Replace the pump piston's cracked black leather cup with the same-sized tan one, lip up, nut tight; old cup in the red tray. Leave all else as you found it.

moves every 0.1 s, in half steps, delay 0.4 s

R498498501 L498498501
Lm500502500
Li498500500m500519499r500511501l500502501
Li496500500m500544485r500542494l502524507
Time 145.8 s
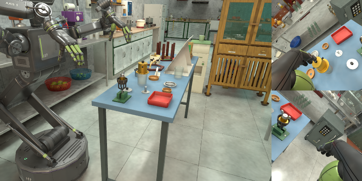C523 R431555461499600500595501467096t515488623i521606624m504606625r487607622l472604602e338496437 L477541547500600500406500533096t515512623i521394624m504394625r487393622l472396602e449524626

Li495500500m501554462r502563467l506554496
Lm502539457r503549448l507560468
Li498500500m502516471r502521458l504536455
Ll501510466
Lm500501494l500499487
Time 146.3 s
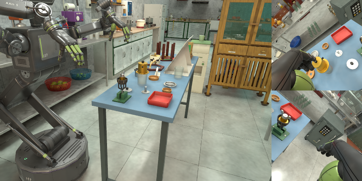C523 R431555460499600500595501467096t515488623i521606624m504606625r487607622l472604602e338496437 L477541547500600500406500533090t515512623i519395624m504418622r487412622l472404606e449523626

Lm500500495r500500498l501500497
Lr500500498l501500498 B501497500
Lr500500498 B504488500
Lr500500498 B509476500
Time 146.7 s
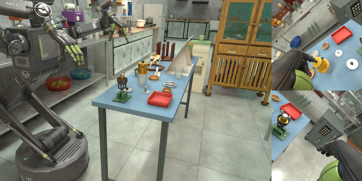C523 R431555460499600500595501467096t515488623i521606624m504606625r487607622l472604602e338496437 L477541547500600500406500533071t515512623i515395624m506457579r490461570l478462564e449523626

Ll500500499 B514464500
Lr500499499 B517454500
Lr500499499l500499499 B520446500
B521442500
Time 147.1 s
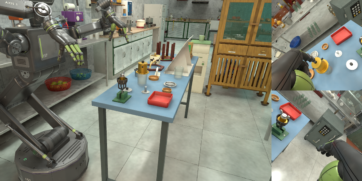C523 R431555460499600500595501467096t515488623i521606624m504606625r487607622l472604602e338496435 L477541546500600499406500533072t515512623i515394624m506456574r490461568l479462561e449523624

B522441500
B521442500
B520445500
B518451500
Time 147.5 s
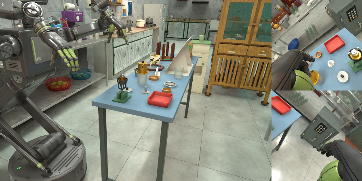C523 R431555435499600500595501467096t515488623i521606624m504606625r487607622l472604602e338496414 L478541521500600500406500533072t515512623i515394624m506456574r490460567l479461560e450523604

B516459500
B512468500
B507480500
B503492500
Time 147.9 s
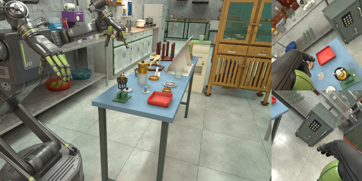C523 R432556408499600501595501467096t515488623i521606624m504606625r487607622l472604602e339496388 L478541494500600500406500533072t515512623i515394624m506456574r490460566l479461560e450524577

hold
hold
hold
hold
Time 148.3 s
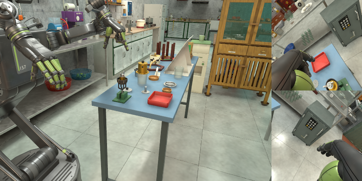C523 R432556395499600501595501467096t515488623i521606624m504606625r487607622l472604602e340495372 L479541481500600500406500533072t515512623i515394624m506456574r490460566l479461560e450524562

hold
hold
hold
hold
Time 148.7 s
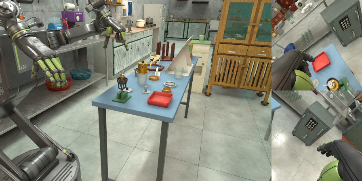C523 R432555397499600500595501467096t515488623i521606624m504606625r487607622l472604602e339496372 L479541483500600499406500533072t515512623i515394624m506456574r490460566l479461560e451524562

L499506508496500495500t500489502i500511502
L500516513494502492500
L500526518492504491500t500487501i500514501
L499530521492504491500t500490500i500511500
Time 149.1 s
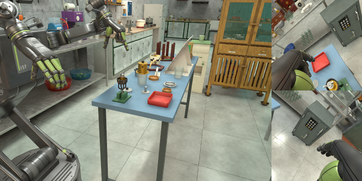C523 R432555396499600500595501467096t515488623i521606624m504606625r487607622l472604602e339496372 L479541482500600500406500533072t515512623i515394624m506456574r490460566l479461560e451523561

L502536524492504491500t500491499i500510499
L503540526492506491500t500491499i500510499
L503544526494506492500t500490500i500505500
L501542523494504492500t500496500i500505500
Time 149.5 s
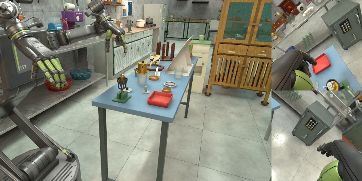C523 R432555396499600500595501467096t515488623i521606624m504606625r487607622l472604602e339496372 L479546485505600495406507535050t515499625i515410626m506456574r490460566l479461560e450527566

L500538518492504491500t500497500i500504500
L500532513492504491500t500498500
L499526508492502491500t500497500
L498520504492502494500t500493499i500507499m500500499r500500499l500500499
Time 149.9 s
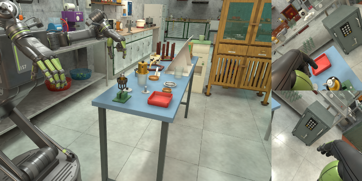C523 R432555396499600500595501467096t515488623i521606624m504606625r487607622l472604602e339496372 L480555489511599490408514538033t515487624i515420625m506456574r490460566l479461560e447534576

L498512501495500497500t500498500i499500500m499500500l501500500
Lm500500501l501500500
Li500497501m500500501
hold
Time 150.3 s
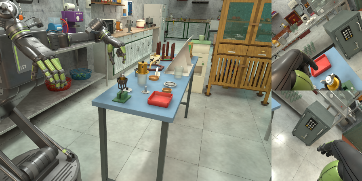C523 R432555396499600500595501467096t515488623i521606624m504606625r487607622l472604602e339496372 L481562492518597484411523538028t515484624i515424625m506456574r490460566l479461560e443540583

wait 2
L498496501
L496496501
hold
L498498501
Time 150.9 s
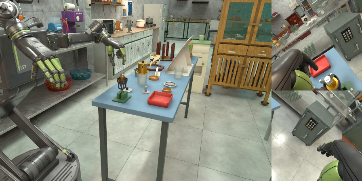C523 R432555396499600500595501467096t515488623i521606624m504606625r487607622l472604602e340496372 L481563492518597482411524538027t515482624i515424626m506457575r490460566l479461559e442542584

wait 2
L508516504
L518536509502502499500
L515548508
L504550505e492512509
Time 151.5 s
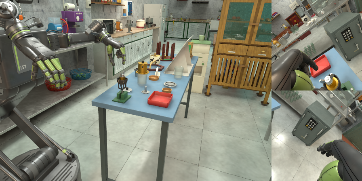C523 R432555396499600500595501467096t515488623i521606624m504606625r487607622l472604602e340496372 L481563492518597482411524538027t515482624i515424626m506457575r490460566l479461559e442542584

L498544501e497508505
L497530503e494512508
L492516509
L488504517
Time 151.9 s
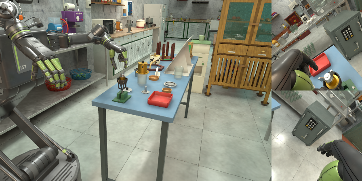C523 R432555396499600500595501467096t515488623i521606624m504606625r487607622l472604602e340496372 L483569493519597483411524539027t515482624i515424626m506457575r490460566l479461559e441545586

L486498517
L482498513
L481498508
L481498505i500504499
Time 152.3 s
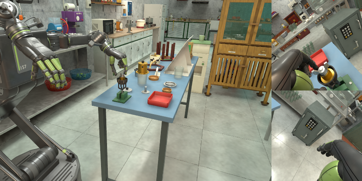C523 R432555396499600500595501467096t515488623i521606624m504606625r487607622l472604602e340496372 L483577494519597482411524539027t515482624i515424626m506457575r490460566l479461559e440547588

L477498501i500505499
L473496496i500506499
L472496485i501506499
L474496472i501506500
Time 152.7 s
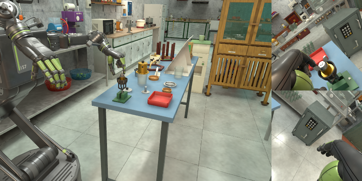C523 R432555396499600500595501467096t515488623i521606624m504606625r487607622l472604602e339496372 L480577496519597482411524539029t515482624i515420626m506457575r490460566l479461559e437547591

L488498458i501506500
L505498449
L528498461i501502500
L547498482i501499500
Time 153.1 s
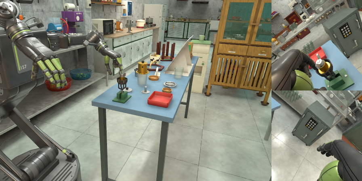C523 R432555396499600500595501467096t515488623i521606624m504606625r487607622l472604602e340496372 L475577496519597482411524538028t515483624i514422625m506457575r490460566l479461559e438547590

L549498509i500496501
L538500533i500494501e482494525
L518500550i499493501
L494498555i499495500
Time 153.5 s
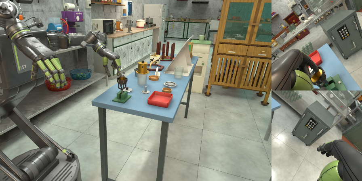C523 R432555396499600500595501467096t515488623i521606624m504606625r487607622l472604602e340496372 L476576487519597483411524539024t515483624i515430625m506457574r490460566l479461559e444547582

L468496542i498497500
L451496522
L450496493i499504500
L458496468
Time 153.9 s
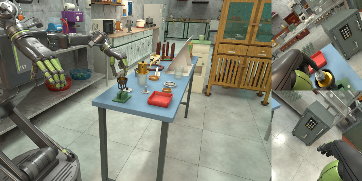C523 R432555396499600500595501467096t515488623i521606624m504606625r487607622l472604602e339496372 L484577491518597482411524539027t515482624i516425626m506457575r490460566l479461559e441547586

L480498451i501507499
L505498446i502507499
L531498459
L546498480e515494480
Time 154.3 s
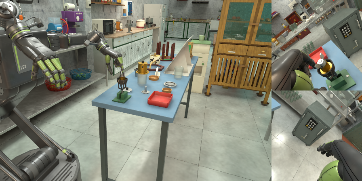C523 R432555396499600500595501467096t515488623i521606624m504606625r487607622l472604602e340496372 L476576496519597482411524538030t515483624i514418626m506457575r490460566l479461559e437547591

L547500510i500498501
L539498535i500496501
L518498550i499495501
L494498555i499496500
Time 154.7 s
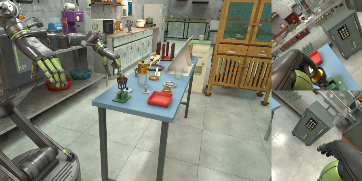C523 R432555396499600500595501467096t515488623i521606624m504606625r487607622l472604602e340496372 L476576487519597482411524539025t515483624i515428624m506457574r490460566l479461559e444547582

L468498542i499498500
L450498521i499501500
L450496493
L458496468i500505500
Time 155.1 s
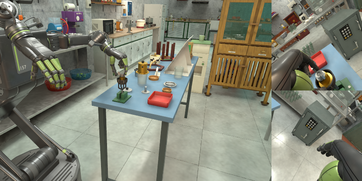C523 R432555396499600500595501467096t515488623i521606624m504606625r487607622l472604602e339496372 L484576490518597482411524539026t515483624i516426625m506457575r490460566l479461559e441547586

L480496451i501506499
L505498446i501506499
L531498459i501504500
L546498480i501501500e515494480
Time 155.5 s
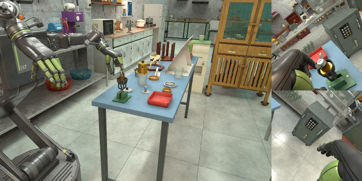C523 R432555396499600500595501467096t515488623i521606624m504606625r487607622l472604602e339496372 L476576496519597482411524538030t515483624i514419626m506457575r490460566l479461559e437547591

L547498510i501498501
L537498532i500496501
L516500541i499494501
L498500538
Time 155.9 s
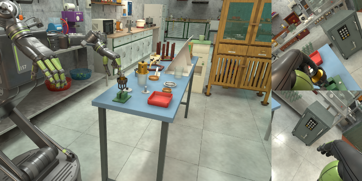C523 R432555396499600500595501467096t515488623i521606624m504606625r487607622l472604602e339496372 L476576487519597482411524539025t515483624i515428625m506457574r490460566l479461559e444547582

L492498525i499497500
Li499500499
hold
Li499503499
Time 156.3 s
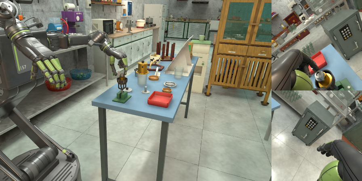C523 R432555396499600500595501467096t515488623i521606624m504606625r487607622l472604602e339496372 L484576491518597482411524539026t515482624i516425626m506457575r490460566l479461559e442546585

L498498504i499504500
L493498511i499504500
L487496519i499504500
L474498519i500505500
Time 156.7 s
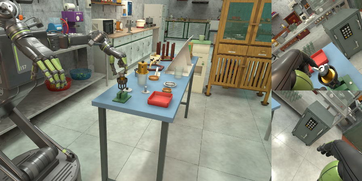C523 R432555396499600500595501467096t515488623i521606624m504606625r487607622l472604602e339496372 L483576494518597482411524539029t515483624i515420625m506457575r490460566l479461559e440547588

L463498512
L459498495i501506499
L461498475i501507499
L475498458
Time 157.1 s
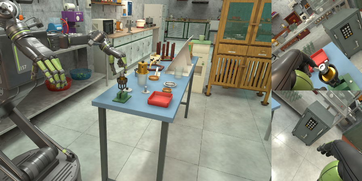C523 R432555396499600500595501467096t515488623i521606624m504606625r487607622l472604602e339496372 L482576495519597482411524539029t515483624i514421625m506457575r490460566l479461559e438547589

L496496451
L521498456
L538498471e519496473
L546500496i500498501e505492493
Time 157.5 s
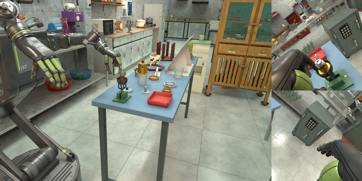C523 R432555396499600500595501467096t515488623i521606624m504606625r487607622l472604602e339496372 L475576495519597482411524538027t515483624i514424625m506457575r490460566l479461559e438547589

L544500518i500496501e490498513
L529500538i500494501
L511498551i499494501
L487498550i499495500
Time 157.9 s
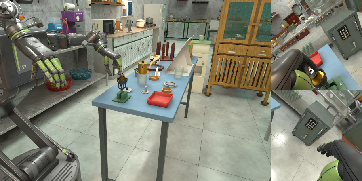C523 R432555396499600500595501467096t515488623i521606624m504606625r487607622l472604602e339496372 L478575487519597483411524539024t515483624i515430624m506457574r490460566l479461559e444546581

L465498539
L453498516
L451496491i500503500
L465498467i500502500
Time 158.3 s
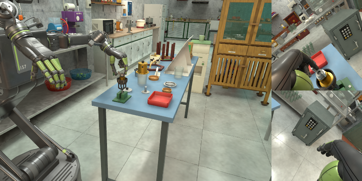C523 R432555396499600500595501467096t515488623i521606624m504606625r487607622l472604602e339496372 L484575491518597482411524539026t515482624i516425626m506457575r490460566l479461559e441546587

L483498454i500502500
L506498454
L526498463
L541498484e513496481
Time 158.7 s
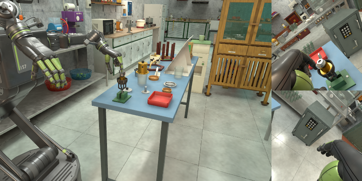C523 R432555396499600500595501467096t515488623i521606624m504606625r487607622l472604602e340496372 L475575496519597482411524539028t515482624i515422625m506457575r490460566l479461559e437546591

L545498504e500496500
L536498525e487500519
L520498540e477498532
L500498541e473500536
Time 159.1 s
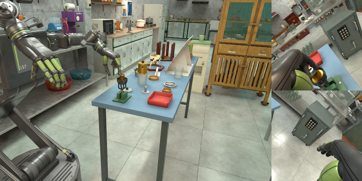C523 R432555396499600500595501467096t515488623i521606624m504606625r487607622l472604602e340496372 L475575488519597483411524539027t515483624i515423625m506457575r490460566l479461559e444547582

L489496530501500502500
L500496510509500511500
L518492490518500519500t500495500i500505500
L521492469523500525500
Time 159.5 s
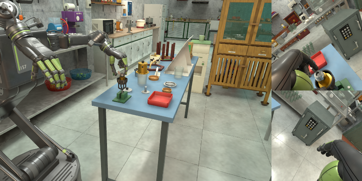C523 R432555396499600500595501467096t515488623i521606624m504606625r487607622l472604602e340496372 L484575491518597483411524539027t515483624i515424625m506457575r490460566l479461559e442546585

L514492457522500523500t500495500i500505500
L504494468514500514500t500496500i500505500
L498498488t500496500i500505500
L497500503t500496500i500505500
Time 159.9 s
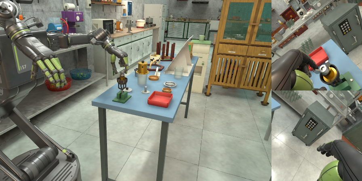C523 R432555396499600500595501467096t515488623i521606624m504606625r487607622l472604602e339496372 L484575495513598487410518540027t515482624i515424625m506457575r490460566l479461559e442545584

Lt500496500i500505500
L500500503t500495500i500505500
Lt500495500i500506500
Lt499495500i500506500
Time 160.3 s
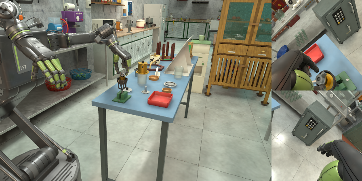C523 R432555396499600500595501467096t515488623i521606624m504606625r487607622l472604602e339496372 L486574488500600500409500541016t515476625i515431626m506457575r490460566l479461559e449541573

Lt500499499i500502499
L498496501t501494498i501507498m500500499l500500499
L498484501t501488496i502512496m500500497r500500497l500500497
L498466501500498500500t501485496i502514495
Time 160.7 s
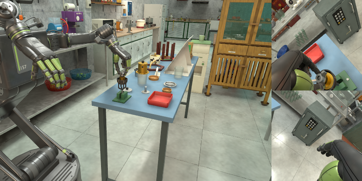C523 R432555396499600500595501467096t515488623i521606624m504606625r487607622l472604602e339496372 L486574488500600500409500541008t515470625i516437626m506457575r490460566l479461559e449542573

L497444503500494500500m500500497r500500497l501500497
L496432508500492500500i502514495m500500497r500500497
L498448538500490500500m500500497l501500498e487476521
L500476572500490500500m500500497r500500497l500500498e471490550
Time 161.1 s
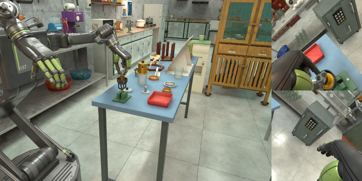C523 R432555396499600500595501467096t515488623i521606624m504606625r487607622l472604602e339496372 L486574488500600500409500541007t515470624i516439626m506456574r490460565l479461559e449541573

L501510592500488500500e459510570
L501536595500488500500i502513496m500500497r500499497l500500498
L502550590500488500500
L501554585500488500500m500500497l500499498
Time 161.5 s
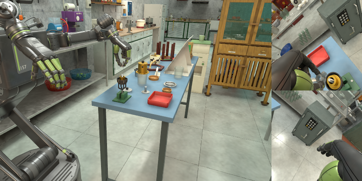C523 R432555396499600500595501467096t515488623i521606624m504606625r487607622l472604602e339496372 L486562492500600500407500536006t515469624i516440625m506456570r490460561l479461555e448536574

L501556582500488500500
L501560582502488499500t502486496m500500497r499499499l500499499
L500564578503488500500
L500568572501488502500
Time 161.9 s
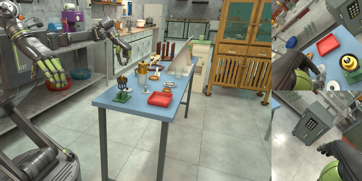C523 R432555396499600500595501467096t515488623i521606624m504606625r487607622l472604602e339496372 L487568511500600500404500527006t515469624i515439625m506456566r490460558l479461553e439540589

L500576562500488500500m500499499r500498499l500499499
L501582551500488500500
L498580533500490500500
L498572517502492499500
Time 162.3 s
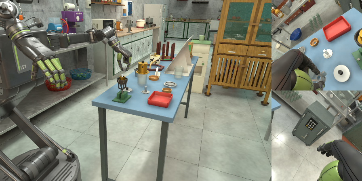C523 R432555396499600500595501467096t515488623i521606624m504606625r487607622l472604602e340496372 L487582529500600500402500518006t515469624i515439625m506456563r490459557l478459551e426545601

L499554506502494499500
L500536500t501489497i502511497
L499518498t500496499i500504499
L499506498t500501500i500499500
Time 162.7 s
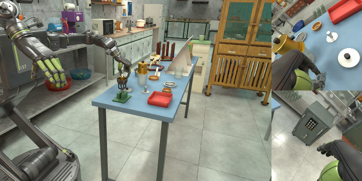C523 R432555396499600500595501467096t515488623i521606624m504606625r487607622l472604602e339496372 L488599540499600500400499510007t515469624i515439625m506455562r490457556l478458551e418548606

L499500498499500498500t500503500i500497500
Lt500505500i500495500
Lt500505500i499494500m500501505r500502504l500501503
L500498500t500502500i500496500m500501504r500501504
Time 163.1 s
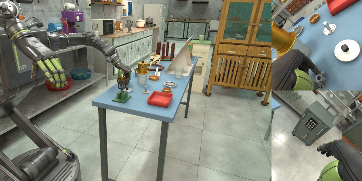C523 R432555396499600500595501467096t515488623i521606624m504606625r487607622l472604602e339496372 L488608541500600500400500507007t515469624i516439626m506455562r490457556l478458550e419550605

L500494500t500503500i500496500m500501507r500502507l501502506
L500476500t500507500i500493500l501501503
L499454498m500500503r500499503
L499432498m500500502r500500502l500500502
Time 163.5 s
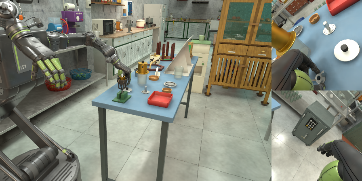C523 R432555396499600500595501467096t515488623i521606624m504606625r487607622l472604602e340496372 L488609541500600500400500507015t515474624i515433626m506455563r490458557l478459551e419550606

L499416493m500500504r500500502
L499408477
Re501500502 L498408460l500500502e535482479
L497416443e550478463
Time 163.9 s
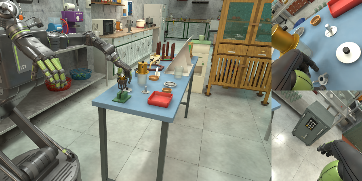C523 R432555396499600500595501467096t515488623i521606624m504606625r487607622l472604602e340496372 L488604541500600500400500507024t515480624i515426626m506456570r490459563l478460556e418549606

L498424429l501500501
L498434419
L497442414
L497448412
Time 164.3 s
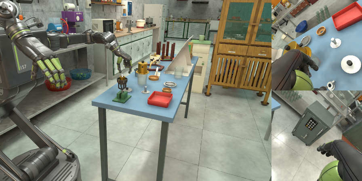C523 R432555396499600500595501467096t515488623i521606624m504606625r487607622l472604602e340496372 L487586537501600500400501507026t515482624i515425626m506456574r490459565l478461558e422546604

L497454409
L496460404e554468418
L495472403
L496500410
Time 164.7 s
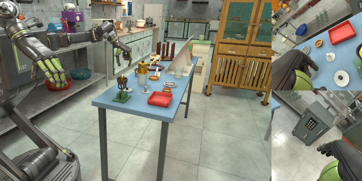C523 R432555396499600500595501467096t515488623i521606624m504606625r487607622l472604602e339496372 L487571520500600500400500507026t515482624i515425626m506456574r490459565l479461559e436542592

L496530423
L497556453
L497566481t500495500i500507500
L497556500
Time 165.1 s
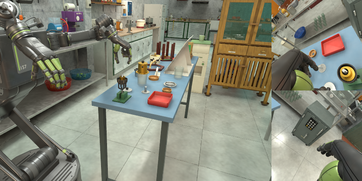C523 R432555396499600500595501467096t515488623i521606624m504606625r487607622l472604602e340496372 L486563500500600500400500507026t515482624i515425626m506456574r490459565l479461559e448536575

L498536504t500495500i500507499
L500518503t500496500i500507499
L498506501t500496500i500506500
L498502501t500496500i500499500
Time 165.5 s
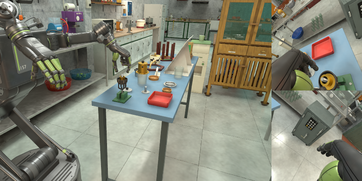C523 R432555396499600500595501467096t515488623i521606624m504606625r487607622l472604602e339496372 L486573488500600501400500507024t515481624i515426626m506456574r490459565l479461559e452540566

L497502503t500498499i500503499
Lt501491498i502511497m500500498r500500499l500500499
Lt501485496i502518495m500500497r500500497l500500497
Lt501483495i503519494m500500497
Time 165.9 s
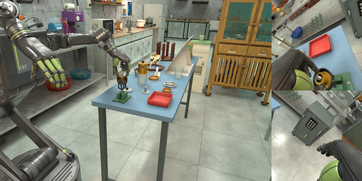C523 R432555396499600500595501467096t515488623i521606624m504606625r487607622l472604602e339496372 L486579488500600500400500507015t515475624i515434626m507456574r490459565l479461559e452543566

Lt501482495i503519494m500500497r500500497l501500497
L497494500m500500497r500500497
L497476500m500500497l501499498e501482494
L497450500t502483495m500500497r500500497l500500498e501472494
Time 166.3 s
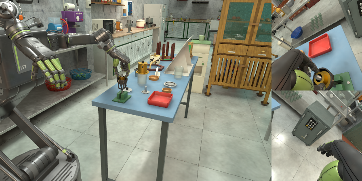C523 R432555396499600500595501467096t515488623i521606624m504606625r487607622l472604602e339496372 L486579488500600500400500507013t515473624i515435625m507456572r490459563l479460557e452543567

L498422501e499462493
L501406502500502500500m500500497r500499497l500500498
L515404506500506500500
L536418512500508500500m500500497l500499498
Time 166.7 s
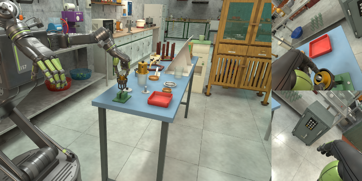C523 R432555396499600500595501467096t515488623i521606624m504606625r487607622l472604602e339496372 L486576488500600500400500507012t515473624i515435625m507456568r490459560l479460555e452541566

L561472520500506500500m500499498r499499499
L574530524500506500500
L574570524500508500500
L563582520499508498500r500499499l500499500e498540517
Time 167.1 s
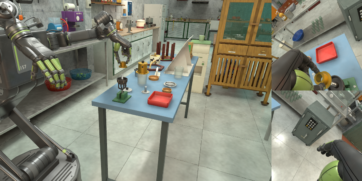C523 R432555396499600500595501467096t515488623i521606624m504606625r487607622l472604602e339496372 L488557489500600500401500510013t515473624i515435625m507456565r490459557l479460552e452533565

L547592516499508498500e497538515
L533598512499506498500
L522604508499506498500
L515602506500508497500
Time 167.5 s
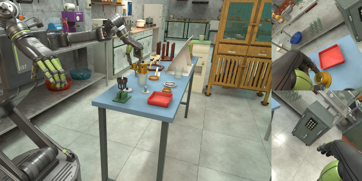C523 R432555396499600500595501467096t515488623i521606624m504606625r487607622l472604602e339496372 L502563493499600500401499515013t515473624i515435625m507455563r490458557l478459551e452537566

L507596505502508499500
L503584503500506500500
L498562501e497520503
L497540500t500487497i502514496
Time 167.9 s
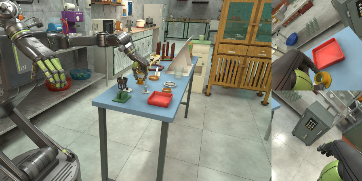C523 R432555396499600500595501467096t515488623i521606624m504606625r487607622l472604602e339496372 L511584495500600500402500520013t515473624i515435625m507455563r490457556l478458551e451546569

L497518500t500495499i501505499
L497508500t500501500i500499500
Lt500503500i500497500
Lt500505500i500495500
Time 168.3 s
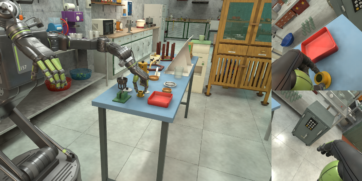C523 R432555396499600500595501467096t515488623i521606624m504606625r487607622l472604602e339496372 L512603496500600500403500524013t515473624i515435625m507455563r490457556l478458551e451554570

hold
Lt500502500i500497500m500501503r500501502l500501502
L498494501t500504500i500494500m500501507r500501504l501502503
L498474501t500516500i500483500m500502507l501503504
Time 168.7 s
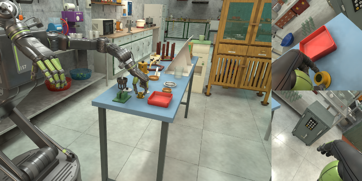C523 R432555396499600500595501467096t515488623i521606624m504606625r487607622l472604602e339496372 L512605495500600500403500524017t515476624i515432625m507455563r490457556l478458551e450554569

L498450501t500517500i500482500m499500506r500501506l501501505
L497426500i500488500m499500504
L494408499m500499503r500501505l500500503
L483398496m500500502r500500502
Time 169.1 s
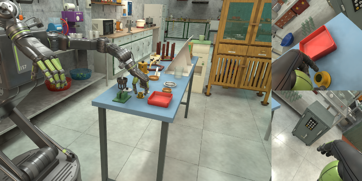C523 R432555396499600500595501467096t515488623i521606624m504606625r487607622l472604602e339496372 L512605495500600500403500524022t515480624i515427625m507456566r490458558l478459553e450554569

L472398492r500500502l500500502e502456496
L459402488e500454497
L446408485e499460498
L431422482500500500500e499466496
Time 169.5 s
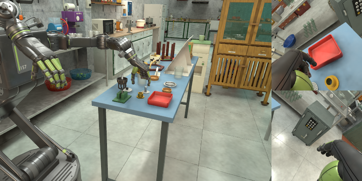C523 R432555396499600500595501467096t515488623i521606624m504606625r487607622l472604602e339496372 L511588495500600500403500524048t515496624i515410626m506456573r490460565l478461558e451549570

L421442480e497470500
L424490480
L436540483
L461572491
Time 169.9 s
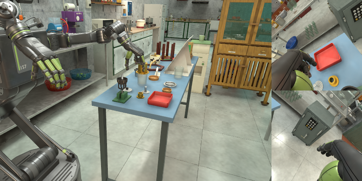C523 R432555396499600500595501467096t515488623i521606624m504606625r487607622l472604602e339495372 L501568493500600500403500524048t515497624i515410626m506457574r490459566l478461560e451540569

L485576497t500494500i500504500
L498562501
L498540501t500495500i500504500
L498520501t500495500i500504500
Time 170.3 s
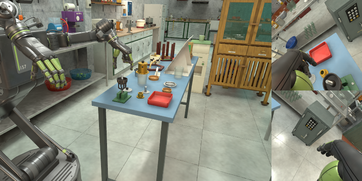C523 R432555396499600500595501467096t515488623i521606624m504606625r487607622l472604602e339495372 L486570489501600500403500524048t515497624i515410626m506457574r490459566l478461560e451538569

Li500504500
L498502501t500496500i500504500
Lt500497500i500505500
Lt500497500
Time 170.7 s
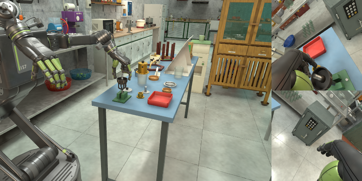C523 R432555396499600500595501467096t515488623i521606624m504606625r487607622l472604602e339495372 L486582488500600500403500524040t515491624i515414626m506457574r490459566l478461560e451544570

Li500503500r500500499l501500499
Lt501492499i501507499m500500498r500500497l501500498
Lt501488499i501512499m500500497l501500497
Lt501488499m500500497r500500497
Lt500486498i501514498m500500497r500500497l501500497
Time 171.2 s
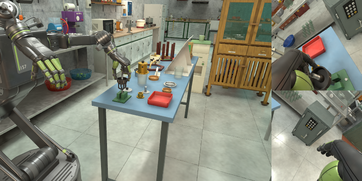C523 R432555396499600500595501467096t515488623i521606624m504606625r487607622l472604602e339495372 L486582488500600500403500524035t515487624i515419626m506457574r490459566l478461560e450545571

L498494501m500500497r500500497
L498476501m500500497r500500497l500500498
L497452500m500500497r500500497l500500498
L497426500500496500500e502460490
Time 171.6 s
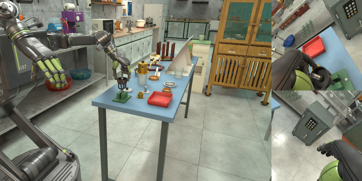C523 R432555396499600500595501467096t515488623i521606624m504606625r487607622l472604602e339495372 L486582488500600500403500524031t515485624i515420625m506457571r490460563l479461557e450545571

L500408500500492500500m500500497r500499497l500499498
L510400500500486500500
L524408498500480500500m500499497
L554450496500476500500r499499499l500499499
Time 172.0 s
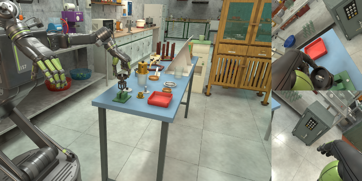C523 R432555396499600500595501467096t515488623i521606624m504606625r487607622l472604602e339495372 L486576488500600500403500524030t515484624i515421625m506457567r490460559l479461554e451543570

L580500493500476500500
L589542494500476500500e514510460
L584562495500476497500r500498499l500499499
L580568496500476497500
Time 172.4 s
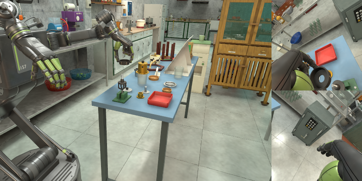C523 R432555396499600500595501467096t515488623i521606624m504606625r487607622l472604602e339495372 L490556488500600500401500512031t515484624i515421625m506456564r490459557l479460552e452533565

L577572496500478497500
L579572494500478497500
L579572494500476497500
L576572494500476497500
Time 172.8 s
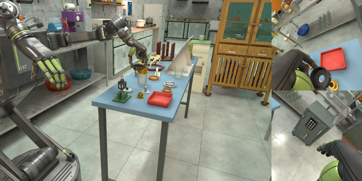C523 R432555396499600500595501467096t515488623i521606624m504606625r487607622l472604602e339496372 L509565486499600500400499494031t515484624i515421625m506456563r490457556l478458551e455534556

L571570495500478497500
L560558497500482497500
L547544497500486497500
L526524500
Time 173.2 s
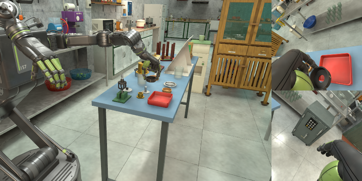C523 R432555396499600500595501467096t515488623i521606624m504606625r487607622l472604602e339496372 L526581485499600500403499476031t515484624i515421625m506456563r490457556l478458551e457541544

hold
hold
L500500503
hold
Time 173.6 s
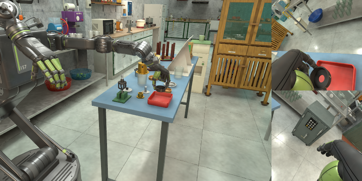C523 R432555396499600500595501467096t515488623i521606624m504606625r487607622l472604602e339496372 L538592483500600500406500465031t515484624i515421625m506456563r490457556l478458551e457546528

hold
L499520498
L499540496498498501500
L499550496
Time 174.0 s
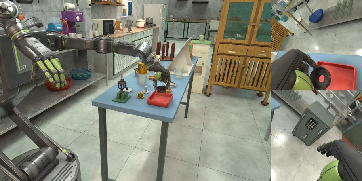C523 R432555396499600500595501467096t515488623i521606624m504606625r487607622l472604602e339496372 L538593483500600500406500465031t515484624i515421625m506456563r490457556l478458551e457547527

L500548497500500500500
L498538501e498514494
L498524501t500490499i501510499
L500512503t500497500i500503500
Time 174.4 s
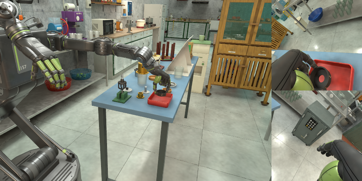C523 R432555396499600500595501467096t515488623i521606624m504606625r487607622l472604602e339496372 L539598482500600500407500464031t515484624i515421625m506456563r490457556l478458551e457549525

Lt500501500i500499500
Lt500503500i500497500
Lt500505500i500496500
Lt500506500i500495500m500501505r500502503l501502504
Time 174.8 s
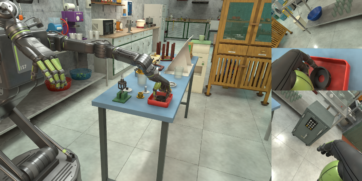C523 R432555396499600500595501467096t515488623i521606624m504606625r487607622l472604602e339495372 L539606482500600500407500464031t515485624i515421625m506456563r490457556l478458551e456553524

Lt500504500i500497500m500500506r500501503l500501503
L498494501m500500506r500502506l501502506
L498478501m500500506r500501503l500501503
L498458504500502500500l500500503
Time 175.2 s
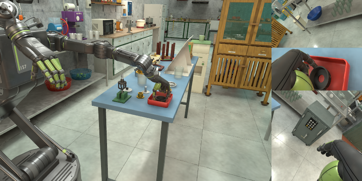C523 R432555396499600500595501467096t515488623i521606624m504606625r487607622l472604602e339495372 L539607482500600500407500464038t515489624i515417625m506456563r490457556l478458551e456553524

L503442516500510500500m500500503r500500502l500500502
L510438534500518500500t500505500i500495500
L521450560500524500500m500500501r500500502
L529472582498528501500r500500502l501500501
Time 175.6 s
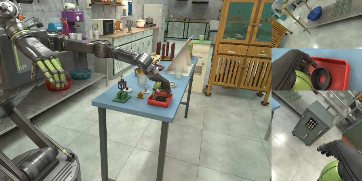C523 R432555396499600500595501467096t515488623i521606624m504606625r487607622l472604602e339495372 L539604482500600500407500464041t515492624i515415625m506456572r490459561l478461556e456553524

L531486594498528501500t500501500r500500502
L531492594500528500500l501500501e497496562
L530494589500526500500r500501501
L528498581499524498500
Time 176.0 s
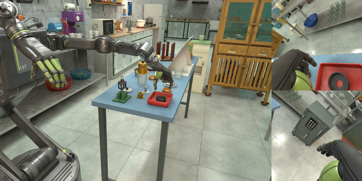C523 R432555396499600500595501467096t515488623i521606624m504606625r487607622l472604602e339495372 L541594489500600500403500476047t515496624i515411625m506456574r490459563l478461558e458548533

L519514557500518500500
L510522534500512500500
L503516513500508500500
hold
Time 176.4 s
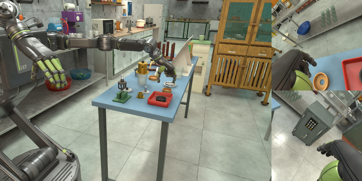C523 R432555396499600500595501467096t515488623i521606624m504606625r487607622l472604602e339496372 L549592508500600500400500496048t515497624i515410625m506456574r490459565l479461559e457547546

hold
hold
hold
hold
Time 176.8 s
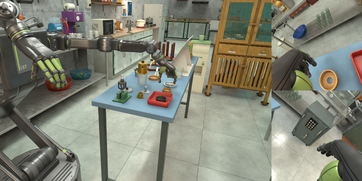C523 R432555396499600500595501467096t515488623i521606624m504606625r487607622l472604602e339496372 L552595517499600500400499507048t515497624i515410625m506456574r490460566l479461559e457549548

L500526497
L501552494t500494500i500505500
L500554497
L498538501t500494500i500505500
L497520500t500495500i500505500
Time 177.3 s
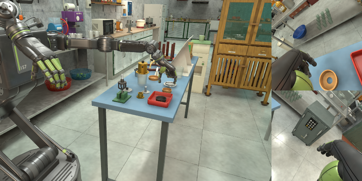C523 R432555396499600500595501467096t515488623i521606624m504606625r487607622l472604602e339496372 L552595517500600500400500507048t515497624i515410625m506456574r490460566l479461559e457550548

L497506500t500495500i500505500
Lt500496500i500505500
L498500501t500497500i500501500
Li501504500
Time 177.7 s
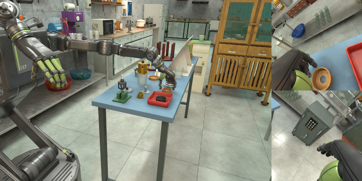C523 R432555396499600500595501467096t515488623i521606624m504606625r487607622l472604602e339496372 L552606516499600500400499507040t515491624i515415625m506456574r490460566l479461559e457555546

Lt501493500i501508500m500500498r500500498l500500498
Lt501488499i501513499m500500497r500500497
Lm500500497r500500497l501500497
Lt501486498i501514498m500500497r500500497
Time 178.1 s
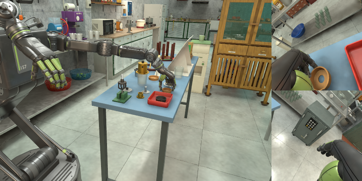C523 R432555396499600500595501467096t515488623i521606624m504606625r487607622l472604602e339496372 L552607516500600500400500507035t515488624i515419625m506456574r490460566l479461559e457555546

Lt501486498m500500497r500500497l501500498
L497494500m500500497r500500497l500500498
L497476500m500500497r500500497l500500498
L494452499499502498500
L478432492499504498500m500500497r500499498l500499498
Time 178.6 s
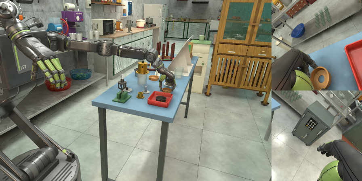C523 R432555396499600500595501467096t515488623i521606624m504606625r487607622l472604602e339496372 L552607516500600500400500507032t515486624i515421625m506456570r490460562l479461556e457555546

L458424483500504500500e494464555
L434430474500506500500m500500497r500499498l500499498e487470566
L418440467500506500500e486480561
L411446462500506500500m500499498r499499499l500499499e484480555
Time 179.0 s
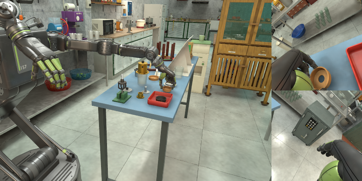C523 R432555396499600500595501467096t515488623i521606624m504606625r487607622l472604602e339496372 L552603516500600500400500507031t515485624i515422625m506456567r490460559l479460554e457553547

L407454460500506503500
L406454459500506503500
L406452459498506501500t500488499r500498499
L407454460498506501500
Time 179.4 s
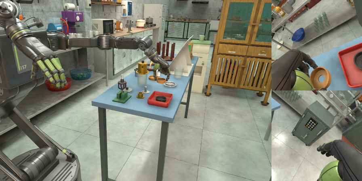C523 R432555396499600500595501467096t515488623i521606624m504606625r487607622l472604602e339495372 L542590512501600500401501511031t515485624i515422625m506456564r490459557l479459552e454547561

L407456460500508503500
L406456459500508503500e498478501
L406456459501506502500e499472498
L410460460500506500500
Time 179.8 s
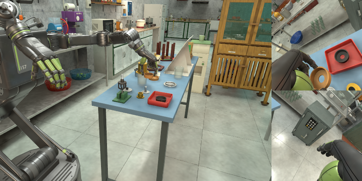C523 R432555396499600500595501467096t515488623i521606624m504606625r487607622l472604602e339496372 L522580503501600500401501515031t515485624i515422625m506455562r490459556l478458551e451544569

L417470462498506501500
L439488473
L463508484500504503500
L485512494
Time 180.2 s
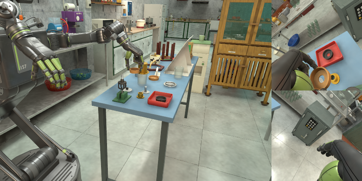C523 R432555396499600500595501467096t515488623i521606624m504606625r487607622l472604602e339495372 L502571495501600500402501520031t515485624i515422625m506455562r490457556l478458551e450539571

hold
L498498501
hold
L498500501
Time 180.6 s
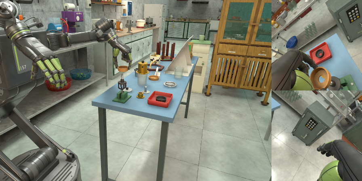C523 R432555396499600500595501467096t515488623i521606624m504606625r487607622l472604602e339496372 L487567489501600500403501523031t515485624i515422625m506455562r490457556l478458551e451538569

L498520501
L498542501
L498552501
L498550501
L497540503502500499500
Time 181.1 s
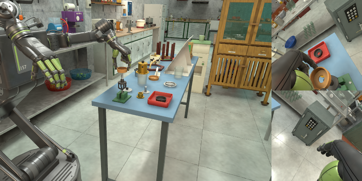C523 R432555396499600500595501467096t515488623i521606624m504606625r487607622l472604602e339496372 L486568488500600500403500524031t515485624i515422625m506455562r490457556l478458551e451538569

L497528503t501490499i501510499
L498514501t500497500i500503500
Lt500501500i500499500
Lt500503500i500497500
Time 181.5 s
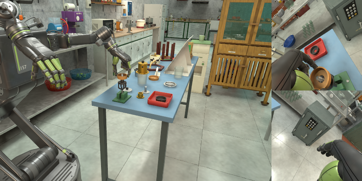C523 R432555396499600500595501467096t515488623i521606624m504606625r487607622l472604602e339496372 L486578488500600500403500524031t515485624i515422625m506455562r490457556l478458551e451543570

Lt500505500i500495500
Lt500506500i500494500m500501505r500502504l500501501
Lt500504500i500496500m500501506r500501504l501502505
L497494500t500501500i500499500m500499507r500502507l500501504
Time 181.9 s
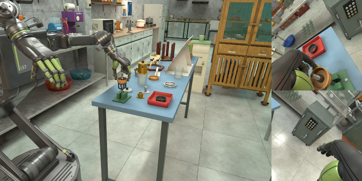C523 R432555396499600500595501467096t515488623i521606624m504606625r487607622l472604602e339496372 L486582488500600500403500524033t515486624i515420625m506455562r490457556l478458551e451545570

L497478500m500500506l500501502
L498456501m500501505r500500503l500500502e500474497
L498434501r500500502
L504422502t500495500i500506500m500500502r500500503l501501504
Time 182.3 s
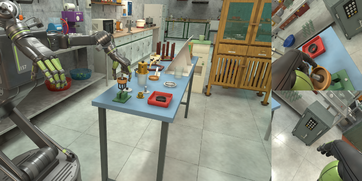C523 R432555396499600500595501467096t515488623i521606624m504606625r487607622l472604602e339496372 L486583488500600500403500524041t515492624i515414625m506456566r490458559l478460553e451545570

L529442510t500499500i500502500
L559474518t501494500i501506500m500500499r500500499l501500501
L574512524t500496500i500505500m500500501r500501500l500500501
L579540526i500505500m500500501r500500501
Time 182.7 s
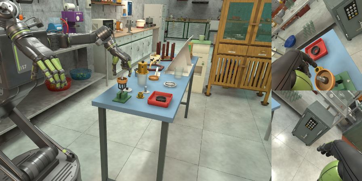C523 R432555396499600500595501467096t515488623i521606624m504606625r487607622l472604602e339495372 L486574488500600500403500524041t515492624i515415625m506457573r490459564l478460557e451541570

L572560524t500497500i500504500m500500501r500500501
L558570520t500496500i500502500e500526503
L537578513t500499500i500503500
L523578509t500494499i500508499m500500498r500500498l500499498
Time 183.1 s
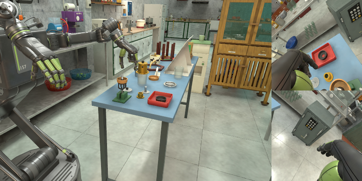C523 R432555396499600500595501467096t515488623i521606624m504606625r487607622l472604602e339496372 L497568491500600500403500524032t515486624i515421625m506457573r490460565l479461559e451539569

L509568505t500499500i499500500m500499500r499500500l501500500
L501552502i500498500m500500501r500500501
L497526500m500500501r500500501l500500501
L497506500i500499500
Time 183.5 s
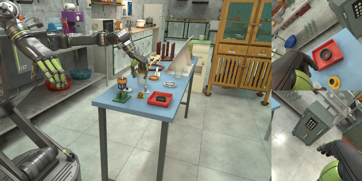C523 R432555396499600500595501467096t515488623i521606624m504606625r487607622l472604602e339496372 L510583495500600500403500524027t515483624i515425625m506457574r490460566l479461560e451545569

hold
hold
L498524501
L498546501t500494500i500505500
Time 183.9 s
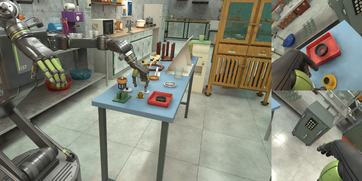C523 R432555396499600500595501467096t515488623i521606624m504606625r487607622l472604602e339496372 L511595495500600500403500524025t515482624i515426625m506456574r490460566l479461560e451551570

L498546501
L498532501t500495500i500505500
L497518500t500495500i500505500
Lt500496500i500505500
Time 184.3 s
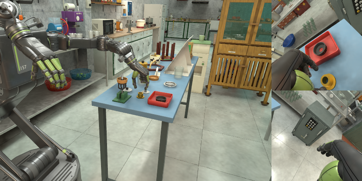C523 R432555396499600500595501467096t515488623i521606624m504606625r487607622l472604602e339496372 L511599495500600500403500524026t515482624i515425625m506456574r490460566l478461560e451552570

L498500501t500496500i500505500
L498500501t500499500i500502500
Lt501492498i501508498m500500499r500500499l501500499
Lt501485496i502515496m500500497r500500497l501500497
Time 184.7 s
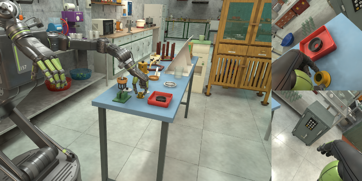C523 R432555396499600500595501467096t515488623i521606624m504606625r487607622l472604602e339496372 L511605495500600500403500524015t515474625i515431626m506457574r490460566l478461560e450555570

Lt502482494i503519494m500500497
Lm500500497r500500497l501500497
L498494501t502481495i503520494m500500497r500500497l501500497
L500478500t501481495i502519494m500500497r500500497
L500456500m500500497r500500497l500500498e501478502
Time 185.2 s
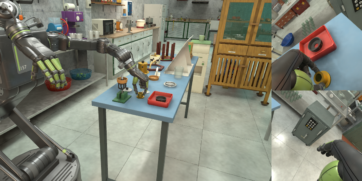C523 R432555396499600500595501467096t515488623i521606624m504606625r487607622l472604602e339496372 L511605495500600500403500524012t515472624i515433626m506456572r490460564l479461558e450555570

L496432498500502500500e503468500
L492416499500504500500m500500497r500499497l500500498e503462500
L483408496500504500500e501462502
L472406492500504500500m500500497l500499498e500462500
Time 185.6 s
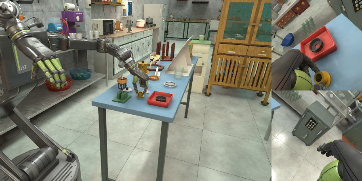C523 R432555396499600500595501467096t515488623i521606624m504606625r487607622l472604602e339496372 L511603495500600500403500524012t515472624i515434625m506456568r490460561l479461555e450555570

L457410489500504500500e500466500
L446416485500504500500m500499498r500499499l500499499e498468501
L436424483500504500500e499468498
L431432479498504501500e499468496
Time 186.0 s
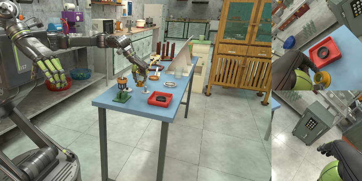C523 R432555396499600500595501467096t515488623i521606624m504606625r487607622l472604602e339496372 L509585495500600500404500526012t515472624i515434625m506456565r490459558l479461553e451547570

L431446479498504501500r499499499l500499499e499472496
L436464483501504502500
L457496489501504502500
L481522495
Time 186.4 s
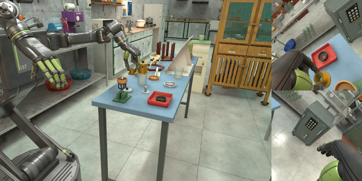C523 R432555396499600500595501467096t515488623i521606624m504606625r487607622l472604602e339495372 L497568491501600500404501529012t515472624i515434625m506455563r490459557l478459551e450540570

L496522501
hold
hold
hold
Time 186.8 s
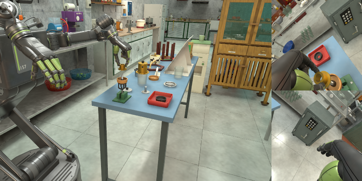C523 R432555396499600500595501467096t515488623i521606624m504606625r487607622l472604602e339495372 L486564488500600500405500532012t515472624i515434625m506455563r490458556l478459551e450536570

L498516501
L501538502
L501548502
L498544501
L497534500499500498500
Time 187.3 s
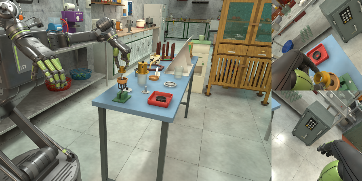C523 R432555396499600500595501467096t515488623i521606624m504606625r487607622l472604602e339495372 L486566488500600500405500532012t515472624i515434625m506455563r490458556l478459551e450538570

L498522501t501485496i502514496r500499500
L498512501t500495499i501505499
L498504501t500501500i500499500r500501500
Lt500503500i500497500r500501500
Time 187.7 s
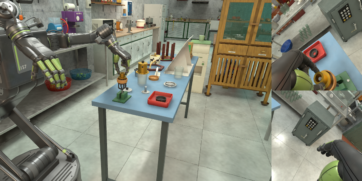C523 R432555396499600500595501467096t515488623i521606624m504606625r487607622l472604602e339496372 L486576488499600500405499532012t515472624i515434625m506455563r490458556l478459551e450542571

Lt500504500i500495500
Lt500505500i500494500m500501505r500501504l501502502
Li500497500m500502507l501502505
L498494501t500502500m500501507r500501507l500501504
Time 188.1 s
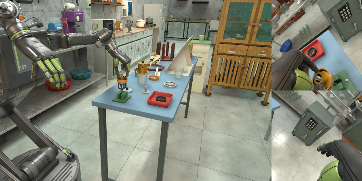C523 R432555396499600500595501467096t515488623i521606624m504606625r487607622l472604602e339496372 L486579488500600500405500532014t515474625i515433626m506455563r490458556l478459551e450544572

L498476501m500500506l500501506
L497456503m500499504r500500504e501474494
L498436510500496500500t500499500m500500502r500500502
L498434525500492500500t500498500i500502500m500500502r500500502l501500502
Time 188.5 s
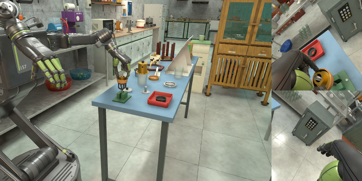C523 R432555396499600500595501467096t515488623i521606624m504606625r487607622l472604602e339496372 L486579488500600500405500532022t515479625i515427626m506457567r490459559l479460553e450544572

L499470555500490500500t501493499i501507499m500500501r500500501l501499500
L501516582500490500500t500499500i500501500r500500501l500500501
L501542595500490500500t499500500i499500500
L500548594500490500500t500502500i500498500
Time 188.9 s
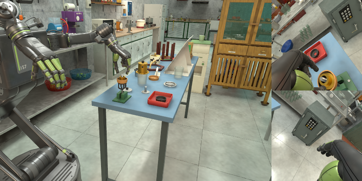C523 R432555396499600500595501467096t515488623i521606624m504606625r487607622l472604602e339496372 L486573488500600500405500532022t515479625i515427626m507457573r490460564l478461558e450540572

L500550591500488500500
L499552589500488500500
L500554588500488500500
L499554587500490500500
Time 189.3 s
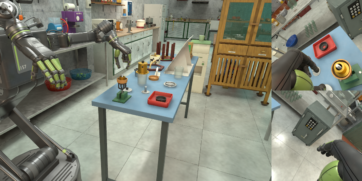C523 R432555396499600500595501467096t515488623i521606624m504606625r487607622l472604602e339496372 L487572504500600500403500524018t515476624i515430625m507457574r490460566l478461560e443542583

L499554584502490499500
L499552574503490500500
L501548551501492502500
L501540530500494500500
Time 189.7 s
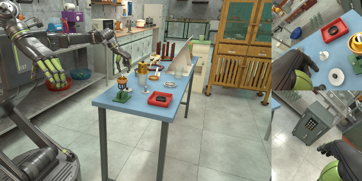C523 R432555396499600500595501467096t515488623i521606624m504606625r487607622l472604602e339496372 L487583524500600499401500515019t515477624i515429625m507457574r490460566l478461560e430546597

L499524511
hold
L499498498
hold
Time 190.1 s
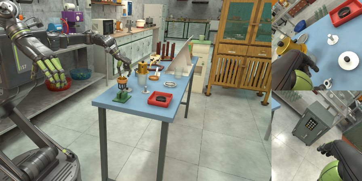C523 R432555396499600500595501467096t515488623i521606624m504606625r487607622l472604602e339496372 L487595539500600500400500508019t515477624i515429625m507457574r490460566l478461560e419548605

hold
hold
hold
L500498497
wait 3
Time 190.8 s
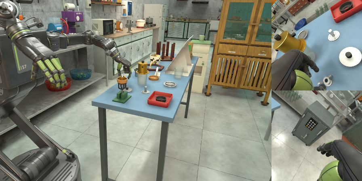C523 R432555396499600500595501467096t515488623i521606624m504606625r487607622l472604602e339496372 L487598541500600500400500507019t515477624i515429625m507457574r490460566l478461560e418548606

L498524501500498500500
L498548501t500495500i500504500
L500550500500498500500
L500534500i500504500
L500518500t500496500i500504500
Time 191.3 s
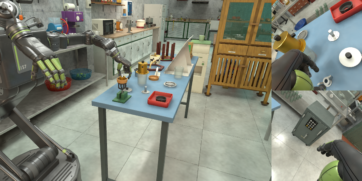C523 R432555396499600500595501467096t515488623i521606624m504606625r487607622l472604602e339495372 L487598540500600500400500507019t515477624i515429625m507457574r490460566l478461560e418548606

L499506498i500504500
L499500498t500496500i500504500
Lt500496500i500504500
Lt500501500i499500500
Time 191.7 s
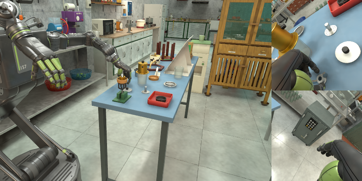C523 R432555396499600500595501467096t515488623i521606624m504606625r487607622l472604602e339496372 L487608541500600500400500505012t515472624i516433625m507457574r490460566l478461560e419550605

Lt500496499i500505499r500500499l501499499
L500496500t501490497i502510497m500500497r500500497l501500497
L499478498t501486496i502514496l501500497
L498456491500502500500m500500497r500500497l501500497
L499442467500504500500t501486496i502514496m500500497r500500497l501500497e519488489
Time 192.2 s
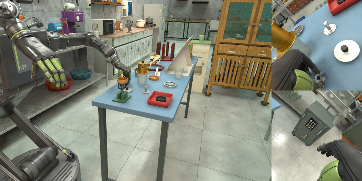C523 R432555396499600500595501467096t515488623i521606624m504606625r487607622l472604602e339496372 L487609541500600500400500505007t515469625i515437626m507457574r490460566l478461560e419550605

L498436444500506500500m500500497r500500497e539488475
L498434429500508500500m500500497r500500497l500500498
L497434422500508500500m500500497r500500497l500500498
L498432419500508500500
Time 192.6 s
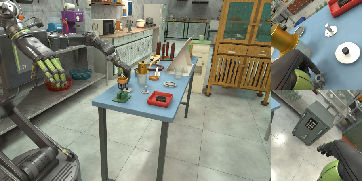C523 R432555396499600500595501467096t515488623i521606624m504606625r487607622l472604602e339496372 L487604540500600500400500506006t515468624i515438625m507457571r490460563l479461557e419550605

L498434419500508500500i502513495m500500497r500499498l500499498
L498434419500508500500
L499434420500508500500e553474438
L496436420500508500500m500499498r499499499l500499499e549468433
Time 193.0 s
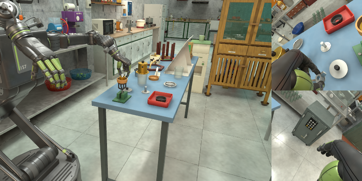C523 R432555396499600500595501467096t515488623i521606624m504606625r487607622l472604602e339496372 L487591526500600500401500511006t515468624i516439626m507456567r490460559l479461554e429547599

L496438420500508500500e543464433
L497442424500508500500e537468432
L498450432499506498500r500499499l500499500
L498476450499504498500
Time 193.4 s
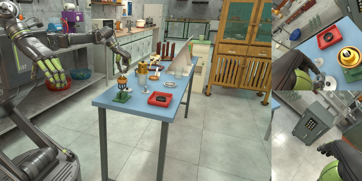C523 R432555396499600500595501467096t515488623i521606624m504606625r487607622l472604602e339495372 L487577509500600500401500517006t515468624i515439625m507456564r490459557l479460552e441543586

L497500471500504500500
L498506488
L499502498
hold
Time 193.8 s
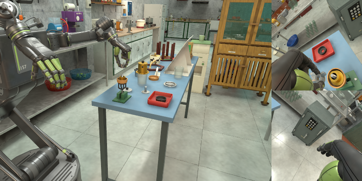C523 R432555396499600500595501467096t515488623i521606624m504606625r487607622l472604602e339496372 L486565492500600500403500523006t515468624i515439625m507455563r490458557l478459551e449537572

hold
hold
hold
L497498503
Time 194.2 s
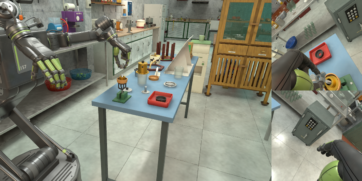C523 R432555396499600500595501467096t515488623i521606624m504606625r487607622l472604602e339496372 L486565488500600500403500524006t515468624i515439625m507455563r490458556l478458551e451537568

hold
L497498503
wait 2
L498512501
L500528500
L498530501
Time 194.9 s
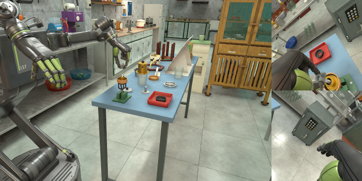C523 R432555396499600500595501467096t515488623i521606624m504606625r487607622l472604602e339496372 L486565488500600500403500524006t515468624i515439625m507455563r490458556l478458551e451537568

L498524501
L498520501
L498514501
L498512501
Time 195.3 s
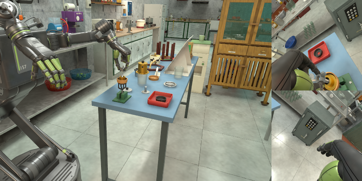C523 R432555396499600500595501467096t515488623i521606624m504606625r487607622l472604602e339496372 L486569488500600500403500524006t515468624i515439625m507455563r490458556l478458551e451538569

L498510501
L498506501
hold
L498500501
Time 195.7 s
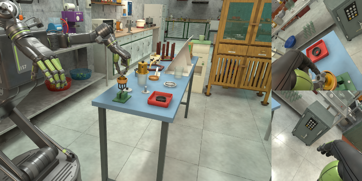C523 R432555396499600500595501467096t515488623i521606624m504606625r487607622l472604602e339496372 L486574488500600500403500524006t515468624i515439625m507455563r490458556l478458551e451541569

hold
Lt501489497i501509497r500499500
L498498501t500496499i500503499
L497498503499500498500t500501500i500499500r500501500
L495498504495500494500t500503500i500497500r500501500
L494498505491500489500t500505500i500496500
L490498503491500486500t500514500i500486500m500499503r500501502l501502502
L487498500490500485500t500511500i500488500m500502507r500501506l500501503
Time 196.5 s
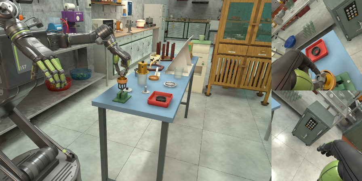C523 R432555396499600500595501467096t515488623i521606624m504606625r487607622l472604602e339496372 L486575488500600500403500524007t515469624i515438625m507455563r490457556l478458551e451541570

L486500496490500485500i500493500m499501508l500502506
L485500494490500485500m499501507
L482500494491500486500r500500502l500500503
L481500493491500486500m500500503r500500502l501500502
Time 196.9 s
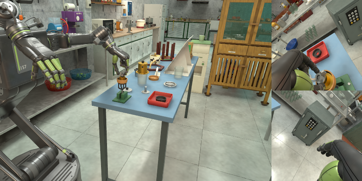C523 R432555396499600500595501467096t515488623i521606624m504606625r487607622l472604602e339496372 L485575489507600495403508524017t515476624i515431625m507455564r490459557l478459552e449543573

L478500489r500500502e502500499
L474500490r500500502e503492495
L464498501l500500501
L456500516500500500500r500500501
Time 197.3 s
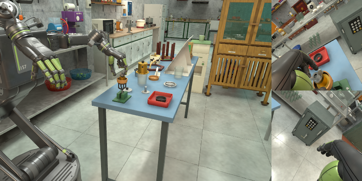C523 R432555396499600500595501467096t515488623i521606624m504606625r487607622l472604602e339496372 L483575487518598488405520523027t515482624i515424625m506457573r490459563l478461557e448545575

L466498534
L486498548i500505500
L512498549i500506500
L538500539
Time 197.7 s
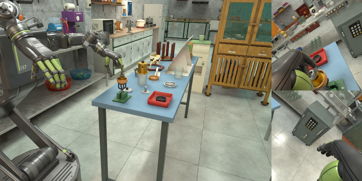C523 R432556396499600500595501467096t515488623i521606624m504606625r487607622l472604602e339496372 L477575486521597486406524522029t515483624i515420625m506457574r490459565l479461559e448545575

L551500515
L551500489i498499500
L535500463i498497500
L513500450i499495500e531496453
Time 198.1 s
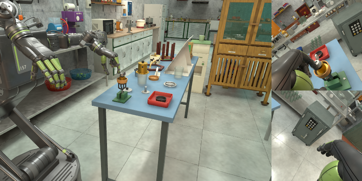C523 R432555396499600500595501467096t515488623i521606624m504606625r487607622l472604602e339496372 L474575493522597485406525523027t515483624i516425626m506457574r490459565l478461560e443545583

L485500450i500495500e527490454
L461498462i500496500e520494465
L447498487
L446498513i501501500
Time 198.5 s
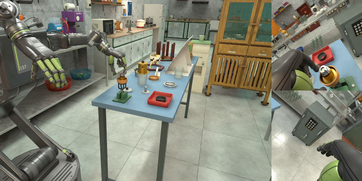C523 R432555396499600500595501467096t515488623i521606624m504606625r487607622l472604602e339496372 L483575494521597486406524522025t515483624i515429625m506457574r490459565l478461560e444546581

L463498536i501504500
L485498551i501506500
L512498549i501507500
L538500539i500505499
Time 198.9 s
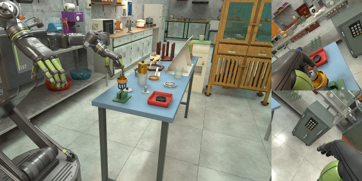C523 R432555396499600500595501467096t515488623i521606624m504606625r487607622l472604602e340495372 L478576485522597486405524522029t515483624i514419625m506457574r490459565l478461560e449545575

L551500515
L551500489
L535500463i499497501
L513500450i499495501e533496455
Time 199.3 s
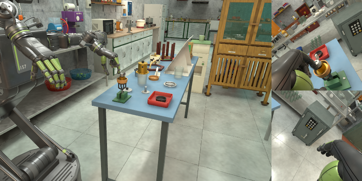C523 R432555396499600500595501467096t515488623i521606624m504606625r487607622l472604602e339495372 L474576493522597485406525523027t515483624i516424625m506457574r490459565l478461560e443546583

L485500450i499495501e527492457
L461498462
L447496487i501499500
L446496513i501502500
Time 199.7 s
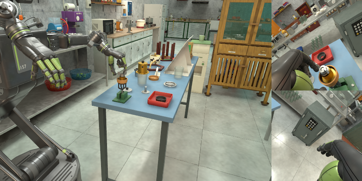C523 R432555396499600500595501467096t515488623i521606624m504606625r487607622l472604602e340495372 L483576492521597486406524522025t515483624i515428625m506457574r490459565l478461560e444547581

L464498538i501504500
L485498551i501506500
L512498549i500507500
L538500539
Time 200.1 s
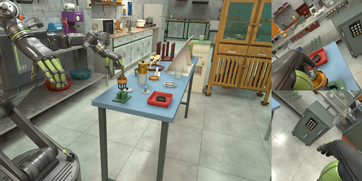C523 R432555396499600500595501467096t515488623i521606624m504606625r487607622l472604602e339496372 L478576485522597486405524522029t515482624i514419626m506457574r490459565l478461560e449545574

L551502515i499502499
L551502489
L533500465i499497500e526496463
L510500453i499494501e528494456
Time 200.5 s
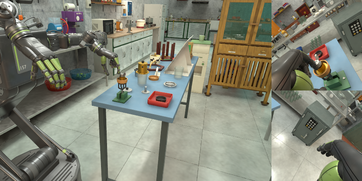C523 R432555396499600500595501467096t515488623i521606624m504606625r487607622l472604602e339496372 L474576493522597485406525523027t515483624i516424626m506457574r490459565l478461560e443546583

L488498458i500494501
L475498474
L479498487i501499500
hold
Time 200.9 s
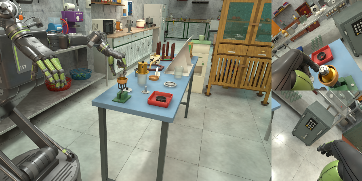C523 R432555396499600500595501467096t515488623i521606624m504606625r487607622l472604602e339496372 L483576492521597486405524522025t515483624i515429625m506457574r490459565l478461560e444546581

hold
Li501504499
L496498498
L488498495i501505500
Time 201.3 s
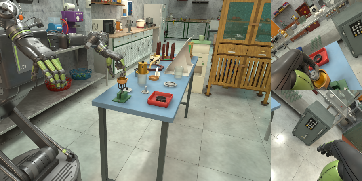C523 R432555396499600500595501467096t515488623i521606624m504606625r487607622l472604602e340495372 L481577487521597486405524522028t515482624i514421626m506457574r490459565l478461560e448546576

L478496495i501505500
L467496501
L463498512i501506500
L471498527i501507500
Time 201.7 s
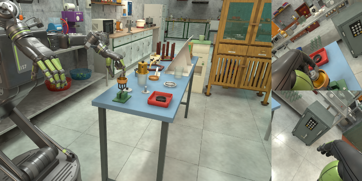C523 R432555396499600500595501467096t515488623i521606624m504606625r487607622l472604602e340495372 L480577486521597486405524522029t515483624i515421625m506457574r490459565l478461560e448546576

L482498541
L504500546
L523500540
L539500525
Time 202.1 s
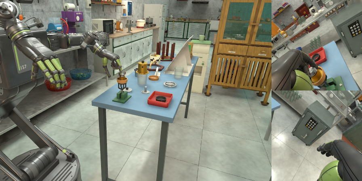C523 R432555396499600500595501467096t515488623i521606624m504606625r487607622l472604602e339495372 L475577486522597486406524522028t515483624i515421625m506457574r490459565l478461560e448546576

L546500506i499499499
L541500484i498497500e515494480
L532500466i498495500
L511500457i498493501
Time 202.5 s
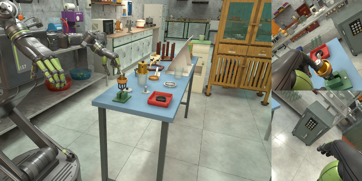C523 R432555396499600500595501467096t515488623i521606624m504606625r487607622l472604602e339495372 L475577494521597486406524523025t515483624i516428625m506457574r490459565l478461560e443546584

L489500455i499493500
L472498466i500495500
L462498479i501498500
L464496494
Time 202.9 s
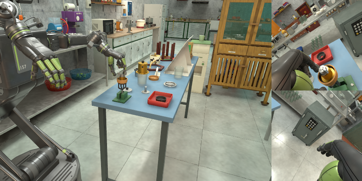C523 R432555396499600500595501467096t515488623i521606624m504606625r487607622l472604602e340495372 L483577492522597486406524522024t515482624i515429625m506457574r490459565l478461560e444546581

L470496504i502504500
L476498509i502506500
L483498511i502508500
L486498512i501510500
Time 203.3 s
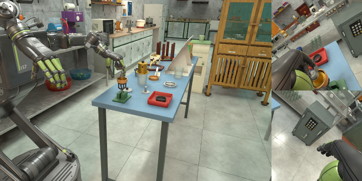C523 R432555396499600500595501467096t515488623i521606624m504606625r487607622l472604602e340495372 L479577486521597486405524522029t515482624i513419625m506457574r490459565l478461560e448546575

L487498513i500513500
Li500515499
Li499517499
Li499518498
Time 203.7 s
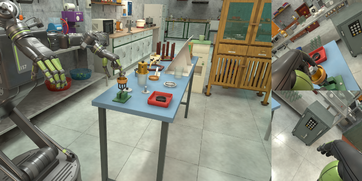C523 R432555396499600500595501467096t515488623i521606624m504606625r487607622l472604602e339495372 L475577487522597486406524522031t515483624i516415625m506457574r490459565l478461560e448546576

L492498506i499520498
Li500521498
Li500522497
L492498506i500522497
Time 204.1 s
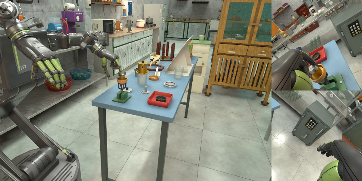C523 R432555396499600500595501467096t515488623i521606624m504606625r487607622l472604602e339496372 L475577488522597486406524523032t515483624i516415626m506457574r490459565l478461560e447546577

L493496501i500523496
L496492495i500524496
L496480495i501524496
L494464499t500505500i501516497
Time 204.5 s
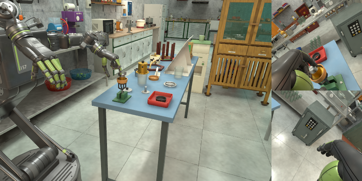C523 R432555396499600500595501467096t515488623i521606624m504606625r487607622l472604602e339496372 L475577488522597485406524523030t515483624i516417626m506457574r490459565l478461560e447546578

L494442505t500517500i499499500e501466494
L494420508501498502500t500527499i498479502
L495408509505500509500t500523499i498467501
L498408510508500516500i500474498
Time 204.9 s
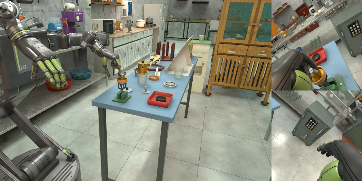C523 R432555396499600500595501467096t515488623i521606624m504606625r487607622l472604602e339496372 L475575486521597486406524523026t515483624i515426625m506457574r490459565l478461560e448546576

L497420513514500520500i502486497
L493434516515500521500
L493450516513500518500t500501500
L495464512509500514500
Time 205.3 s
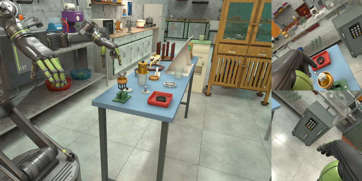C523 R432555396499600500595501468096t515488623i521606624m504606625r487607622l472604602e339496372 L474563487520597487405523522053t515504624i514415627m506457574r490459565l478461560e448537574

L496482508505500509500i500499500
hold
L498498501
hold
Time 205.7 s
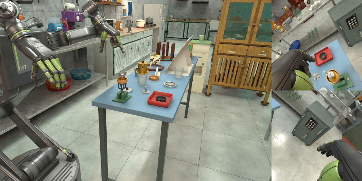C523 R432555396499600500595501467096t515488623i521606624m504606625r487607622l472604602e339496372 L473546491504600497403505524071t515512623i515395624m506457574r490459565l478461560e449529570

hold
hold
hold
hold
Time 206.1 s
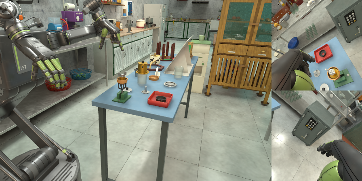C523 R432555396499600500595501467096t515488623i521606624m504606625r487607622l472604602e339496372 L472544492500600499403500524071t515512623i515396624m506457574r490459565l478461560e449527569

hold
hold
hold
hold
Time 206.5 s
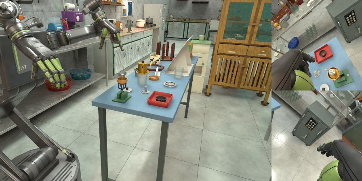C523 R432555396499600500595501467096t515488623i521606624m504606625r487607622l472604602e339496372 L472544492500600499403500524071t515512623i515396624m506457574r490459565l478461560e449527569

hold
hold
hold
hold
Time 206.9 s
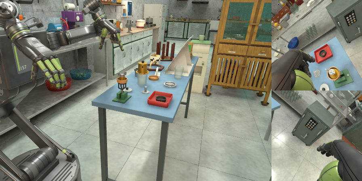C523 R432555396499600500595501467096t515488623i521606624m504606625r487607622l472604602e339496372 L472544492500600499403500524071t515512623i515396624m506457574r490459565l478461560e449527569

done
